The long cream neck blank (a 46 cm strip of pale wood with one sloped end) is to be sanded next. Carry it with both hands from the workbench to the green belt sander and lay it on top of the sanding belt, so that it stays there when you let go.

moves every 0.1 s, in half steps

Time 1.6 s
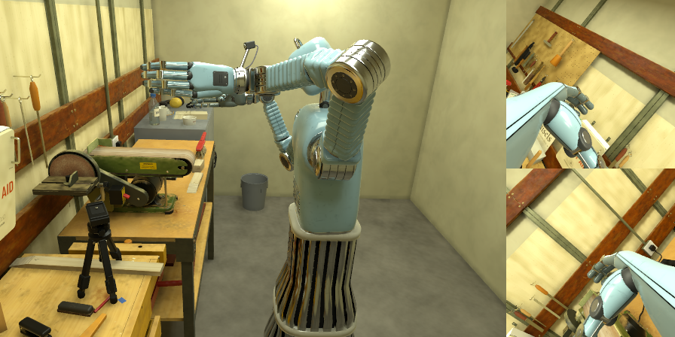C522 R451576619453506412412503548108t516523626i525655627m507655627r489656622l472656603e540640634 L445535486418514555556515581108t516477626i525345627m507345627r489344622l472344603e547524435

hold
Le505496505
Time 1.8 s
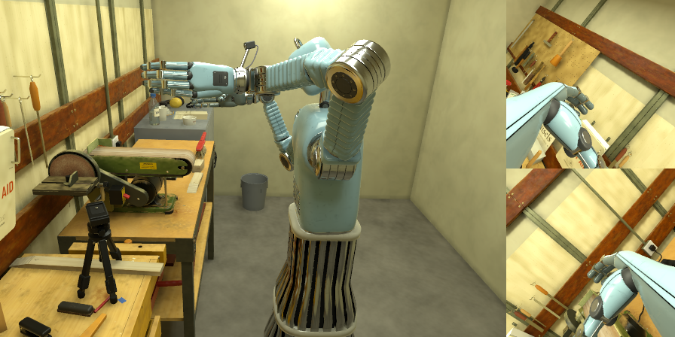C522 R451576619453506412412503548108t516523626i525655627m507655627r489656622l472656603e540640634 L445535486418514555556515581108t516477626i525345627m507345627r489344622l472344603e547524435

Le513490514
Le521486520
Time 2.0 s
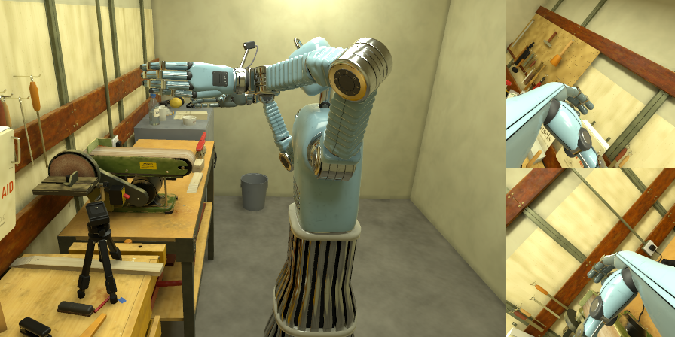C522 R450576619453506412412503548108t516523626i525655627m507655627r489656622l472656603e540640634 L445535486418514555557515581108t516477626i525345627m507345627r489344622l472344603e548523436

R498500490506498499500t500508501i500488500m500488500r500488500l501494504 L502506491507498492500t500492501i500512500m500512500r500512500l500507503
R491504475513496495500t500510502l500491503 L501516477521496481500t500490502l500509503e498520470
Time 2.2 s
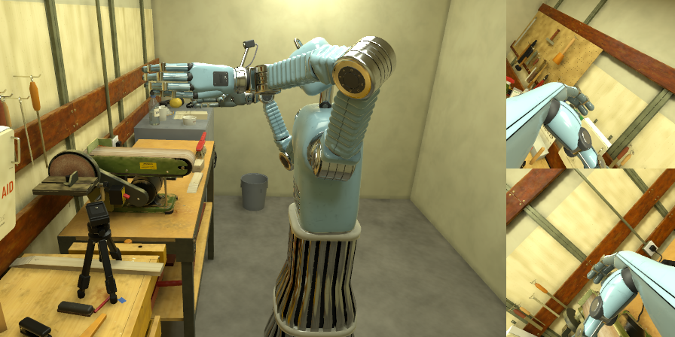C522 R450576618454510412412502547105t516527627i525648628m507648627r489649623l473652606e540640635 L445536485418515555556510582105t516473627i525352628m506352627r489351623l472349606e550522437

R481508459521494491500t500511500i500488500m500488500r500488500l500489502 L502528463533494470500t500489500i500512500m500512500r500512500l500512501e490534453
R475510450527492490500t500511500i500488500m500488500r500488500l500489499 L503538456541492464500t500489500i500512500m500512500r500512500l500511500e497532460
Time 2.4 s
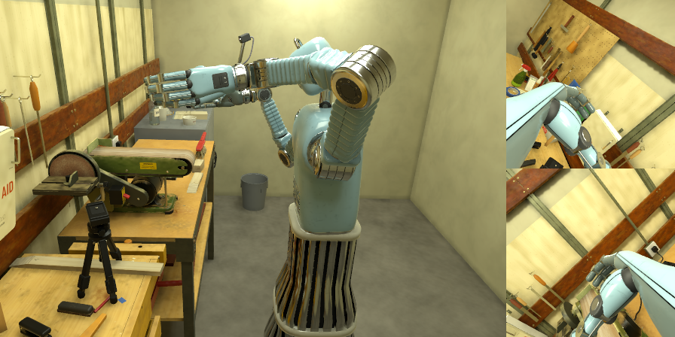C522 R448578614456516412411502545094t516532628i525643627m506643627r489643622l473646607e539637637 L445539481418517555555496583094t516468628i525357627m506357627r489357622l472355607e549526432

R475512448529490492500t500511500i500488500m500488500r500488500l500489499 L506542462547490463500t500489500i500512500m500512500r500512500l500511499
R476512448529488492500t500507500i500488500m500488500r500488500l500489499 L509544467549490463500i500512500m500512500r500512500l500511500
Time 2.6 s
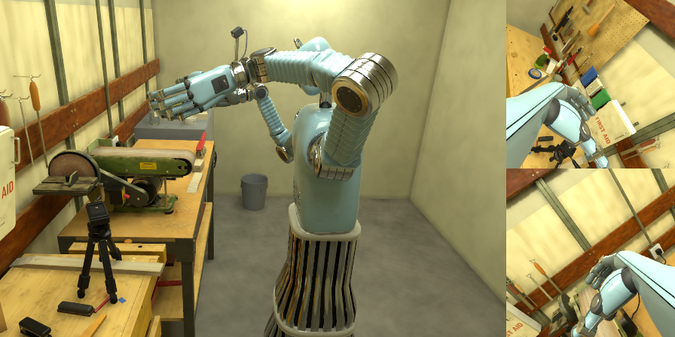C522 R445580607461530413409500541077t516539630i525632627m506633627r489633622l473636606e537633640 L446545476419519555548467582076t516460628i525368627m506367627r489367622l473365606e549529428

R474512444529486494500i500495500m500495500r500495500l500496500 L510546469552488464500t500493499i500505500m500505500r500505500l500504500
R471512443528484496500t500504499i500496500m500495500r500496500l500496500 L510548471552486466500t500493500i500504500m500505500r500504500l500504500
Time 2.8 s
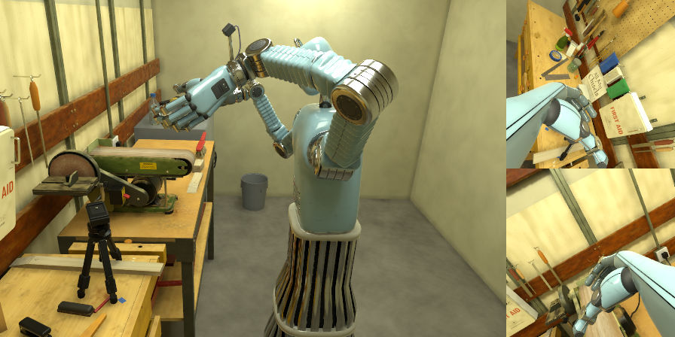C522 R443581602466538414407498537070t516542628i525629627m506629627r489629622l473632606e534629642 L447548473419519555541451577069t516457628i525371627m506371627r489371622l472368606e549532425

R471512443527484500500t500509500 L511550475552484468500t500499500m500501500l500502500
R472512445528484504500t500502500i500498500m500499500 L512550481552484468500t500494501i500507500m500504500r500502500
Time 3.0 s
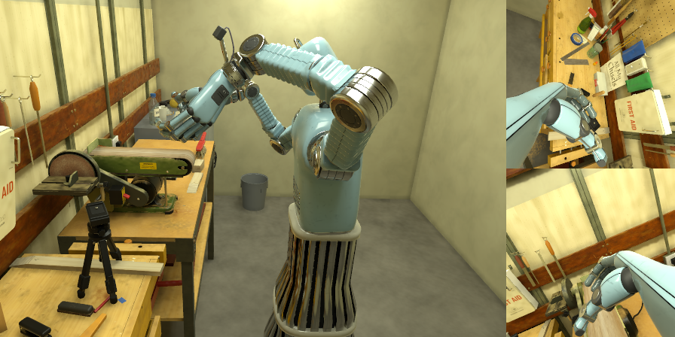C522 R439584594472550418404494529063t516547628i525627627m506626627r489628622l473630606e530625644 L448555470417518554526427563065t516454628i525373627m506373627r489372622l472370606e548534423

R474514444528486506500t500507501i500493500m500497500 L513552485552484468500t500496500i500501500m500501500
R475516442528488508500t500501500i500499500m500499500 L513552485553482470500
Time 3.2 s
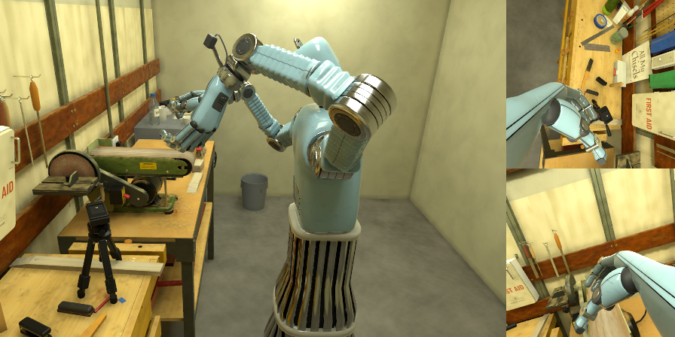C522 R436586588475558422403489523059t516549628i525623627m506625627r489628622l473630606e526622644 L450561468416517552512413548059t516451628i525375627m506374627r489373622l472370606e548537420

R477520441530486508500t500507500i500497500m500497500 L512552487553480470500t500497499
R480524445530486508500t500502499i500503500m500501500 L512552491551482471500t500497500i500503500m500502500
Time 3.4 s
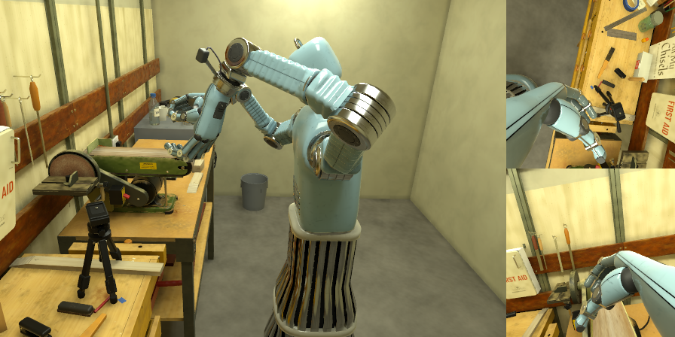C522 R434589582478566429402484515056t516552628i525624627m506624627r489628622l473630606e523620645 L451567467414516549498404529059t516449628i525374627m506374627r489373622l472370606e547541418

R482526447528486508500 L511552494551482471500t500492501i500507500m500504500
R486528446528486506500 L511552496553480470500t500499500i500499500m500499500
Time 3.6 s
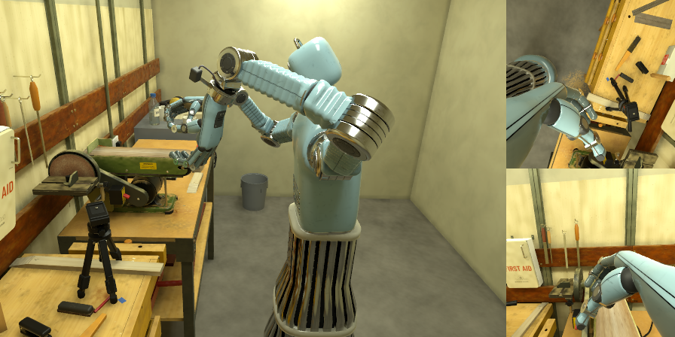C522 R432592576480573435402480508057t516553628i525626627m506626627r489628622l473630606e519618644 L452573466413517545486401509051t516445629i525379627m506377627r489373622l472370606e546545415

R487530448528486506500 L512554497553480470500t500502499m500498500
R489530449528484506500 L510554500551480471500
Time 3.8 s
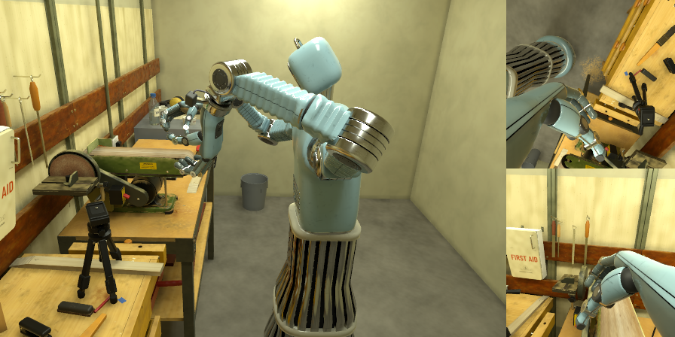C522 R430596571482580443403478500057t516553628i525626627m506626627r489628622l473630606e516616644 L453579466411518542474404487057t516447628i525374627m506374627r489373622l472370606e546550412

R491532451528484506500 L509554502551480471500t500501500
R492534453528484506500 L507554505551480471500
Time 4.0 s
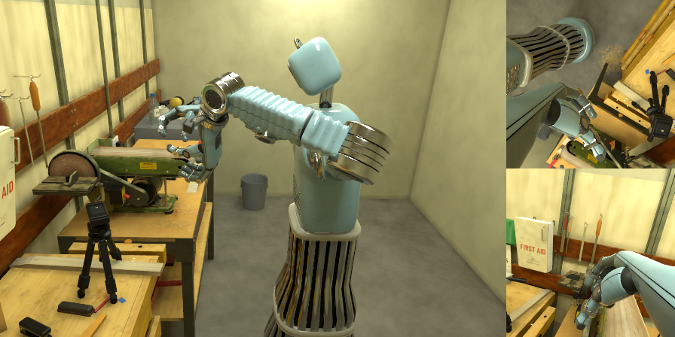C522 R429600566483585451403476492057t516553628i525626627m506626627r489628622l473630606e512614643 L454585466410521539466412466057t516448628i525374627m506374627r489373622l472370606e546555410

R494536452526484509500 L508554507551478471500
R494536452526482509500 L506556509551478471500
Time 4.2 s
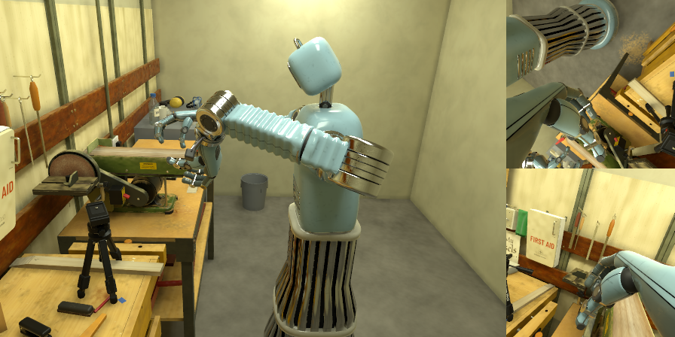C522 R429604562483589457404475485057t516553628i525626627m506626627r489628622l473630606e509614641 L454590467409523536461422451057t516448628i525374627m506374627r489373622l472370606e547561408

R496536454526482507500 L504558511551480471500
R497538458526484507500 L503558512551478471500
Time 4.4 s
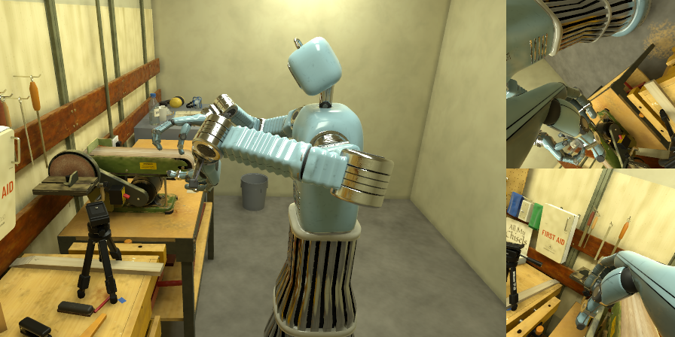C522 R428609556484593468407474474057t516553628i525626627m506626627r489628622l473630606e505613639 L455598468410528532457443430057t516448628i525374627m506374627r489373622l472370606e548566406

R499540457526482507500 L501558514551478471500
R501540457526482509500 L498560517551478471500e501528494
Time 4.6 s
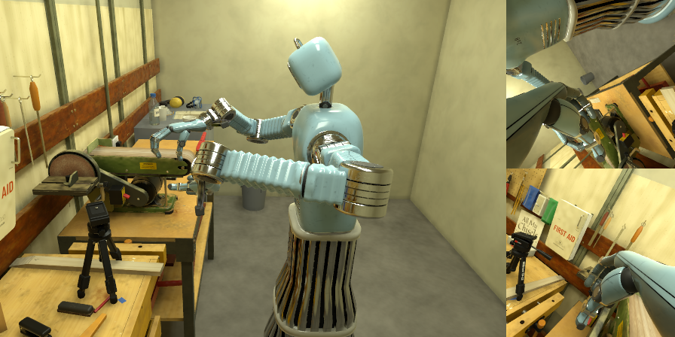C522 R428613553483595474409475467057t516553628i525626627m506626627r489628622l473630606e502614637 L455603469410531531458458419057t516448628i525374627m506374627r489373622l472370606e549570405

R501544455527480511500 L494564520551478469500e494538493
R502550451529478510500 L489566523549476469500e490566492
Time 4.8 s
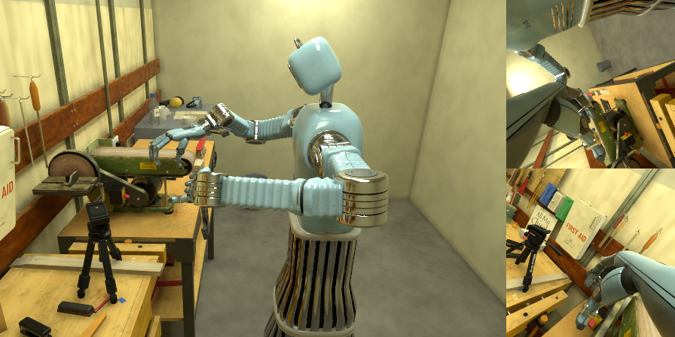C522 R428619547481597486414476455057t516553628i525626627m506626627r489628622l473630606e499614635 L454613472412538529464486408057t516448628i525374627m506374627r489373622l472370606e548574404

R502550453531478510500e479508486 L481570527546474468500e490590492
R503546456529478510500e478508474 L476576530544472466500
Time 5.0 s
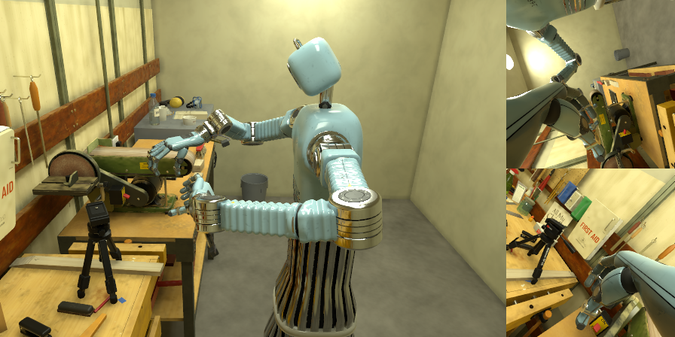C522 R428625542477597495419479445057t516553628i525626627m506626627r489628622l473630606e496615632 L451621475415544527474507404058t516448628i525374627m506374627r489373622l472370606e547584403

R506542462525480511500 L467582536535472462500
R507544464524482509500 L453592539523472454500
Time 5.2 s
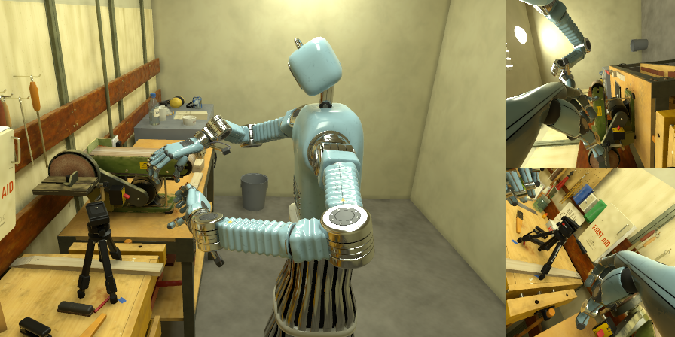C522 R428630538474596503425482437057t516553628i525626627m506626627r489628622l473630606e494616629 L448631478420555524487522403058t516448628i525374627m506374627r489373622l472370606e544594404

R505546464525480511500 L444588535505476448500
R506550460527478511500 L446580524488484445500e411488513
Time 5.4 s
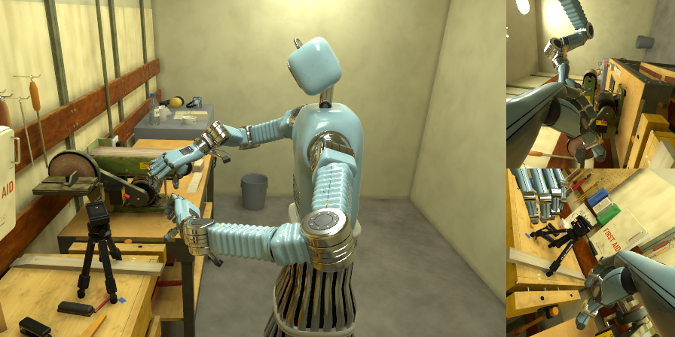C522 R428635534469594511431486429057t516553628i525626627m506626627r489628622l473630606e492617626 L442642482432571518500524403058t516448628i525374627m506374627r489373622l472370606e536597405

R510552461527478511500 L454568514476492446500e406476518
R511548465523480513500 L460558505470498447500e405470525
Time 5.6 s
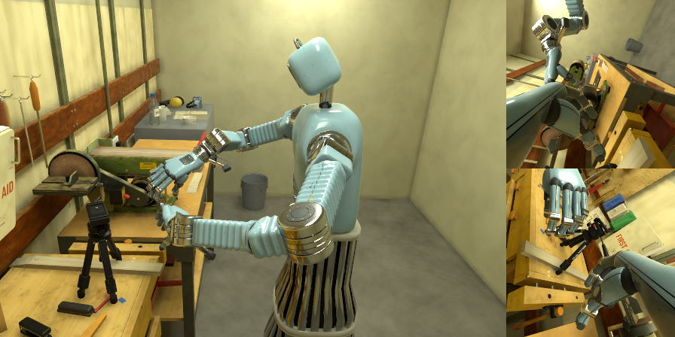C522 R429641530464591518437491423057t516553628i525626627m506626627r489628622l473630606e489618623 L438651483448585509505514401058t516448628i525374627m506374627r489373622l472370606e526596407

R508542472521482512500 L469546499471502453500
R507534476516486507500 L481534496477504462500
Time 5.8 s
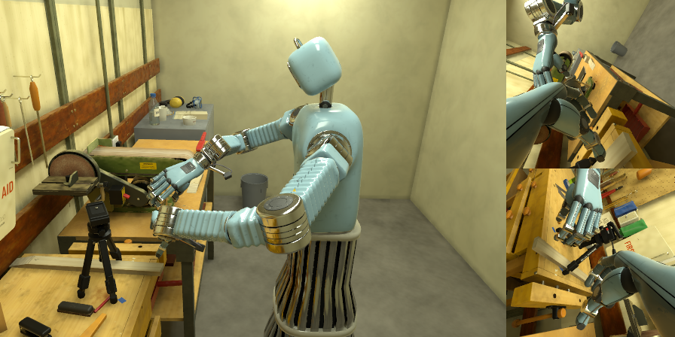C522 R429645528459588523442494418057t516553628i525626627m506626627r489628622l473630606e488620621 L435656482463593500505503400058t516448628i525374627m506374627r489373622l472370606e515593411

R505520485509490504500 L489522496484504475500
R503506493
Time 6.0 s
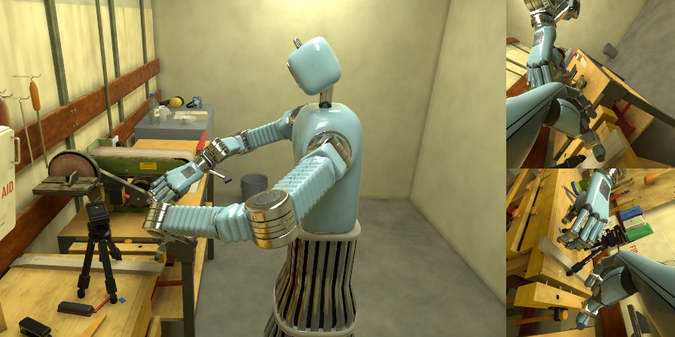C522 R430647526457587524445496417057t516553628i525626627m506626627r489628622l473630606e488620619 L435658482470595496504497400058t516448628i525374627m506374627r489373622l472370606e510592414

R502500500
R502498502500500500500
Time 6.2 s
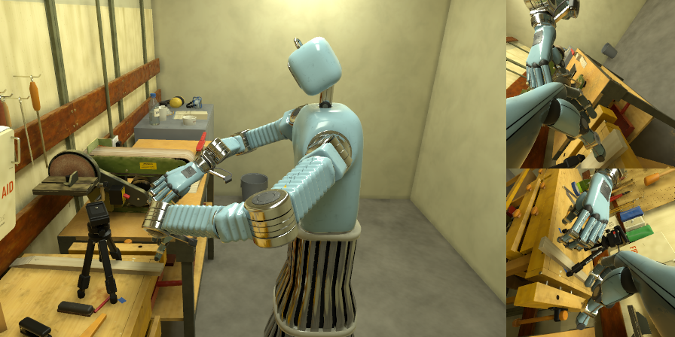C522 R430647526457587524445496416057t516553628i525626627m506626627r489628622l473630606e488620619 L435658482470595496504497400058t516448628i525374627m506374627r489373622l472370606e509592414

hold
R500500500 L492508502501500494500
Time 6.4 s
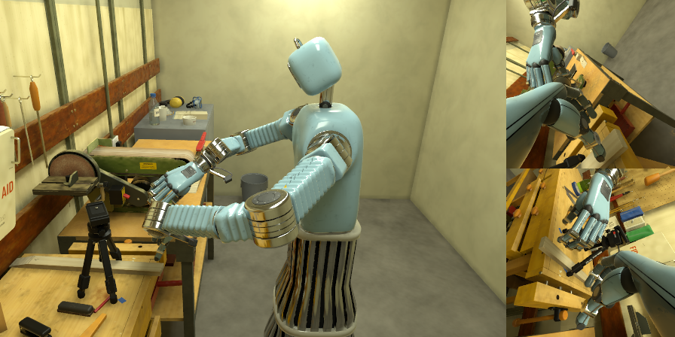C522 R430647526457587524445496416057t516553628i525626627m506626627r489628622l473630606e488620619 L435658482470595496504497400058t516448628i525374627m506374627r489373622l472370606e509592414

R500500500 L478520505502502481500
L471526506502504471500
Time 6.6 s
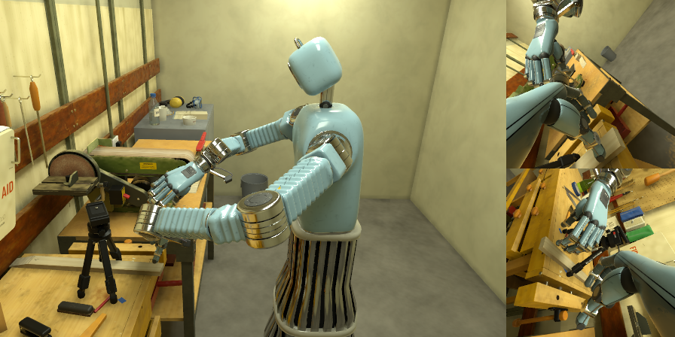C522 R430647526457587524445496416057t516553628i525626627m506626627r489628622l473630606e488620619 L432661482480598498502498400058t516448628i525374627m506374627r489373622l472370606e505594416

L473524506503506469500
L478526505504504471500
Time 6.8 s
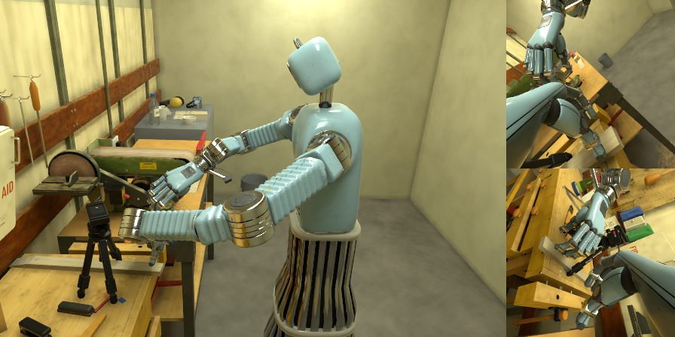C522 R430647526457587524445496417057t516553628i525626627m506626627r489628622l473630606e488620619 L430664483492600500500500400058t516448628i525374627m506374627r489373622l472370606e498597422

L482534502502504471500
L484540501500504480500
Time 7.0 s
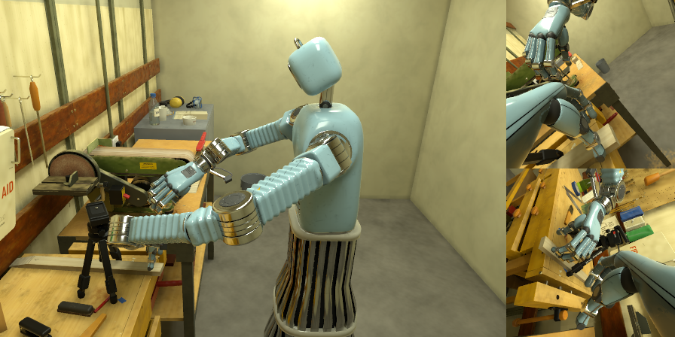C522 R430647526457587524445496417057t516553628i525626627m506626627r489628622l473630606e488620619 L429667483500600501498501400058t516448628i525374627m506374627r489373622l472370606e492601429

L490544502
L496538501498498498500
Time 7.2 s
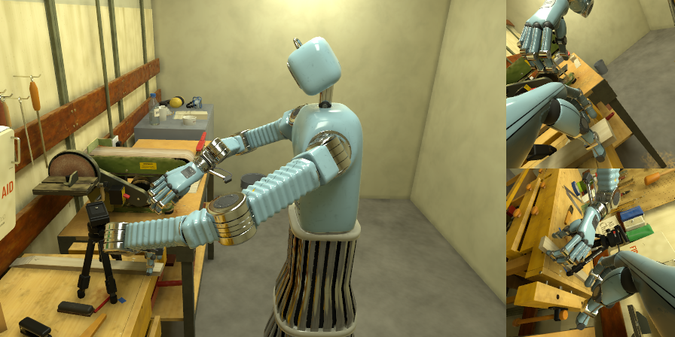C522 R430647526457587524445496417057t516553628i525626627m506626627r489628622l473630606e488620619 L428673484504600500498500400058t516448628i525374627m506374627r489373622l472370606e489604433

L500528500
L500518500500500500500
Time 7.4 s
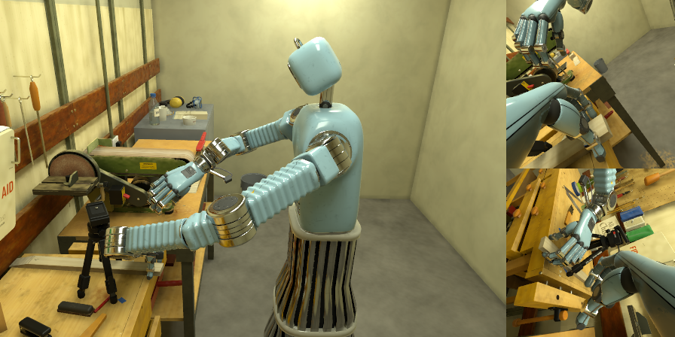C522 R430647526457587524445496416057t516553628i525626627m506626627r489628622l473630606e488620619 L428676484505600500498500400058t516448628i525374627m506374627r489373622l472370606e489606434

hold
hold
L500502500t500494499i500506500m500506500r500506500l500506500
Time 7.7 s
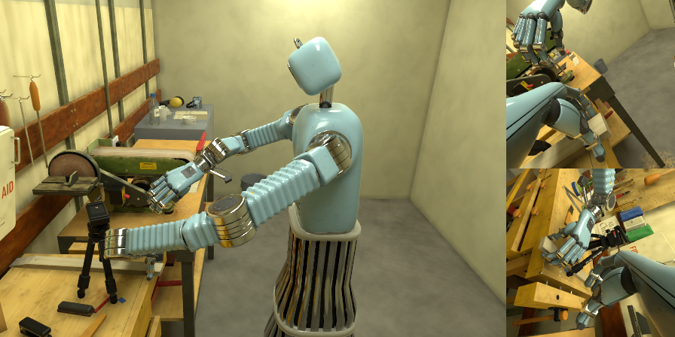C522 R430647526457587524445496416057t516553628i525626627m506626627r489628622l473630606e488620619 L428676484505600500498500400057t516448628i525374627m506374627r489373622l472370606e488606435

Lt500488499i500512500m500512500r500512500l500512500
Lt500488499i500512500m500512500r500512500l500512500
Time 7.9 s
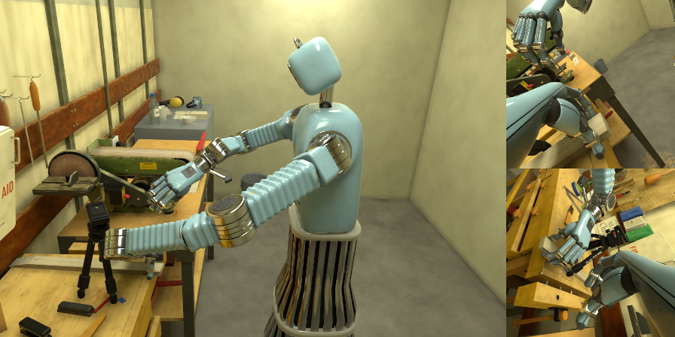C522 R430647526457587524445496416057t516553628i525626627m506626627r489628622l473630606e488620619 L428676484505600500498500400046t516442627i525380627m506380627r489379622l472377606e488606435

Lt500497500i500502500m500501500r500506500l500505500
Lt500497500r500501500
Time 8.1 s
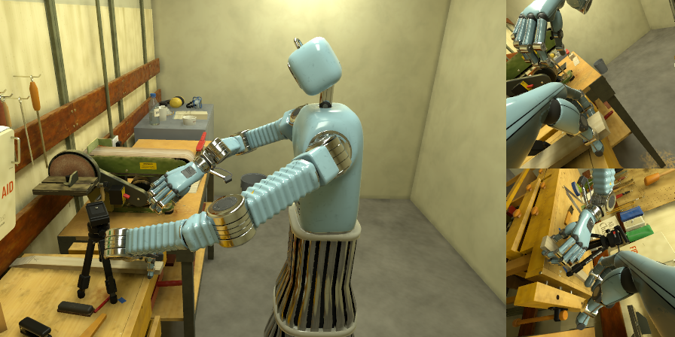C522 R430647526457587524445496416057t516553628i525626627m506626627r489628622l473630606e488620619 L428676484505600500498500400042t516441627i525382628m506382627r489382623l472382606e488606435

Lt500496500
R500500498 L504502499i500502500
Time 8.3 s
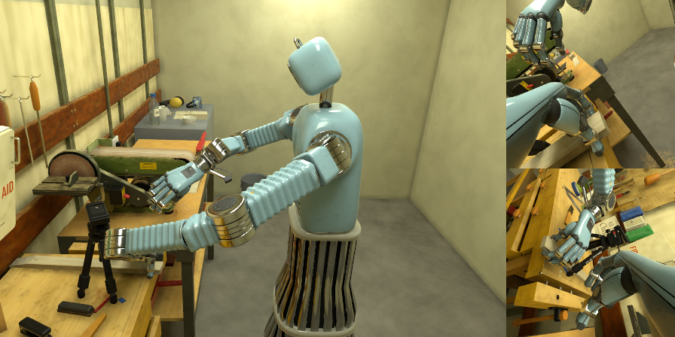C522 R430647526457587524445496416057t516553628i525626627m506626627r489628622l473630606e488620619 L428676484504600500498500400043t516440627i525381627m506380627r489381623l472382606e488606435

R501500485499494496500 L519502494t500494500i500504500m500502500r500501500l500501500
R502500471498488492500 L538500488m500503500
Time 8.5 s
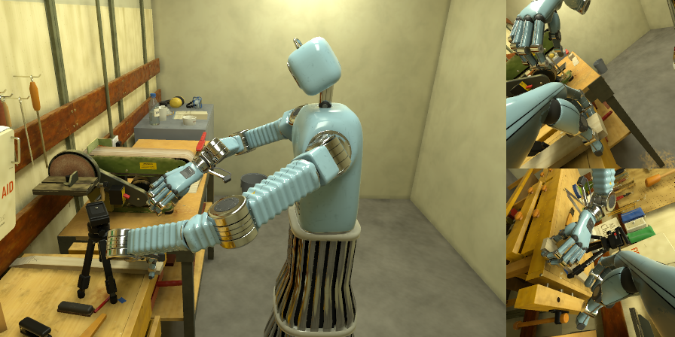C522 R430647524458588522448497415057t516553628i525626627m506626627r489628622l473630606e487620618 L430676483504600500498500400042t515439628i525381627m506380627r489381623l472382606e489606433

R504504452497484488500 L558500485t501494500i499505500
R503508438495480487500 L570500485t502494500m500504500
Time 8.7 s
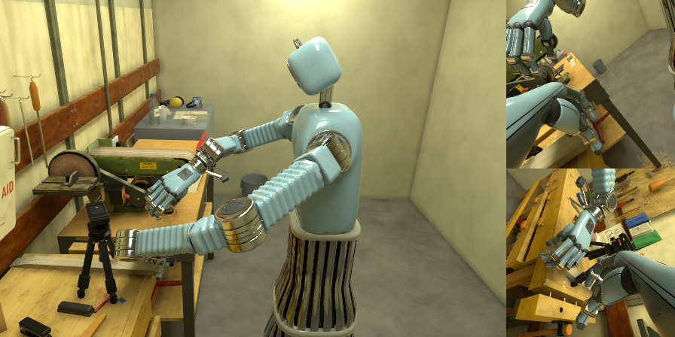C522 R430648518461590519453498412057t516553628i525626627m506626627r489628622l473630606e484619616 L436676482504600500498500400037t516436628i524385627m506381627r489380623l472383606e494605428

R504512425495476485500 L572500484t502494499i500504499l500501500
R505516421495476485500 L568498485t501490498i500508499m500508500
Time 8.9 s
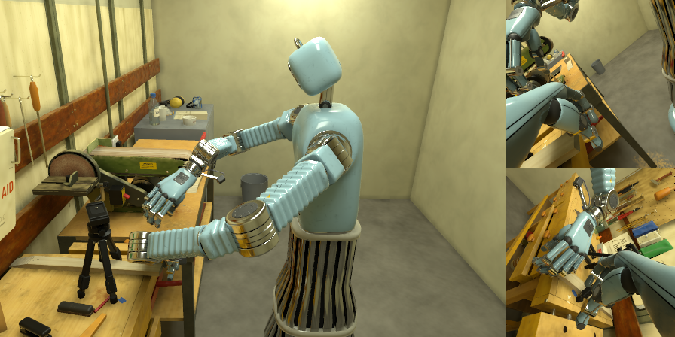C522 R431649511464592515460499408057t516553628i525626627m506626627r489628622l473630606e481618611 L442676480504600500498500400032t517433627i524386627m506384627r489381623l472383606e500603422

R504520423495478485500 L565500490t500491498i500508499m500507500
R503518440495484487500 L554500494t499502500i500500501m500503501r500506500l500503500
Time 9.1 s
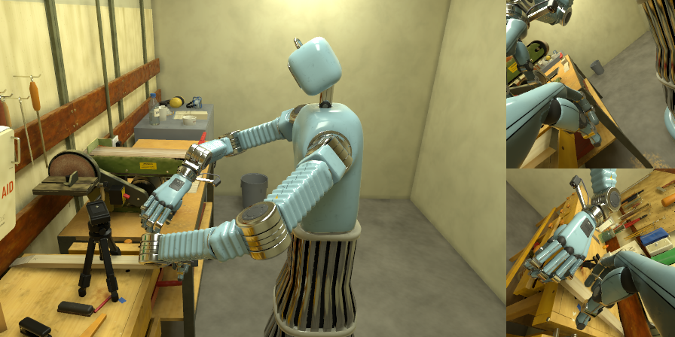C522 R431652503469594511468500405057t516553628i525626627m506626627r489628622l473630606e478617605 L449676479504600500498500400020t517427626i524392626m506389627r489382623l472383606e506601418

R502508471497492495500 L528498498m500500501l500502500
Lm500499500
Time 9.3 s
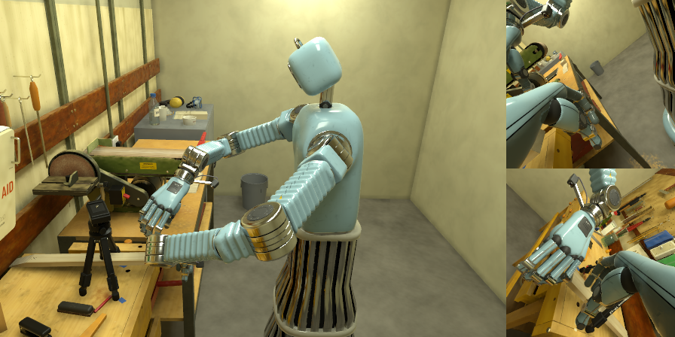C522 R431653498471595509471500404057t516553628i525626627m506626627r489628622l473630606e476617602 L453676478504600500498500400026t516432627i525389628m506389628r489387623l472385606e508600416

hold
hold
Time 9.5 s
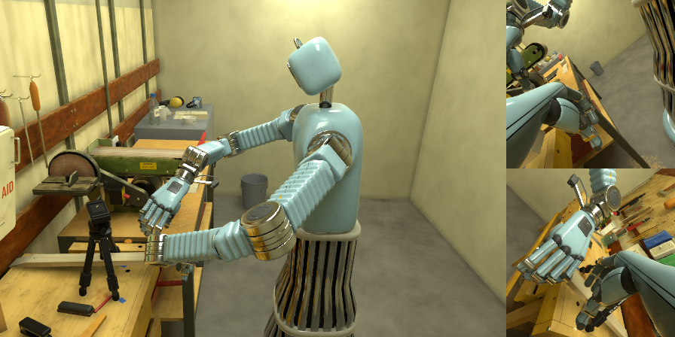C522 R431653499471595508471499404057t516553628i525626627m506626627r489628622l473630606e476617602 L453676479504600500498500400028t516433627i525389628m506389627r489387623l472385606e508601416

hold
R503496512500504502500 L504486501t500508501i500493500m500493500r500493500l500493500
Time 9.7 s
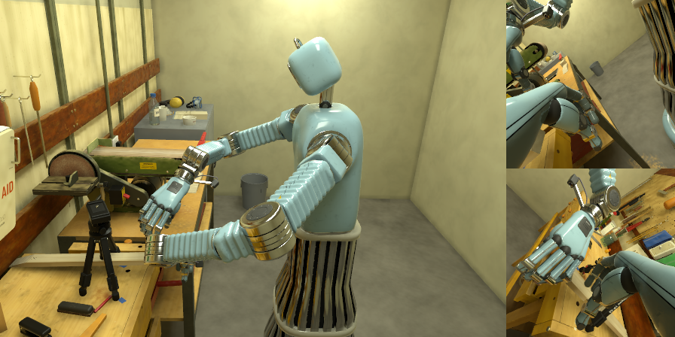C522 R431653499471595508471499404057t516553628i525626627m506626627r489628622l473630606e477617602 L453676479505600500498500400028t516433627i525389628m506389627r489387623l472385606e508601416

R502492528501508506500 L507474503t500516501i500484500m500484500r500485500l501487499
R503488542502512510500 L505472503500502502500
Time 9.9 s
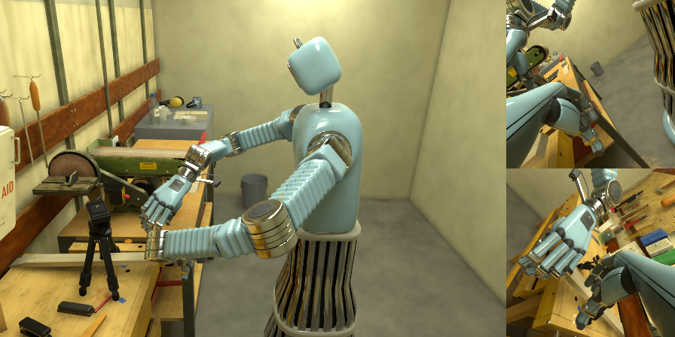C522 R431652503468594510467499406057t516553628i525626627m506626627r489628622l473630606e478618604 L454673479504600500498500400050t516444628i525377628m506377628r489377623l473375606e509599415

R503488553503516512500 L501474504500504502500l500492500
R502486557503516512500 L496478501l499496500
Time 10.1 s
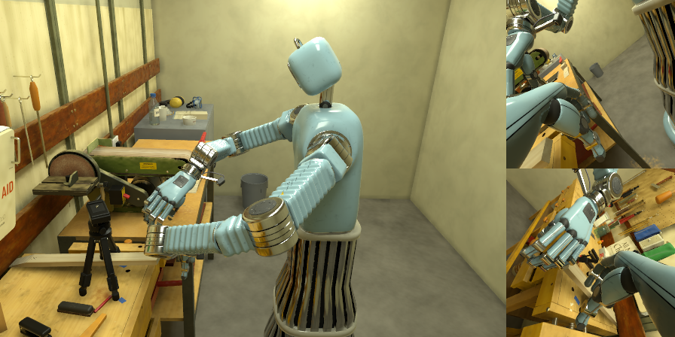C522 R432650509465593513461498408057t516553628i525626627m506626627r489628622l473630606e480619609 L453670479503600500496500400059t516448628i525373628m506373627r489373623l473371606e509597415

R502486559504516511500 L494482501500502500500
R502486559504518511500 L490484502500504502500l500499500
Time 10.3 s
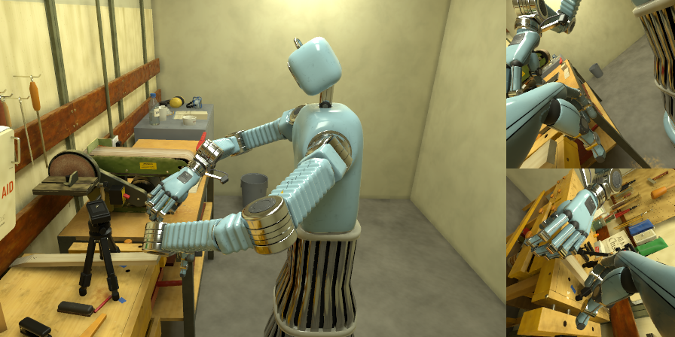C522 R432648516462591517455497411057t516553628i525626627m506626627r489628622l473630606e483619613 L453668479503600500495500400059t516449628i525373628m506373627r489373623l472370606e508596415

R502486555504518511500 L484484503
R502488547504514509500 L476488503498502500500
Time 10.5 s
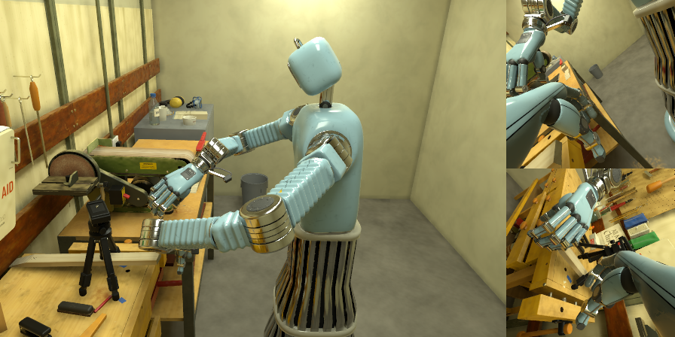C522 R432647521460589519451497413057t516553628i525626627m506626627r489628622l473630606e486620617 L451667480503600500494501400059t516449628i525373628m506373627r489373623l472369606e507596415

R502490536504510507500 L470492502
R500494527503508505500 L462494502
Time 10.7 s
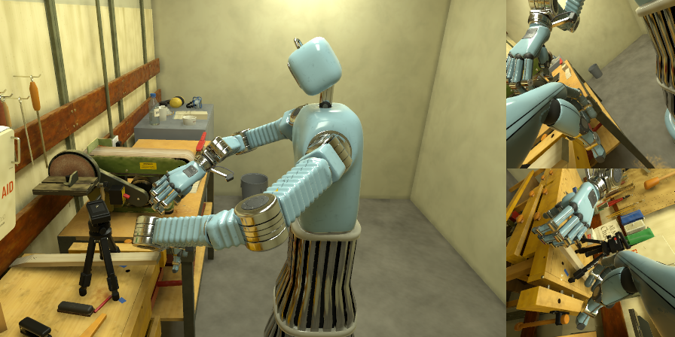C522 R432646525458588522447496415057t516553628i525626627m506626627r489628622l473630606e488620619 L448666480503600500494500400059t516449628i525373628m506373627r489373623l472369606e504596417

R499496516503506503500 L455496501
R500498508 L446500504
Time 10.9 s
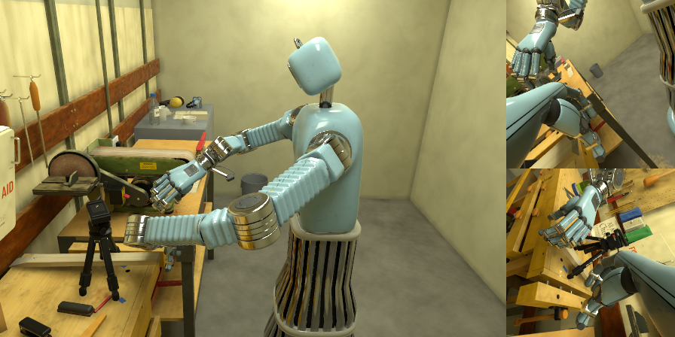C522 R432646527457587524445496416057t516553628i525626627m506626627r489628622l473630606e488620620 L443665480503600500494500400059t516449628i525373628m506373627r489373623l472369606e501598420

L438502505
L442502504
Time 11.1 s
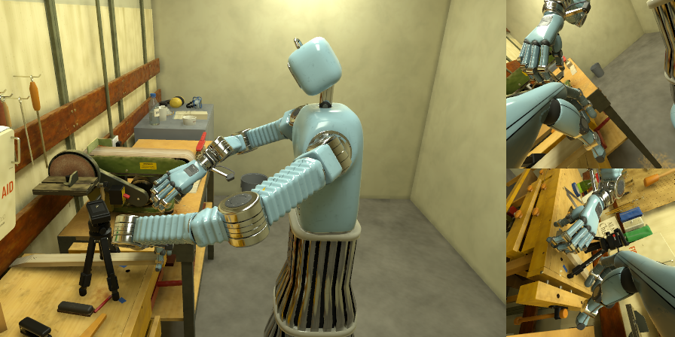C522 R432646528457587524445496416057t516553628i525626627m506626627r489628622l473630606e488620621 L434666481503600500494500400059t516449628i525373628m506373627r489373623l472369606e495599425

L449502503
R502498500 L459502501
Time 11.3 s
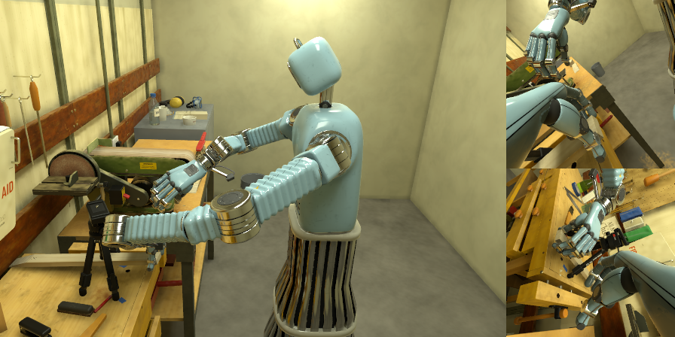C522 R432646528457587524445496416057t516553628i525626627m506626627r489628622l473630606e488620620 L429666481503600500494500400059t516449628i525373628m506373627r489373623l472369606e491601430

L465500501
L480500502
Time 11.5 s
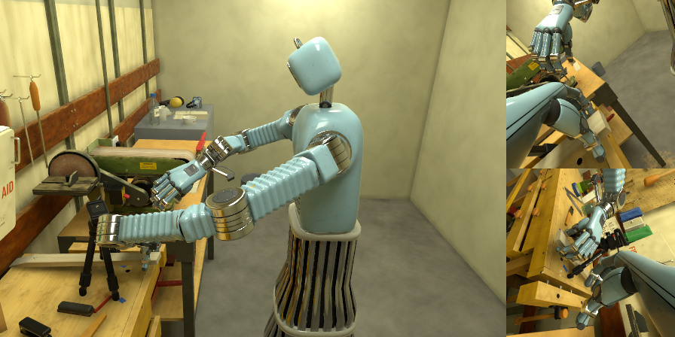C522 R432646528457587524445496416057t516553628i525626627m506626627r489628622l473630606e488620620 L425666481503600500494500400059t516449628i525373628m506373627r489373623l472369606e488601434

hold
hold
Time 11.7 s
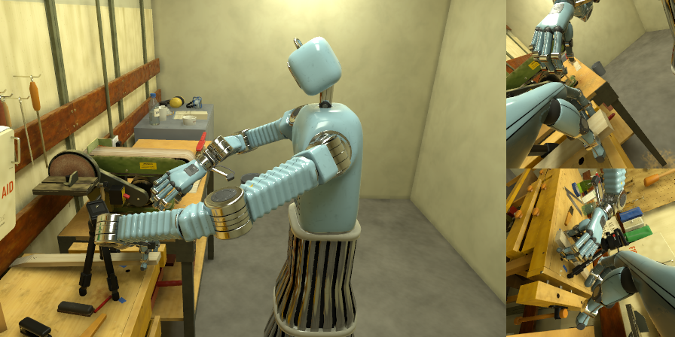C522 R432646528457587524445496416057t516553628i525626627m506626627r489628622l473630606e488620620 L425666481503600500494500400059t516449628i525373628m506373627r489373623l472369606e487601435

hold
Lt500494500i500505500m500506500r500506500l500506500
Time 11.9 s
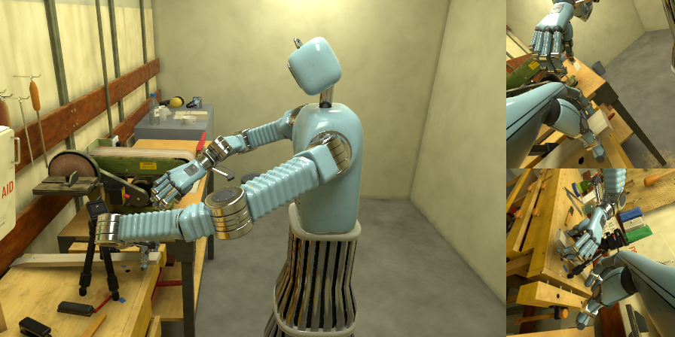C522 R432645528457587524445496416057t516553628i525626627m506626627r489628622l473630606e488620620 L425666481503600499494500400059t516448628i525373628m506373627r489373623l472370606e487601434

Lt500488499i500512500m500512500r500512500l500512500
Lt500488499i500512500m500512500r500512500l500512500
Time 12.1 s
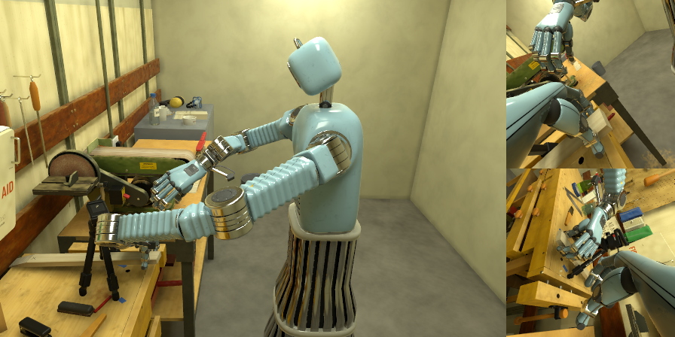C522 R432645528457587524445496416057t516553628i525626627m506626627r489628622l473630606e488620620 L425666481503600499494500400044t516441627i525381628m506381627r489381623l472379606e487601434

Lt501500500i500506500m500506500r500505500l500505500
Lt501499500i500500499m500499499r500500499
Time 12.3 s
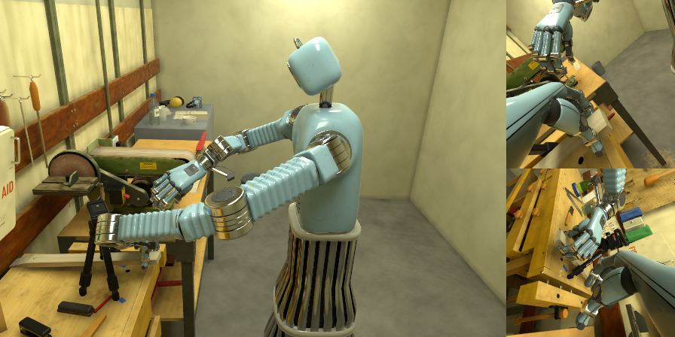C522 R432646528457587524445496416057t516553628i525626627m506626627r489628622l473630606e488620620 L425666481503600499494500400043t516441627i525382628m506382628r489382623l472382606e487601434

Lt500497500r500500499
Lt500493500i500501500m500501500l500502500
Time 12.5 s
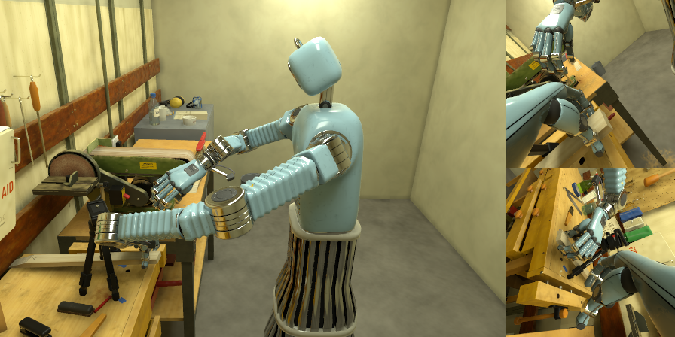C522 R432645528457587524445496416057t516553628i525626627m506626627r489628622l473630606e488620620 L425666481503600499494500400044t516441627i525381627m507380627r489381622l472381606e487601434

Lt500496500
Lt500497500i500503500
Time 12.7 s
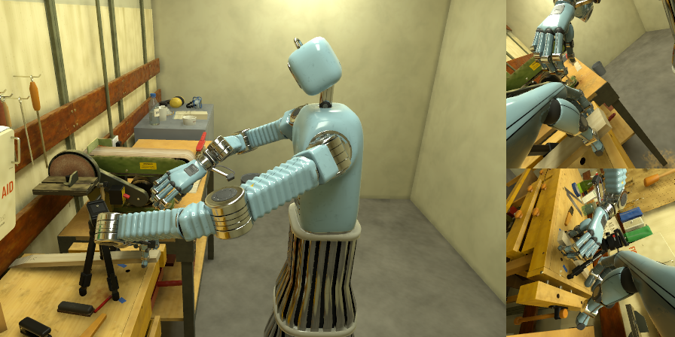C522 R432645528457587524445496416057t516553628i525626627m506626627r489628622l473630606e488620620 L425665481503600500494500400043t516440628i525380627m507380628r489381622l472383606e487601434

L504506499
L501496494m500503499
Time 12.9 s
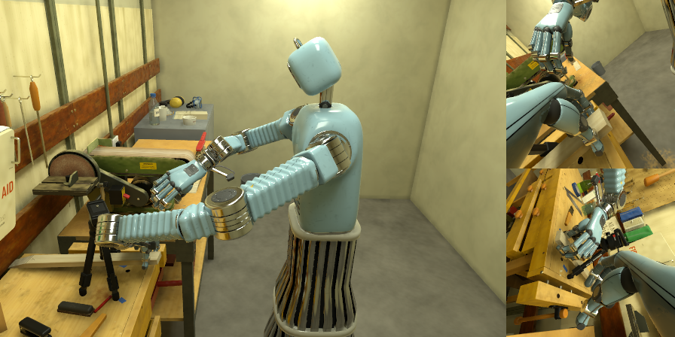C522 R432646528457587524445496416057t516553628i525626627m506626627r489628622l473630606e488620620 L425666481503600499494500400043t516440628i525381627m507381628r489381622l472383606e487601434

L502488489500502500500t500496500
L503486487500504500500i499504500
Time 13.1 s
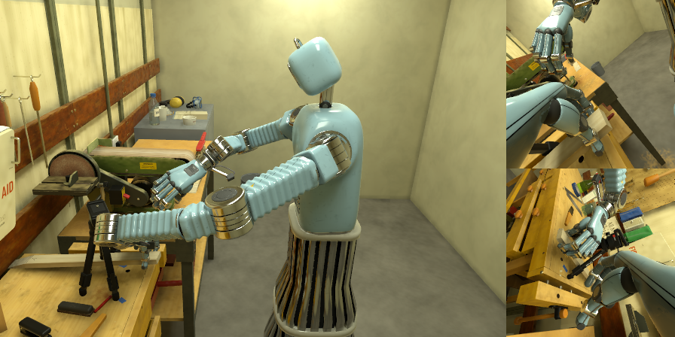C522 R432645528457587524445496416057t516553628i525626627m506626627r489628622l473630606e488620621 L426665480503600499493500400043t516440628i525381627m507381627r489381622l472383606e487601434

L505486485500504500500t500495499
L507486486500504500500
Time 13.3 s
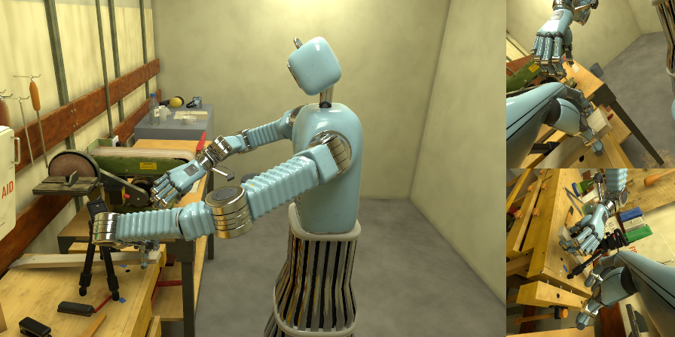C522 R432646528457587524445496416057t516553628i525626627m506626627r489628622l473630606e488620621 L426664478503600499491500400043t516440627i524381628m507381627r489381622l472383606e487600434

L510488490t501494499i500505499m500503499
L511492496t501493499i500506499m500504499l500501500
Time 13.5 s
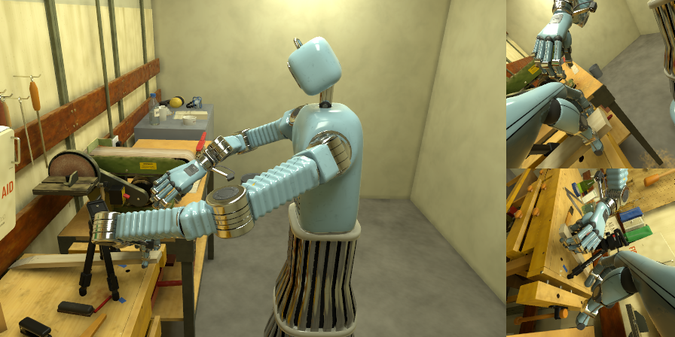C522 R432646528457587524445496416057t516553628i525626627m506626627r489628622l473630606e488620621 L427662477503600499490500400042t516439627i525381627m507381627r489381622l472383606e488599433

L512496497
L512498497t500492499i500507499m500505499r500502500
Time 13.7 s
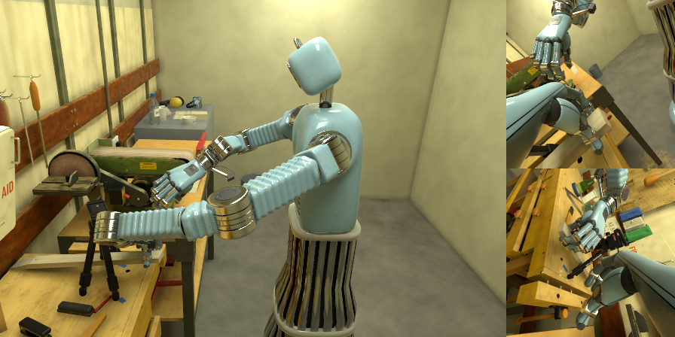C522 R432646528457587524445496416057t516553628i525626627m506626627r489628622l473630606e488620621 L428662477503600499490500400041t516438627i525380627m507381627r489381622l472384606e489599431

L512498499
L508498500t500492500i499509500m500506499
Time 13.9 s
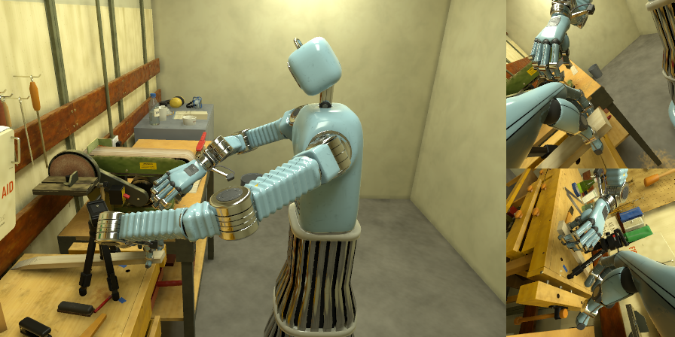C522 R432646528457587524445496416057t516553628i525626627m506626627r489628622l473630606e488620620 L429662477503600499490500400041t516438627i525380627m507381627r489381622l472384606e490599430

hold
Lt500491499i499509499
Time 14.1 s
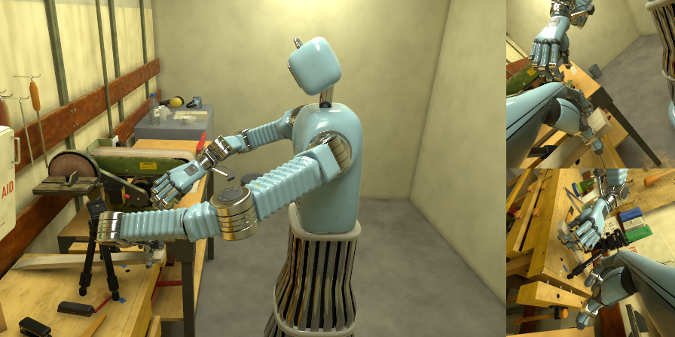C522 R432646528457587524445496416057t516553628i525626627m506626627r489628622l473630606e488620620 L430662477503600499490500400041t516438628i525381628m507381627r489381622l472384606e490599430

hold
R502500498 L504500499500502502500t501489499i499509499m500506499r500503500
R500500492498496498500 L520500500
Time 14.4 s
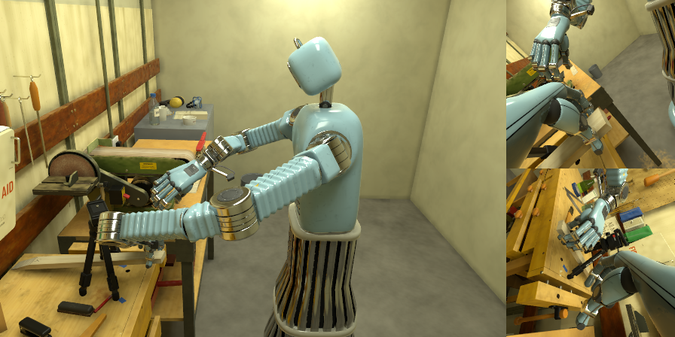C522 R432646527457587524445496416057t516553628i525626627m506626627r489628622l473630606e488620620 L430662477503600500490500401040t516438627i524381628m507381627r489381622l472384606e491599429

R499500484497492495500 L539504500t501488499i500510499
R499502467498488490500 L557510498500498502500
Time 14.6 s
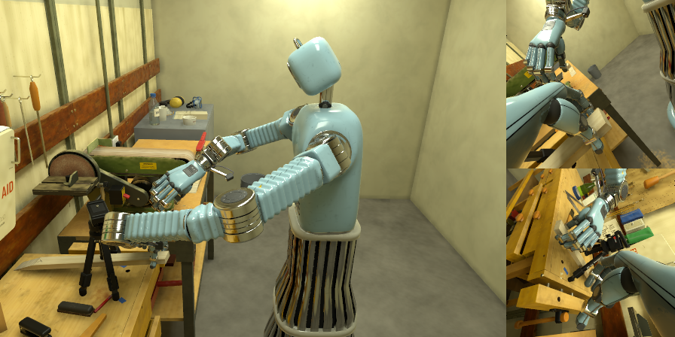C522 R432646526458588522447496415057t516553628i525626627m506626627r489628622l473630606e488619620 L433663477502600499490500401040t516437628i524381628m507381628r489382622l472384606e494598426

R499506449497482486500 L569516497501498506500t500488498i499511498m500507498
R498512433495478485500 L571522497501500506500i499512498r500503500
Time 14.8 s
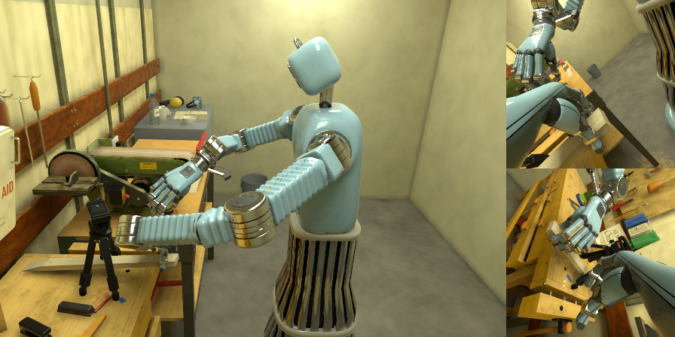C522 R431647520462590518453498412057t516553628i525626627m506626627r489628622l473630606e485618617 L441665476500600499491499400039t516437628i525381628m507381628r489382622l472384606e501597420

R498516423495478485500 L567524500501500506500t500487498
R497520421495478487500 L562522501501500506500t500486498m499508498
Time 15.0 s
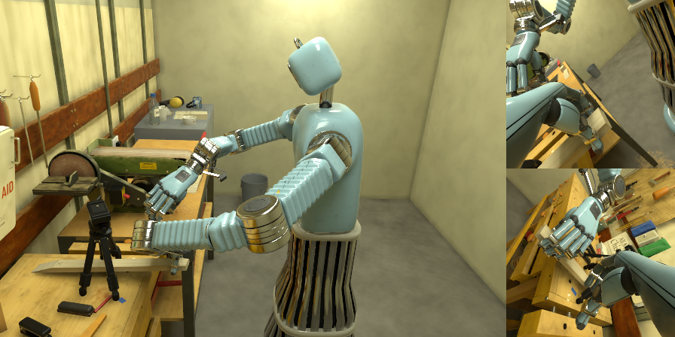C522 R431649511466593514461499408057t516553628i525626627m506626627r489628622l473630606e481618611 L449668476498600499491499400040t516437628i525381628m507381627r489382623l472384606e507597416

R499522420495480487500 L557520498501500506500i499513498
R501524420495480487500 L555520498501500504500t501485497
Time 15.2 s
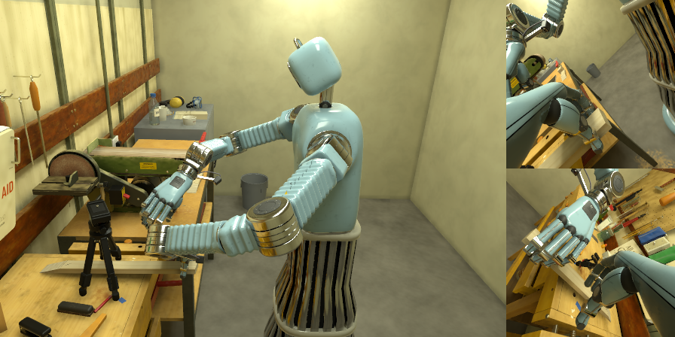C522 R431651502470595510468500405057t516553628i525626627m506626627r489628622l473630606e477617604 L455670476495600500491499400039t516437628i525381628m506381627r489382623l472384606e512596413

R503526420495480487500 L555518498501500504500i499514498r500504500
R506528423495480485500 L561514499501500504500t501486498i499513498
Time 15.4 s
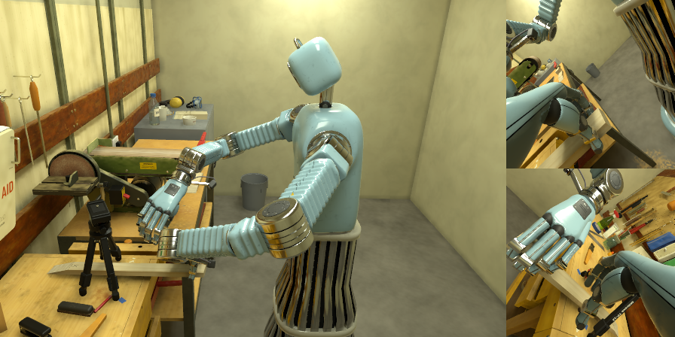C522 R431654493475596506476500403057t516553628i525626627m506626627r489628622l473630606e475617597 L461672476493600500491499400039t516437627i524381628m506381627r489382623l472384606e517595410

R507528427493480485500 L567510500t501484498i499514498m500509498
R508524443494484489500 L563504499
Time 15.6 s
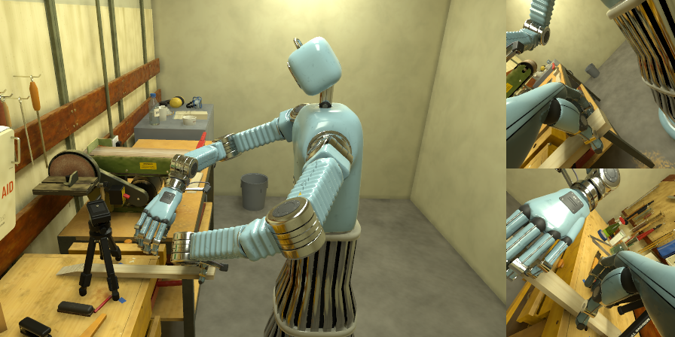C522 R432658484480598503484499401057t516553628i525626627m506626627r489628622l473630606e473617590 L468673476492600500491499400039t516436627i524381628m506381627r488382623l472384606e522593408

R506518462496490493500 L553500499i499515498
R504510483499494496500 L533498501i499514498
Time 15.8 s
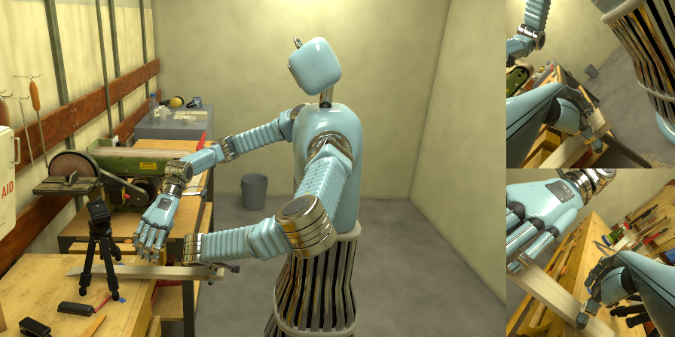C522 R433660480483599501488499401057t516553628i525626627m506626627r489628622l473630606e472617585 L474674475492600500492499400038t516436628i524381628m506381627r488382623l472384606e526591407

Lt500487498i499513498m500508498
Lt500488498
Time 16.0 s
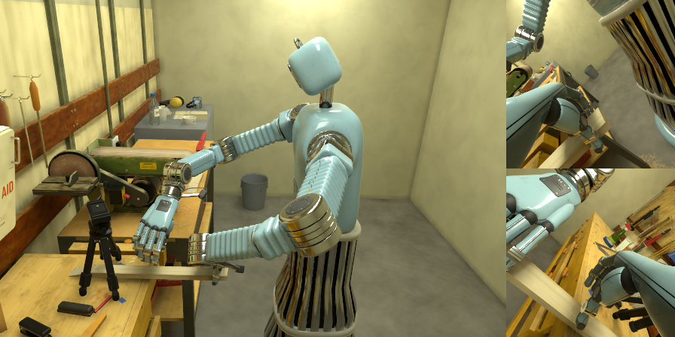C522 R433660479484599501489499401057t516553628i525626627m506626627r489628622l473630606e472617585 L476674475492600500491499400038t516436628i524381628m506381627r488382623l472384606e527591406

Lt500489498i500512498
R498502500 Lt500489498m500507498r500503500
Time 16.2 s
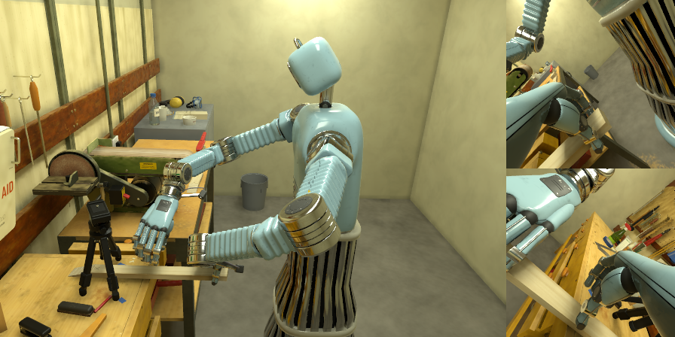C522 R433660479484599500489499401057t516553628i525626627m506626627r489628622l473630606e472618585 L476674475492600500491499400039t516437628i524381628m506381627r488382623l472384606e527591406

R489516496500496490500 Lt500486498i500513498m500508498
R479530490501490477500 Lt500484498i499514498r500504499
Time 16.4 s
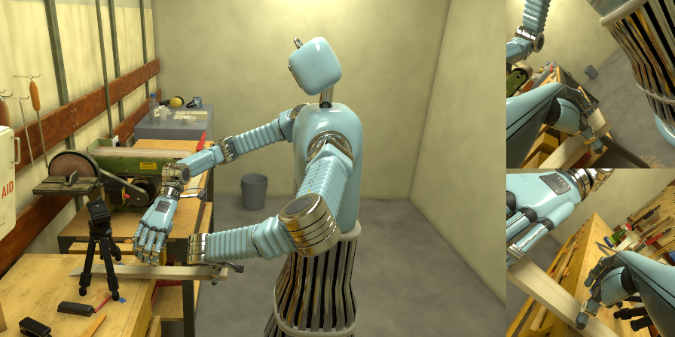C522 R432662479487599500490499400057t516553628i525626627m506626627r489628622l473630606e472618583 L476673475492600500491499400039t516437627i525381628m506381627r488382623l472384606e527591406

R476534491500488473500 Lm500509498
R480534494499490476500
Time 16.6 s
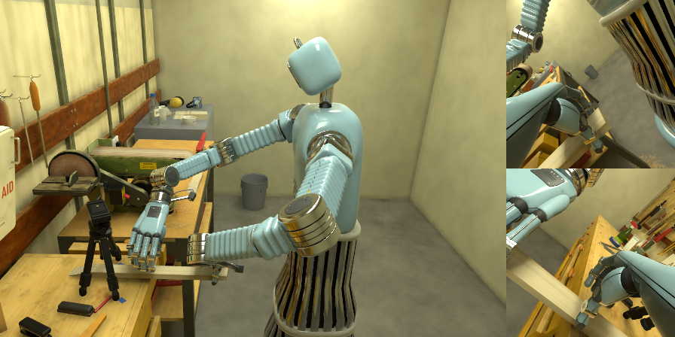C522 R431665478495600500494500400057t516553628i525626627m506626627r489628622l473630606e472618576 L476674475493600500491499400038t516436628i525381628m506381627r488382623l472384606e527591406

R489538496499494486500 Lt500487497i499513498m500508498
R496538499 Lt500489498i499512498r501503500
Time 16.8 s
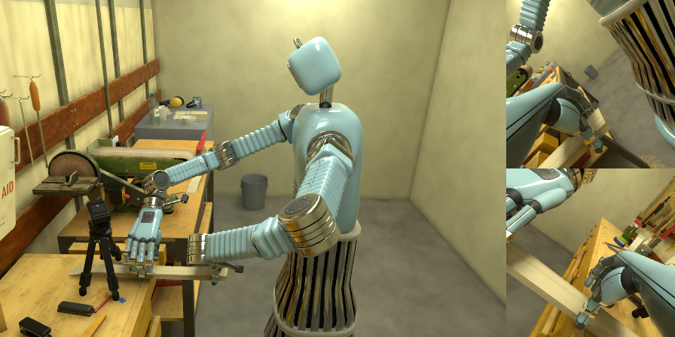C522 R429670477504600499498500400057t516553628i525626627m506626627r489628622l473630606e472618571 L476674475493600500491499400038t516436628i524381628m506381627r488382623l472384606e527591406

R498532500 Lt500489498m500507498
R498522500 Lt500486498i500513498m500508498
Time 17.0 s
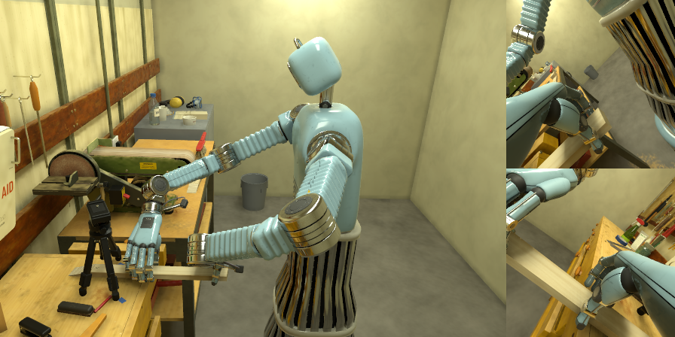C522 R429673477504600500498500400057t516553628i525626627m506626627r489628622l473630606e473620569 L476674475493600500491499400039t516437628i524381628m506381627r489382623l472384606e527591406

R498512502 Lt500484497i500514498m500509498
hold
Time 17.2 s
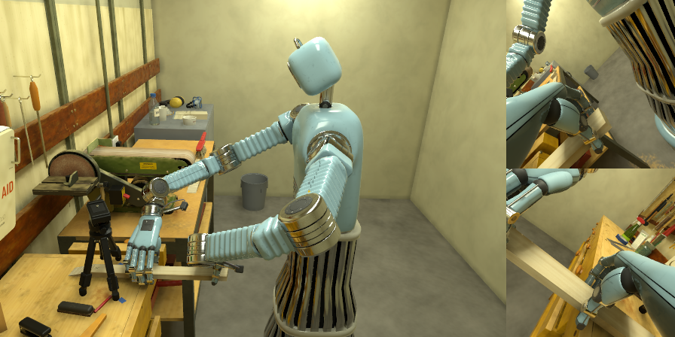C522 R429675477504600500498500400057t516553628i525626627m506626627r489628622l473630606e474621569 L476674475493600500491499400039t516437628i525381628m506381627r489382623l472384606e527591406

Lt500486498i499513498m500508498
Li499514498
Rt499500500i500494500m500494500r500494500l500494500 Lt500484498i499515498m500509498
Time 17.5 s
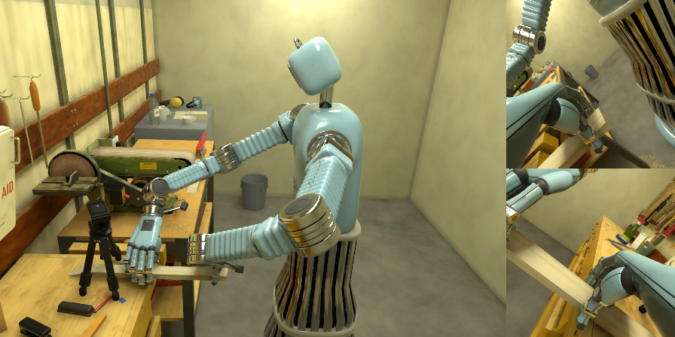C522 R429675477504600500498500400057t516553628i525626627m506626627r489628622l473630606e474621569 L476674475493600500492499400039t516436628i525381628m506381627r489382623l472384606e527591406

Ri500488500m500488500r500488500l500488500 Lt500485497i499514498
Ri500488500m500488500r500488500l500488500 Lt500488497i499513498m500508498
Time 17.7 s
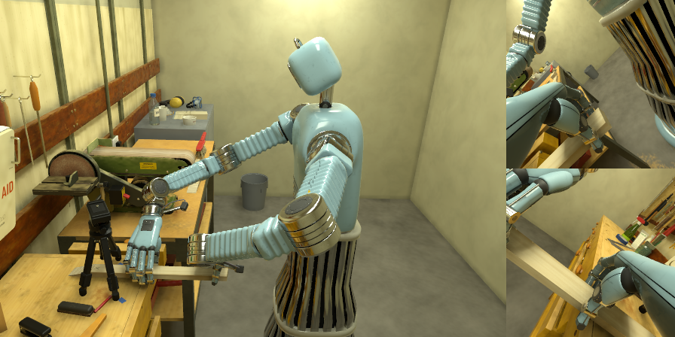C522 R429675477504600500498500400051t516553628i525620627m506620627r489621622l473624606e474621569 L476674475493600500492499400038t516436628i525381628m506381627r489382623l472384606e527591406

Rt500502500i500501500m500502500r500496500l500497500 Lt500489498i499512498
Rt501504500i500505500 Lt500489498m500507498
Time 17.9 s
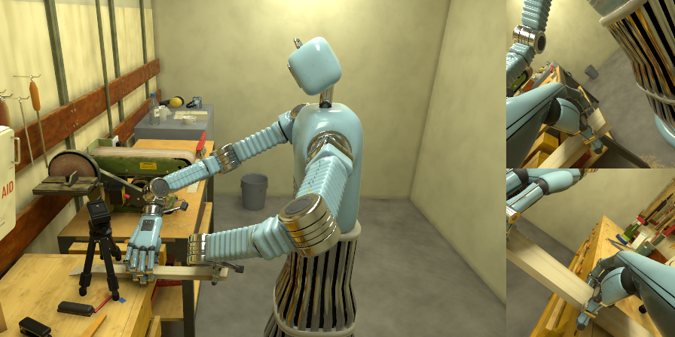C522 R429675477504600500498500400046t516552628i525615627m506615627r489616622l473618606e474621569 L476674475493600500492499400039t516437627i525381628m506381627r489382623l472384606e527591406

Rt501507500i500501500m500502500r500499500l500499500 Lt500485498i499514498m500508498
Lt500484498m500509498
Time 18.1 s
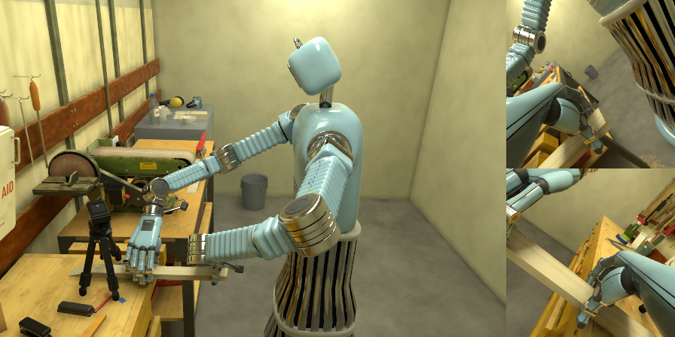C522 R429675477504600500498500400048t516555628i525619627m506620627r489617622l473620606e474621569 L476674475493600500491499400039t516437627i525381628m507381627r489382623l472384606e527591406

Rt500505500r500499500
Rl500499500 Lt500484497i499515498
Rt500505500i500498500m500499500l500499500 Lt500487497i499514498m500508498
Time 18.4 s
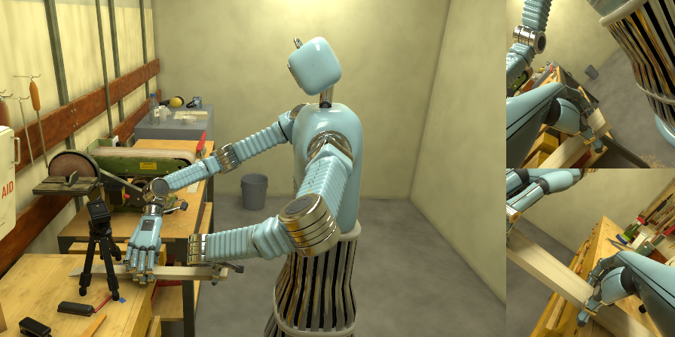C522 R429675477504600500498500400045t516557628i525618628m506618627r489617622l473617606e474621569 L476674475492600500492499400038t516436628i525381628m507381627r489382623l472384606e527591406

Lt500488498i499513498
Rt500505500i500497500m500498500 Lt500488498i499512498m500507498
Rt500506500 Lt500485498i499514498m500508498
R504498499i499496499 L504498501t500484497i499515498m500509498
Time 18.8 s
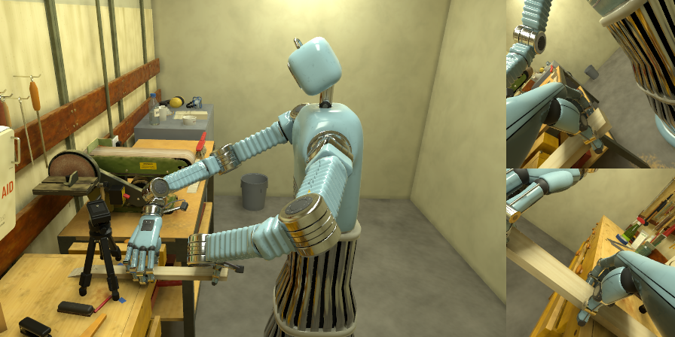C522 R429675477504600500498500400043t516558628i525617628m506618628r489617622l473617606e474621569 L476674475493600500492500400039t516437628i524381628m507381627r489382623l472384606e527591406

R520496498t501506499m500498499l500499500 L520498500500502502500
R540494495t501507499e499504531 L540498497
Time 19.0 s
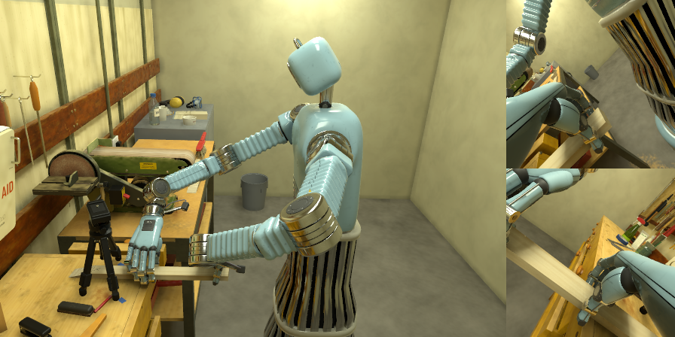C522 R430675477504600500498500400043t516558628i525617627m506618627r489617623l473616606e474621571 L477673475492600500491500400039t516437627i524381628m507381627r489382623l472384606e528590406

R556494494500500502500i500495499m500497499 L556498494500502502500
R568494493502502502500t501509500 L568498492500502502500
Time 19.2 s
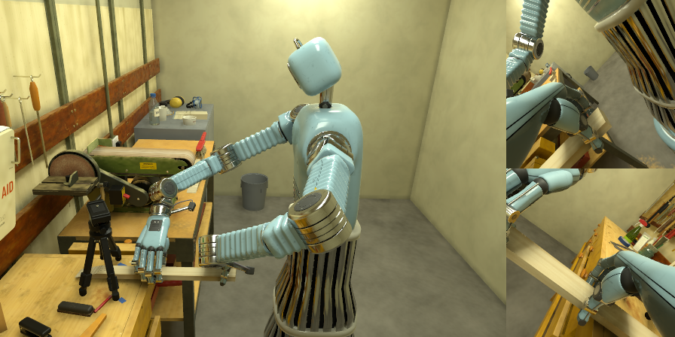C522 R436675476503600500498500400043t516559627i525617627m506618627r489618623l473616606e474622575 L483673474491600501491500400039t516437627i524381628m507381627r489382623l472384606e532587405

R582492491i500494500 L581496487
R591490486500504500500t501509500m500496500r500497500 L592494482500504500500
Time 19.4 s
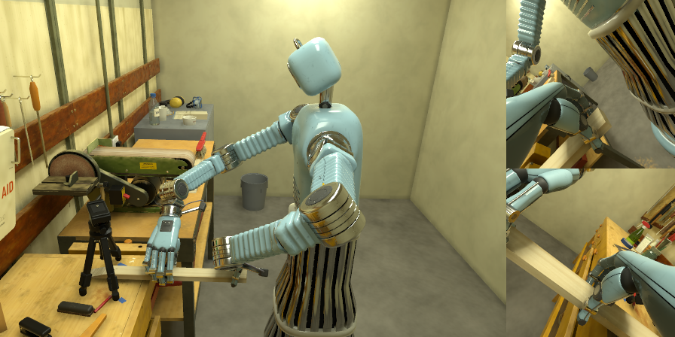C522 R445674475503600501497501400042t516559628i525617627m506618627r489618623l473616606e474623579 L492673473490600501491500400039t516437627i524381628m507381627r489382623l472384606e538582404

R599488485502506500500 L597490475502508500500
R601482486502508500500t501510499i499493499 L598486471502510498500
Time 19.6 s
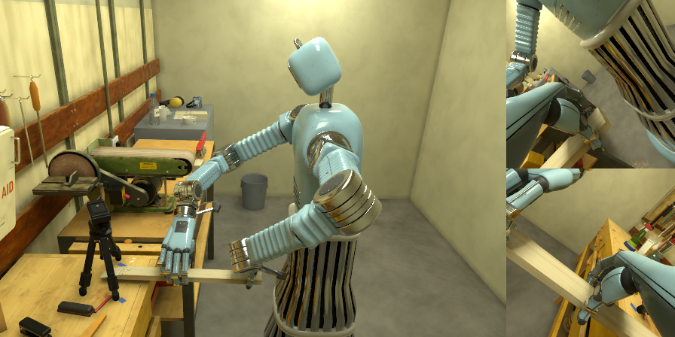C522 R456673473502600501495501400041t516560628i525617627m506618627r489618623l473616606e475624582 L503672470490599502489501401039t516437627i524381628m507381627r489382623l472384606e543575404

R597468493503512503500 L592478472503514503500
R583450505504516509500 L577472479503518512500
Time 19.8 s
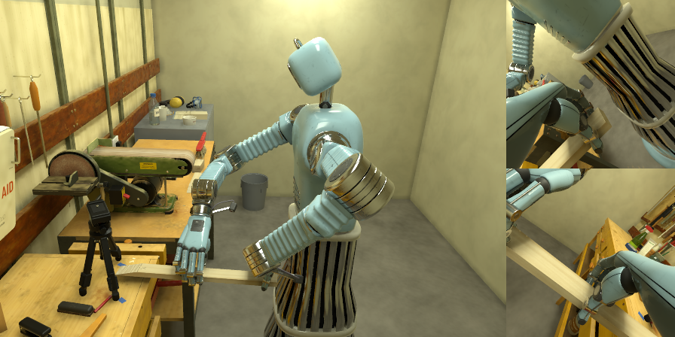C522 R464671472502600501492502400041t516560628i525617627m506618628r489618623l473616606e477626584 L511670468490599503486502401039t516437627i524381628m507381627r489382623l472384606e548567405

R540434526504518520500t501511499i499491499m500495499 L535474499502518520500
R497428544506516527500 L488480521504518528500
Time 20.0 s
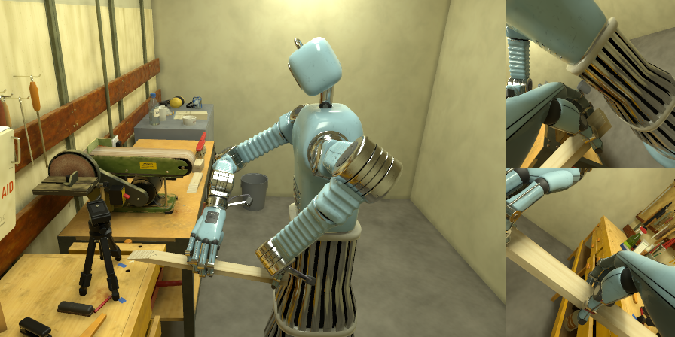C522 R472665474496600503485502401041t516560628i525617627m506618628r489618623l473616606e477627585 L518667466484599505479502402039t516437627i524381628m507381627r489382623l472384606e549561407

R467430554509514531500t501512499 L454484534506516529500
R453430557511512530500 L437484542509512531500
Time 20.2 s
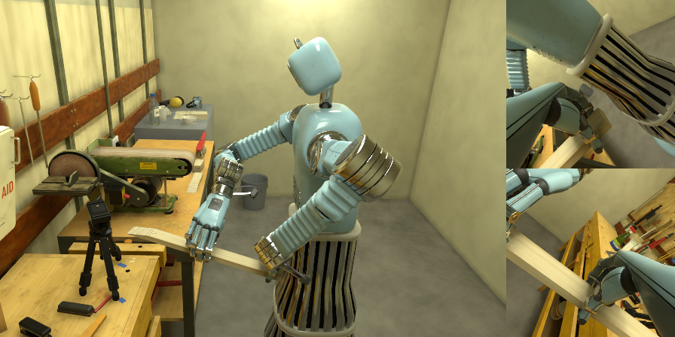C522 R468655481482598506478502403041t516560628i524617627m507618628r489618623l473616606e476623589 L513665470471595510472501404039t516437627i524381628m507381627r489382623l472384606e549562407

R447432558510512528500t502513498i499490499m500494499r500496499 L430482548507512531500
R446434561510510527500 L427480551506510529500
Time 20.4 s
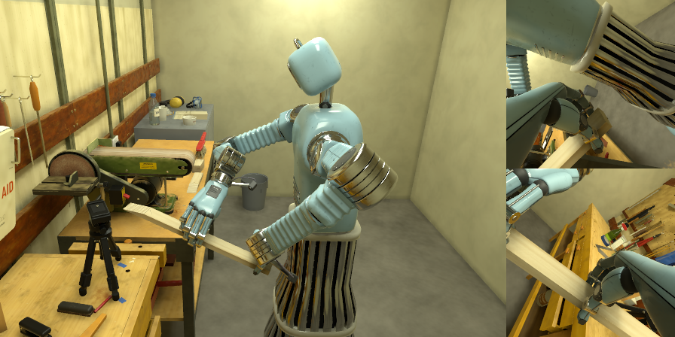C522 R462648488471595510473502404041t516560628i524617627m507618628r489618623l473616606e474618593 L504663476460591514467501406039t517437627i524381628m507381627r489382623l472384606e547566406

R444436561510510527500t502514498 L424478553507510525500
R444436561509510525500 L422474554507510523500
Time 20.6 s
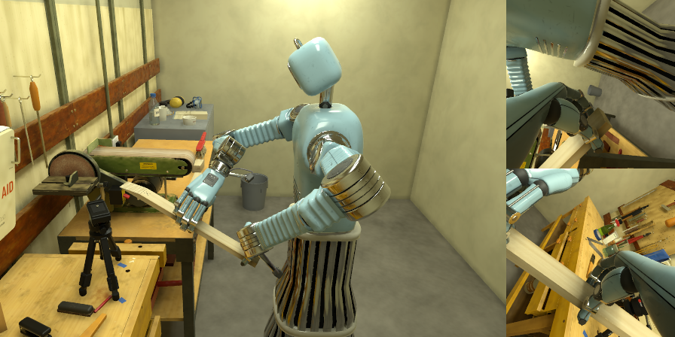C522 R455640495462591514470502405041t516560627i524617628m507618628r489618622l473616606e473613597 L496660482452586519464500407039t517437627i524381628m507381627r489382623l472384606e544572405

R444438561511510520500t502516498i500489498 L424470555507508523500
R444436563510510518500 L426466557506508519500e451538500
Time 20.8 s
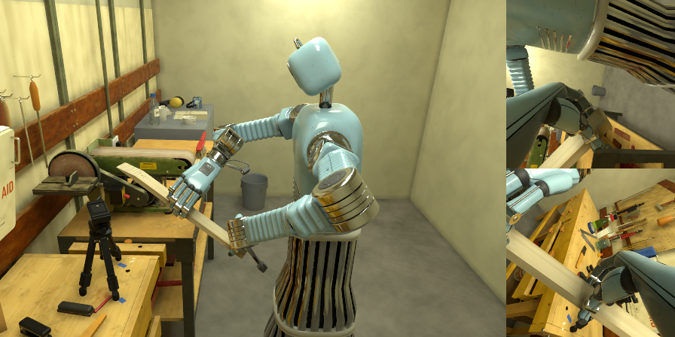C522 R449633502455588518466502406041t516560627i525617628m507618628r489618622l473616606e472607602 L487657488446581523461500408039t517437627i524381628m507381627r489382623l472384606e540577404

R447436567507510515500 L429460558505508515500
R447436567507510513500t502517498i499487498m500493498 L433454559503508514500t498484498r499504500
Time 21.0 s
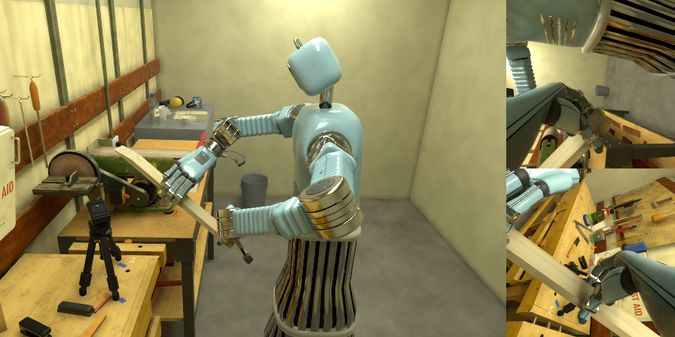C522 R444628507451585521464502407040t516560627i525617628m507618628r489618622l473616606e473602608 L481653493443578526458500409039t517437627i524381628m507381627r489382623l472384606e534581405

R451434568506510509500 L439446560502508510500
R454432569503510505500 L446440561501508506500
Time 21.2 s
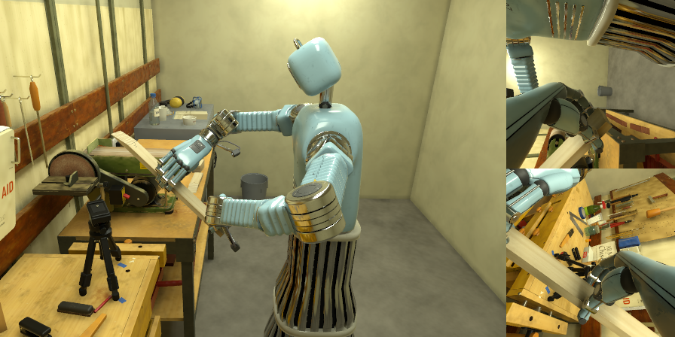C522 R438621515448582524461503408040t516561628i525617628m507618627r489618622l473616606e474597613 L473648500441575529455499411039t517436628i524381628m507382627r489382623l472384606e527584406

R456432573502510500500 L450434564500508502500
R459432576501510496500 L457428565500508498500t498488497i500513498m500508498
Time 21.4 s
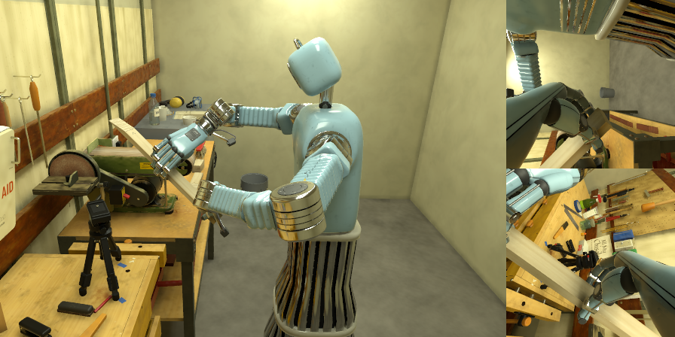C522 R432612525449581527457503410040t516561628i525617628m507618627r489618622l473616606e477591619 L466639509441574532452499413038t517436628i524381628m507382627r488383623l472384606e519584409

R462432578498508492500 L463424567497506495500t498489497i500512498
R466434579496506491500 L470420570494504491500t498489498m500507498
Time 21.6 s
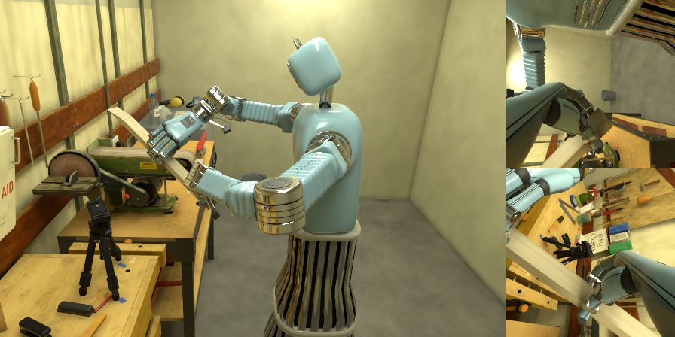C522 R428605534452583528454503411040t516561628i525617628m507618627r489618622l473616606e481586625 L462631516444576533449500414039t516437628i525381628m507382627r488383623l472384606e511583413

R468438580495502487500 L479420572493502487500t498486498i499513498
R471444582492500483500 L486420577493498485500t498484497i499514498m500508498
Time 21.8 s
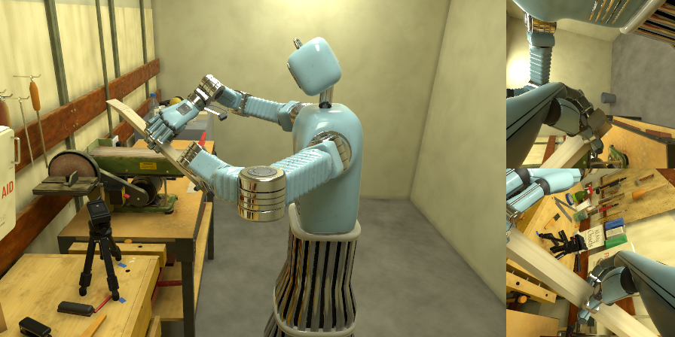C522 R425598543456586526454504411040t516561628i525617628m507618627r489618622l473616606e485582630 L460622524448579532448500414039t516437628i525381628m507382627r488383623l472384606e502579418

R475454581492496481500 L491426582490494482500t498483497
R477466583491490479500 L497434589489490480500
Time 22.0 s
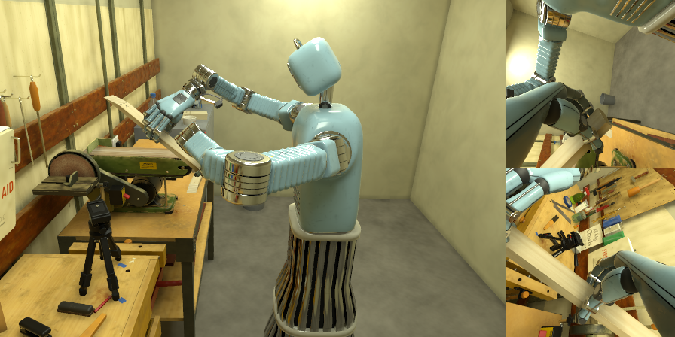C522 R422593552462589523456504410040t516561628i525617628m507618627r489618622l473616606e489580634 L460614533453584528450501413039t516437627i525381628m507382627r488383623l472384606e494573424

R478484580491484477500 L503448598491482479500
R480500576491480475500 L506464603491478477500
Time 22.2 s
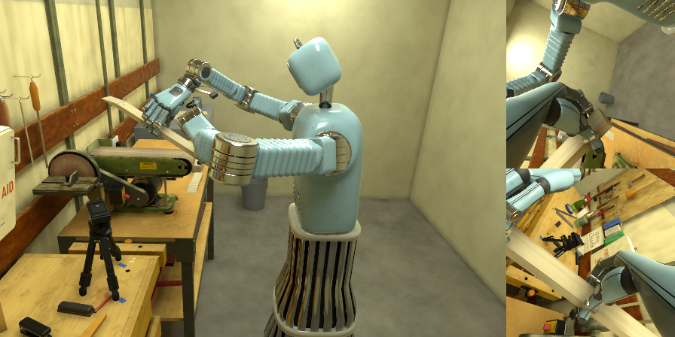C522 R420592558466592519460504409040t516561628i525617628m507618627r489618622l473616606e491580636 L460610541457587523454501411039t516437628i525381628m507382627r488383623l472384606e488566433

R483514571493476477500 L506480605491474477500
R486526567495472477500 L507492607493472479500
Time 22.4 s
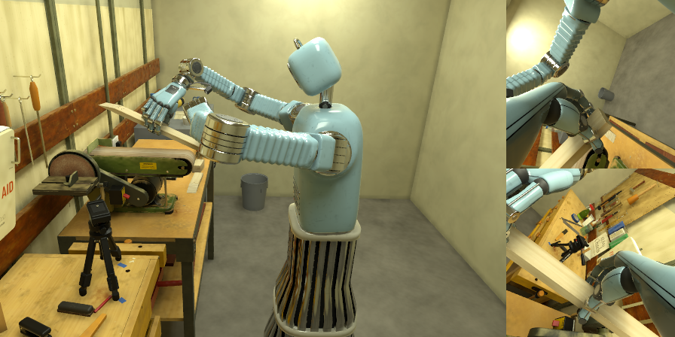C522 R418593566474596513468504405040t516561628i525617628m507618627r489618622l473616606e491582636 L461607552463592516462502407039t516437628i525381628m507382627r488383623l472384606e482559443

R487534564495472478500 L505502607496472480500
R487542564495474478500 L500508604497474478500
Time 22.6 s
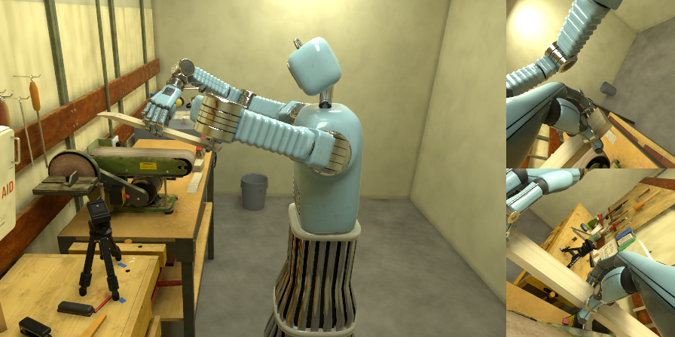C522 R417598575482598507482504402040t516561628i525617628m507618627r489618622l473616606e489584633 L462607567471595509476502403039t516437628i525381628m507382627r488383623l472384606e479551455

R487546562497478478500 L496514597498478480500
R486546558500482480500 L493516590498482482500
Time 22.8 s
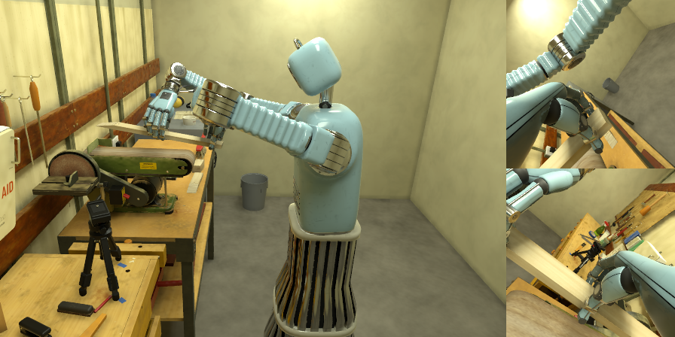C522 R416604583491599504491503400040t516561628i525617628m507618627r489618622l473616606e485585630 L462609578478597506485503401039t516437628i525381628m507382627r488383623l472384606e477547467

R489540552501488484500 L491516573501488484500
R493532542501494487500 L493512553501494485500
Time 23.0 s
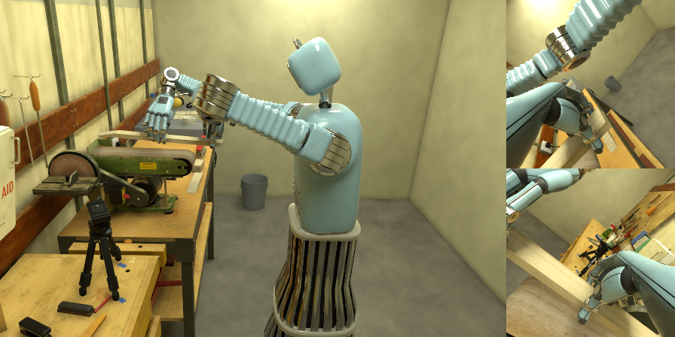C522 R414609589497600503497503400040t516561628i525617628m507618627r489618622l473616606e482585626 L461611587485599505491503400039t516437628i525381628m507382627r488383623l472384606e475548477

R497516523503498493500 L498506527
R499500506 L499502506
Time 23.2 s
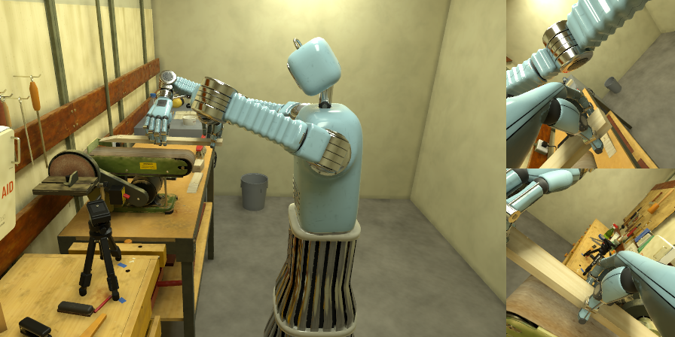C522 R414612592501600504498504400040t516561628i525617628m507618627r489618622l473616606e480585624 L461612591488599505492504400039t516437628i525381628m507382627r488383623l472384606e474549480

hold
hold
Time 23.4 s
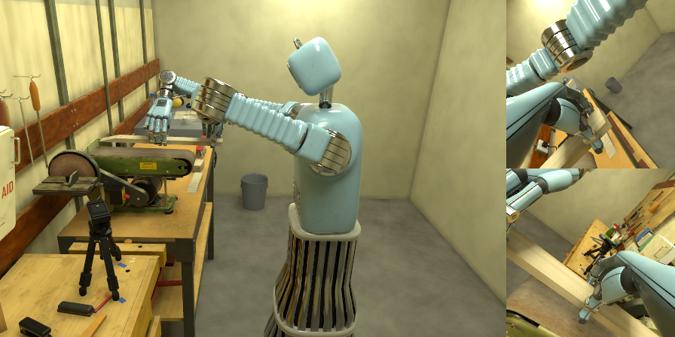C522 R414612592501600504498504400040t516561628i525617628m507618627r489618622l473616606e480584624 L461612591488599505492504400039t516437628i525381628m507382627r488383623l472384606e474549480

R503514495498498500500 L504518499498498498500e504490507
R507534494496494499500 L506534501495496497500e507482521
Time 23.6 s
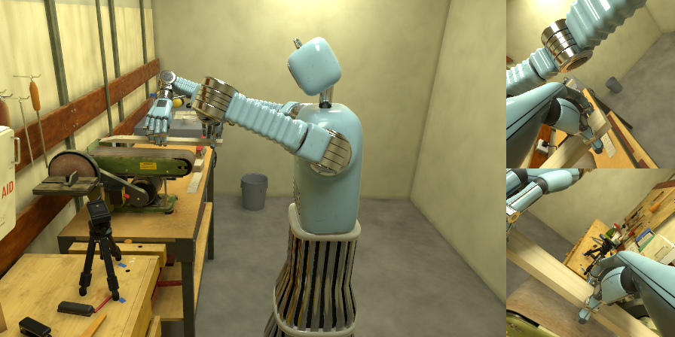C522 R414612592501600504498504400040t516561628i525617628m507618627r489618622l473616606e480585624 L461612591488599505492504400039t516437628i525381628m507382627r488383623l472384606e475548481

R507534494 L506532501e504488520
R503524497 L502526500
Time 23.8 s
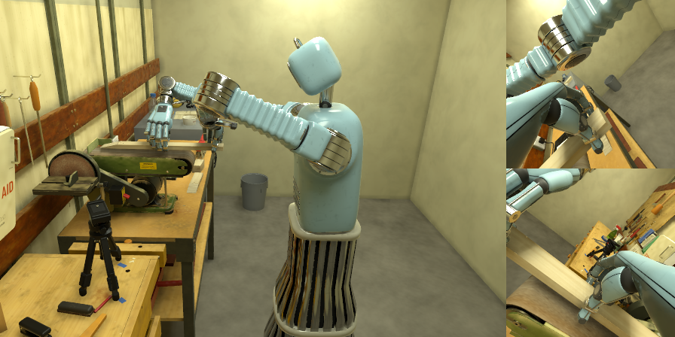C522 R415617592501600503501503400040t516561628i525617628m507618627r489618622l473616606e480588624 L462616591489599503494503400039t516437628i525381628m507382627r488383623l472384606e475547483

R501516496 L501520496
R501510496 L499514496498500500500
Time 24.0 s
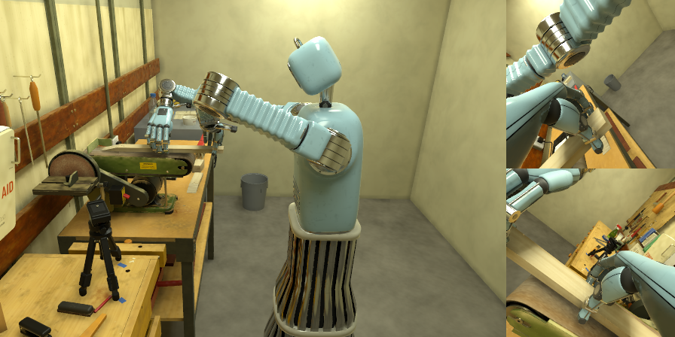C522 R415620591502600503501503400040t516561628i525617628m507618627r489618622l473616606e480589624 L462619591489599503494503400039t516437628i525381628m507382627r488383623l472384606e475547484

Rt503517498
hold
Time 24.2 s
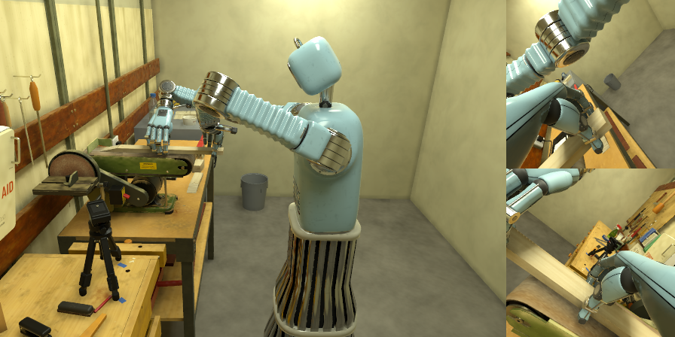C522 R415621591501600503501503400040t516561628i525617627m507618627r489618622l473616606e480589624 L462620591489599503495502400039t516437628i525381628m507382627r488383623l472384606e475547485

hold
R502500498t502513499i499490499m499494499r500497500
Rt501504500i500497500m500498500r500499500
Rt500499500i500501500m500501500r500501500l500501500
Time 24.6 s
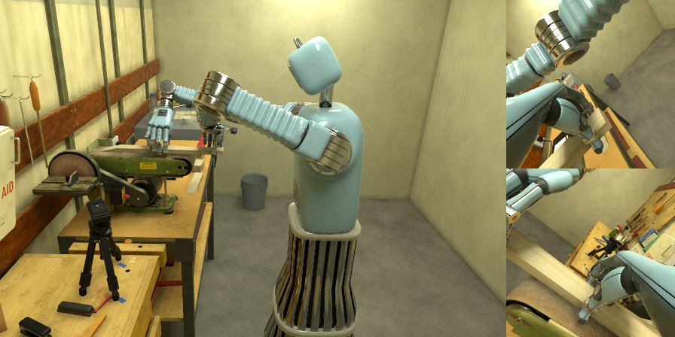C522 R415621591501600502501502400040t516561628i525617627m506618627r489618622l473616606e480589624 L462620591489599503495502400039t516437628i525381628m507382627r488383623l472384606e475547485

Rt500497500i500504500m500504500r500504500l500504500
Rt500496500i500506500m500506500r500506500l500506500
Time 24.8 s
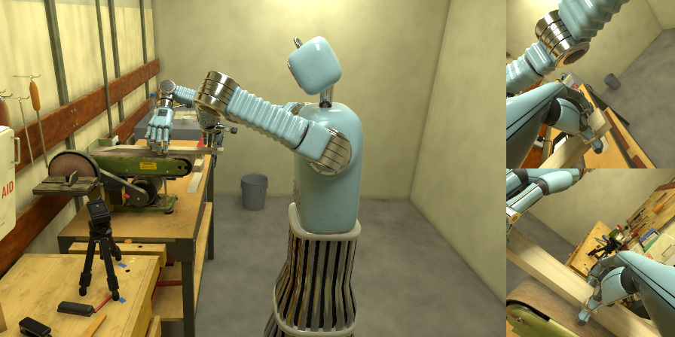C522 R415621591501600503501503400043t516558628i525618627m507618627r489619622l473616606e481589624 L462620591489599503495502400039t516436628i525381628m507382627r488382623l472384606e475547485

Rt500490500i500512500m500511500r500510500l500513500 Lt498486497i499513498r501504499
R500500500t500490500i500512500m500511500l500511500 L502498500t498488498i499512498r501503499
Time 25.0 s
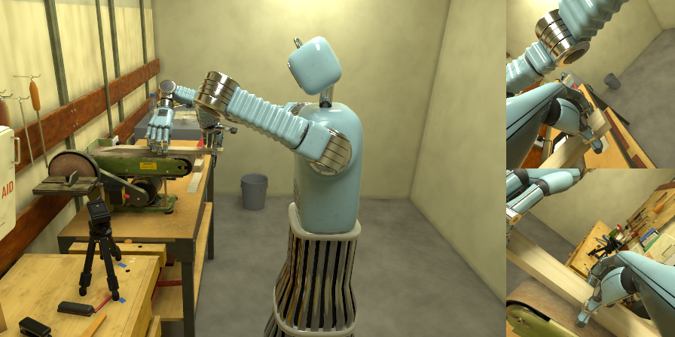C522 R415621591501600503500503400053t516554628i525623627m507624627r489625623l473624606e481589624 L462620591489599502495502400039t515436627i525381628m507382627r488382623l472384606e475547485

R500500500t500495500i500510500m500509500 Lt498486498i499513498
Ri500506500r500501500l500503500 L502500500500502500500t499484498i499514498
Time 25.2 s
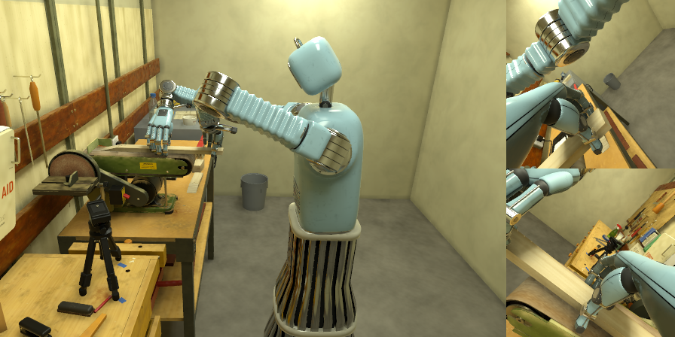C522 R415620591501600503500503400066t516548628i525630627m507630627r489629622l473630606e481589624 L462621591489599502495502400039t514437627i524381628m507382627r489382623l472384606e475547485

Rt500501500 Lt500484497e503494503
Ri500501500 L502502498t500487497i500513498
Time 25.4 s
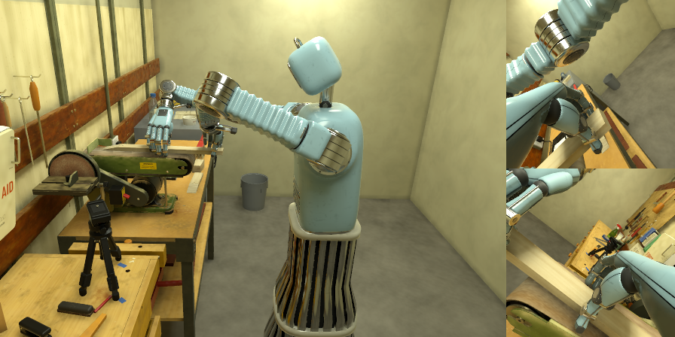C522 R415620591501600503500503400067t516549628i525632627m507632627r489629622l472631606e481589624 L462621591489599502494502400038t514436628i524381628m507381627r489381623l472384606e475546485

R500500498i499500500m500500501 L502502500t500489498i500512499
R500498498i499498500 L502506500500500502500i500511498m499508498r500503500
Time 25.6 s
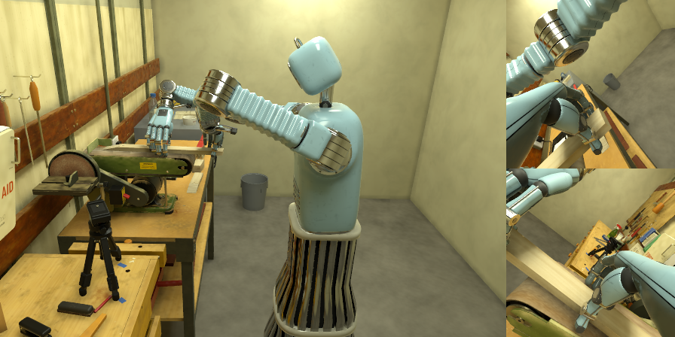C522 R415620591501600503500503400067t516549628i525633627m507632627r489629622l472632606e481589624 L462621591489599503494502400039t514437627i525381628m507381627r489381623l472384606e476546485

R500496498m500499501 L502506500t500485498i499513498r500504500
Ri500496500m500499500 L502504500t500484498i499514498m500509498
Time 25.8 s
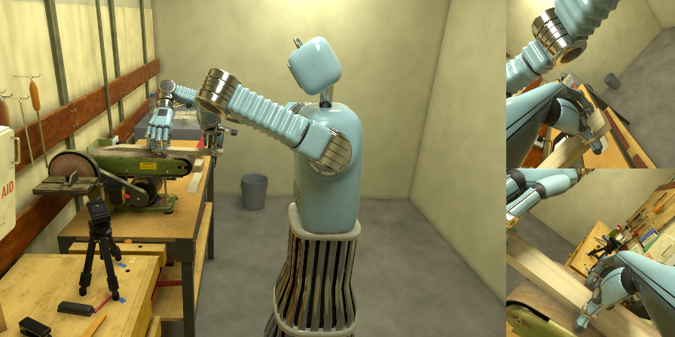C522 R415620591501600503501503400066t516549628i524631627m507631628r489629622l472632606e481589624 L462622591488599503495502400039t514437627i525381628m506381627r489381623l472384606e476546486

Ri501497500m500498500 Lt501484497
Rm500498500 Lt501486497i499513498r500504499
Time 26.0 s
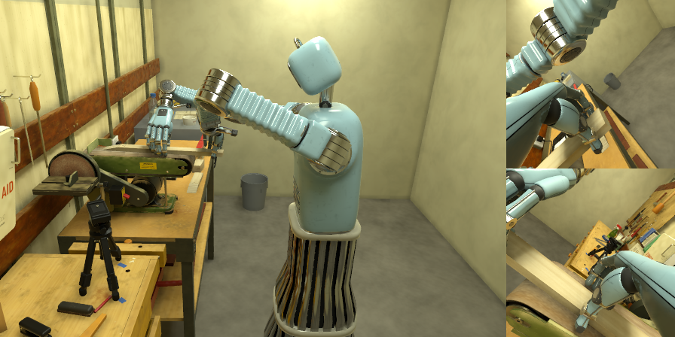C522 R415620591501600503501503400064t516549628i524629627m507630627r489629622l472632606e481589624 L462622591488599503495502400038t514436628i525381628m507381627r489381623l472384606e476546486

R502496498m500498500 Lt500488498i499512498m499508498
Lt501486498i499513498
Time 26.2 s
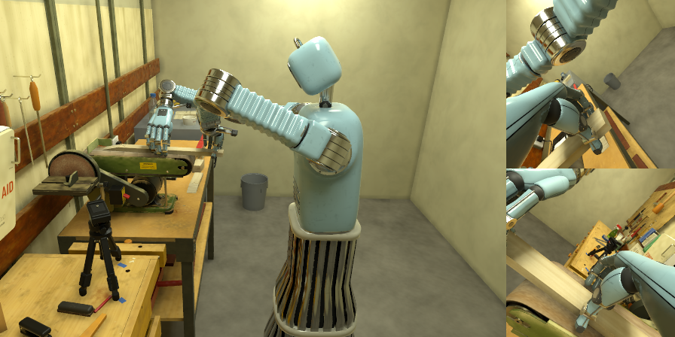C522 R415620591501600503501503400063t516549628i525629627m507629628r489629622l472632606e481589624 L462622591488599503494502400039t515437627i525381628m507381627r489381623l472384606e476546486

Rt500499500i500501500m500500499r500501500l500501500 Lt500488499i499510499m500507499r500503500
R500490502m500501500 Lt500496500i500503500m501502500r500501500
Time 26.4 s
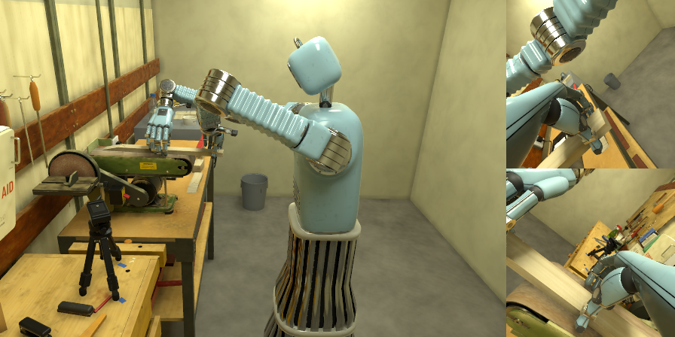C522 R415620591501600503501503400063t516549628i525629627m507629627r489629622l472632606e481589624 L462622591488599503494502400039t515437627i525381628m506381627r489381623l472384606e476546486

R501478504 Lt500501500i500499500m501499500r500499500l500499500
R503468503501500504500 Lt500504500i500497500m500497500r500497500l500496500
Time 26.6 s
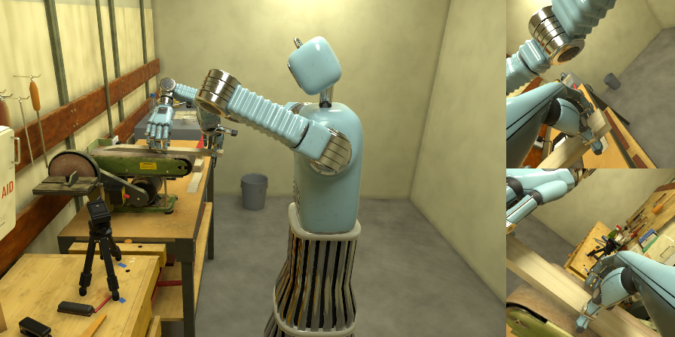C522 R415618592501600503501503400065t516548628i525629627m507630627r489630622l472632606e480588624 L462622591488599503494502400041t515438628i525380628m507380628r489381623l472384606e476546486

R504462501500500508500 Lt500505500i500495500m500495500r500495500l500494500
R506464501501500516500e518488527 Lt501513500i500489499m500489499r500489500l501488500
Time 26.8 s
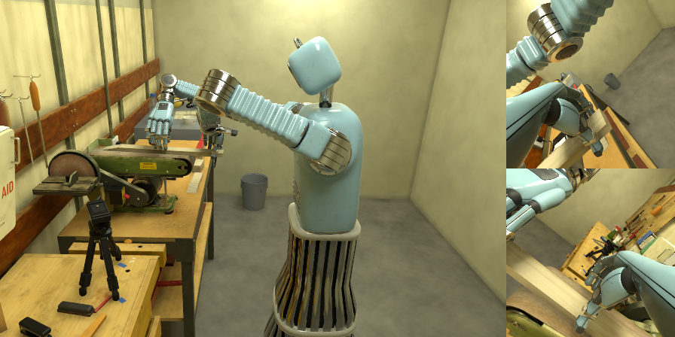C522 R415615592499600503500503400065t516548628i525629627m507630627r489630622l472632606e481586625 L462622591488599503494502400045t515440628i525379628m507379628r489379623l472381606e476546486

R508468498500500520500e530492536 Lt501512500i500492499m500492499r500492500
R509472496501500522500e532498536 Lt501508500i500496500m499496500l500493500
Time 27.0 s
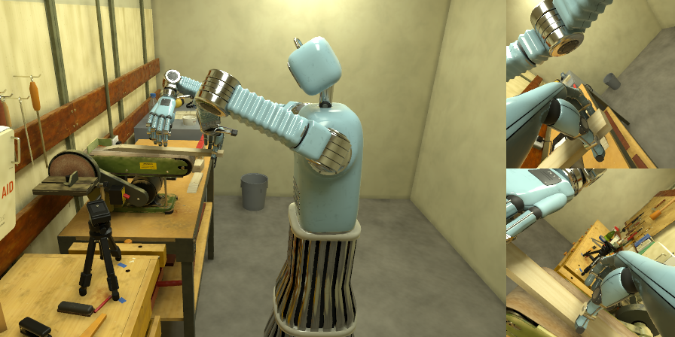C522 R415611592492600504500504400065t516548628i525629627m507630627r489630622l472632606e485585629 L462622591488599503494502400059t515447628i525372628m507372627r489372623l473374606e476546486

R509474494501500524500 L500496500t501502500l499495500
R509476494501498524500 L500480500500500502500i500501500
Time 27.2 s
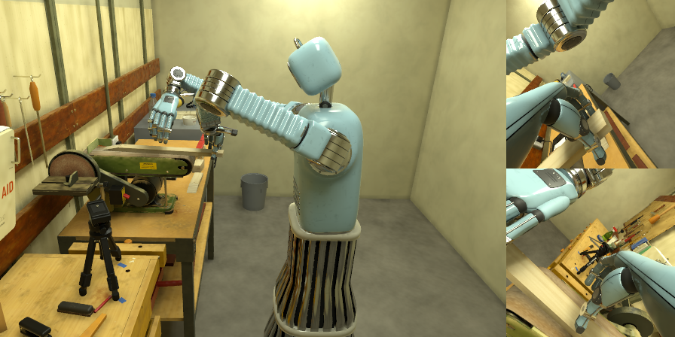C522 R416607591481598504500504400065t516548628i525629627m507630627r489630622l472632606e488586633 L462622591488599503494502400065t516452628i525370628m506370627r489370623l473369606e476546486

R511478494501498522500 L502464500501502504500l500498500
R511478494499500523500 L507450494508506509500
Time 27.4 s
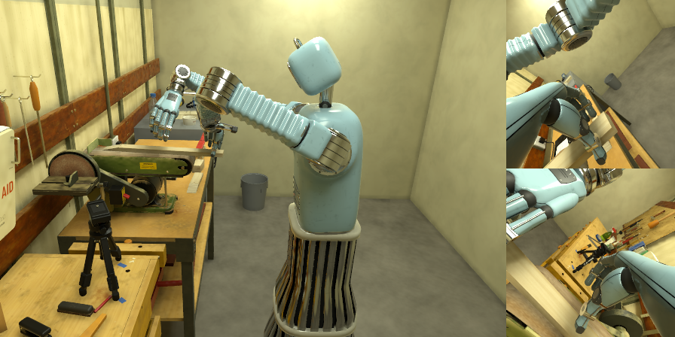C522 R416605591472596505500505400065t516548628i525629627m507630627r489630622l472632606e492586636 L462618591487599503494502400064t516452628i525371627m506370627r489370623l472367606e477544485

R509478492499500523500 L508444490515512513500
R508478490501500522500 L507444486520516516500
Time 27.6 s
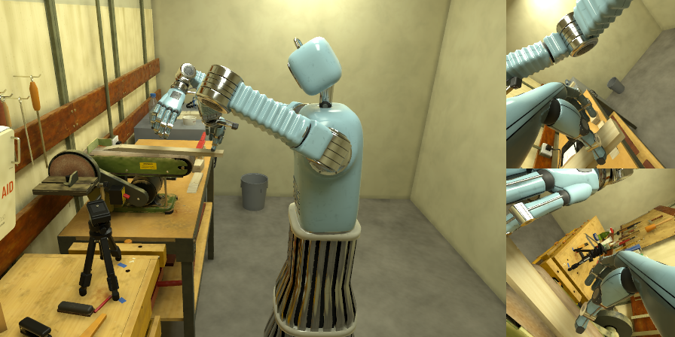C522 R417603590466594505499505400065t516548628i525629627m507630627r489630622l472632606e495586639 L462613591483598507491506401064t516452628i525371627m506370627r489370623l472367606e477543480

R510478488501500524500 L509452484522516516500
R512474487501498524500 L509452484522516516500
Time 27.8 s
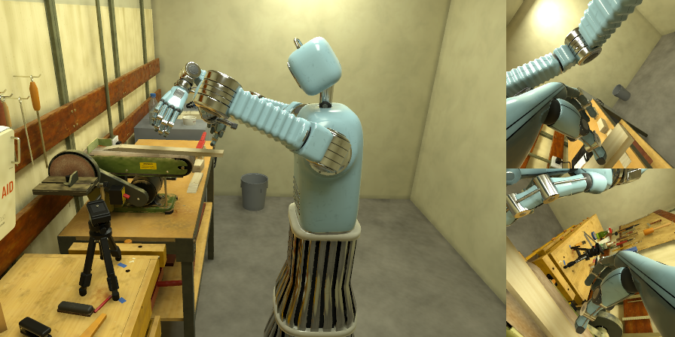C522 R418599589455589506499506400065t516548628i525629627m507630627r489630622l472632606e498586641 L463606589477595519482515403064t516452628i525371627m506370627r489370623l472367606e476546474

R512470487501498522500 L511450483520516516500
R511464483501500522500 L510446481518514517500
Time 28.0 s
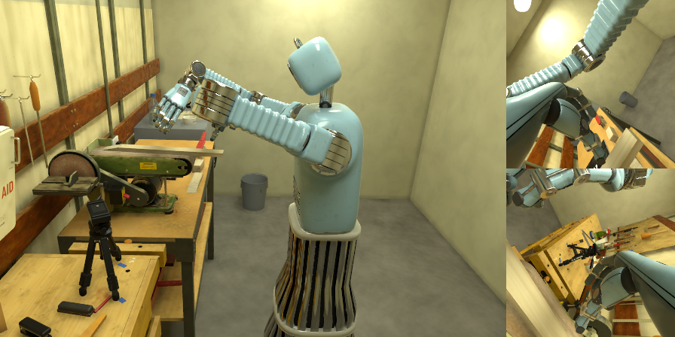C522 R418597588449586506499506400065t516548628i525629627m507630627r489630622l472632606e501586643 L464601588473593526477520405064t516452628i525371627m506370627r489370623l472367606e476549468

R512458481500500520500 L508440480518514517500
R514456481499500515500 L510440479517512513500
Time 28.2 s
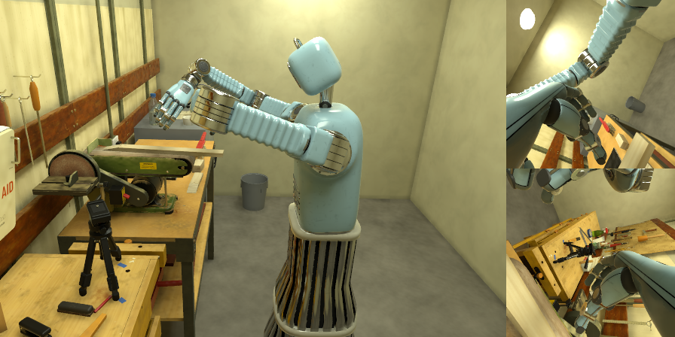C522 R419591585440580506498507400065t516548628i525629627m507630627r489630622l472632606e503585644 L465593586467587536468526409064t516452628i525371627m506370627r489370623l472367606e476553463

R510460481500500508500 L508446482512510510500
R506476489 L504468491507506505500
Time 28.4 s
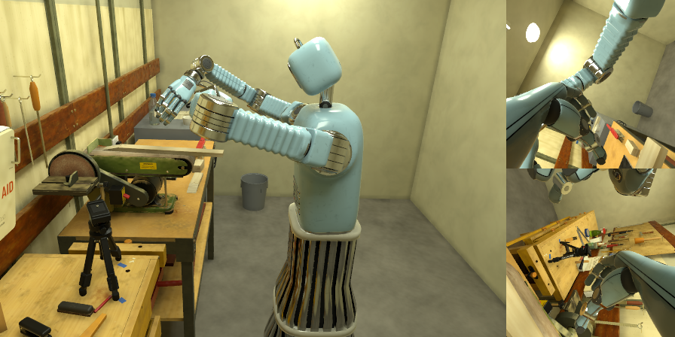C522 R420586583438578506498506400065t516548628i525629627m507630627r489630622l472632606e503584644 L466587584465584542464529411064t516452628i525371627m506370627r489370623l472367606e476555459

hold
hold
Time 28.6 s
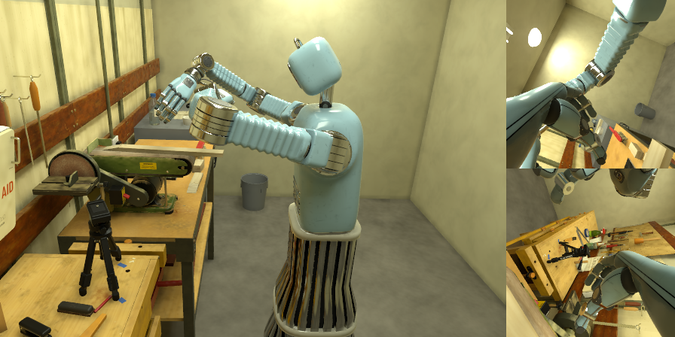C522 R421585583438578507498507400065t516548628i525629627m507630627r489630622l472632606e503583644 L466585584465583543463530412064t516451628i525371627m506370627r489370623l472367606e476556458

hold
hold
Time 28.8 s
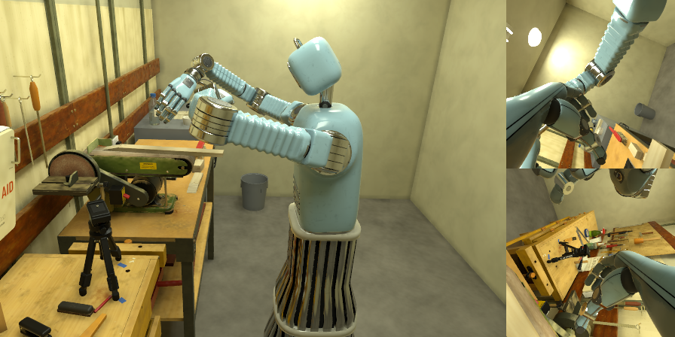C522 R421586583438578506498506400065t516548628i525629627m507630627r489630622l472632606e503583644 L466586584466583543463530412064t516452628i525371627m506370627r489370623l472367606e476556459

hold
hold
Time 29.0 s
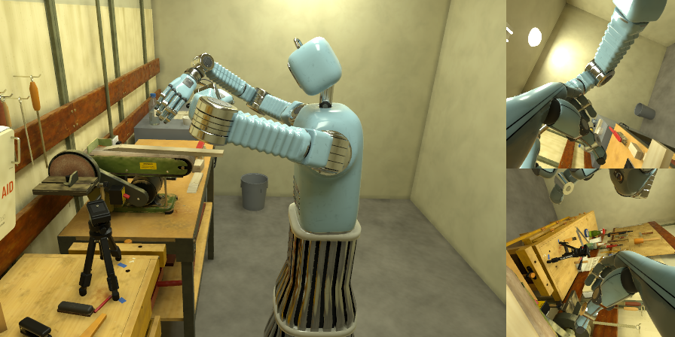C522 R421585583438578506498506400065t516548628i525629627m507630627r489630622l472632606e503583644 L466586584466583543463530412064t516451628i525371627m506370627r489370623l472367606e476556459

hold
hold
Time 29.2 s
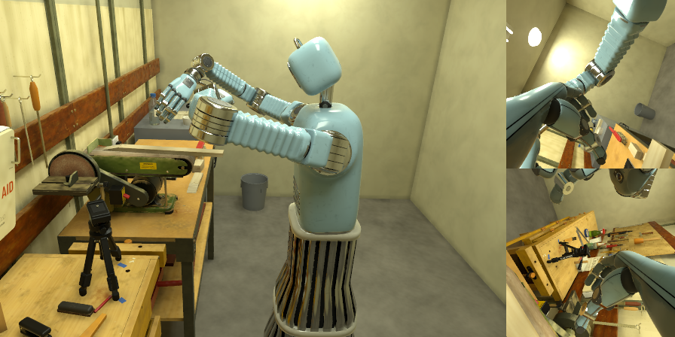C522 R421586583438578506498506400065t516548628i525629627m507630627r489630622l472632606e503583644 L466586584466584543463530412064t516451628i525371627m506370627r489370623l472367606e476556459

hold
hold
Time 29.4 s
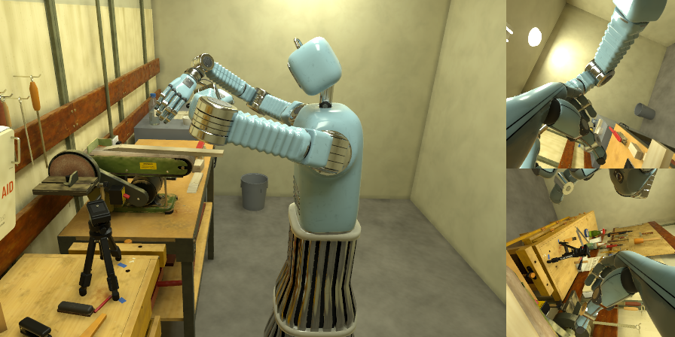C522 R421586583438578506498506400065t516548628i525629627m507630627r489630622l472632606e503583644 L466586584466584543463530412064t516451628i525371627m506370627r489370623l472367606e476556459

hold
hold
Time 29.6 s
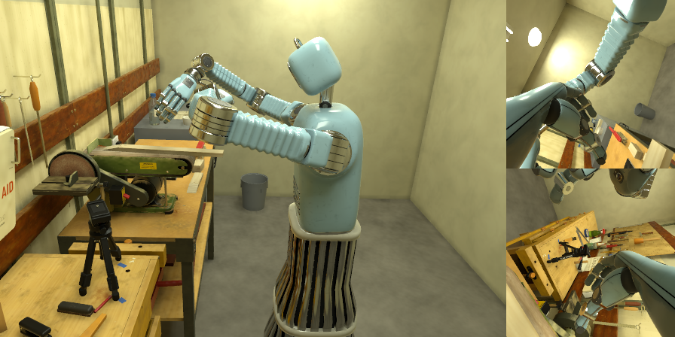C522 R421586583438578506498506400065t516548628i525629627m507630627r489630622l472632606e503583644 L466586584466584543463530412064t516451628i525371627m506370627r489370623l472367606e476556459

done
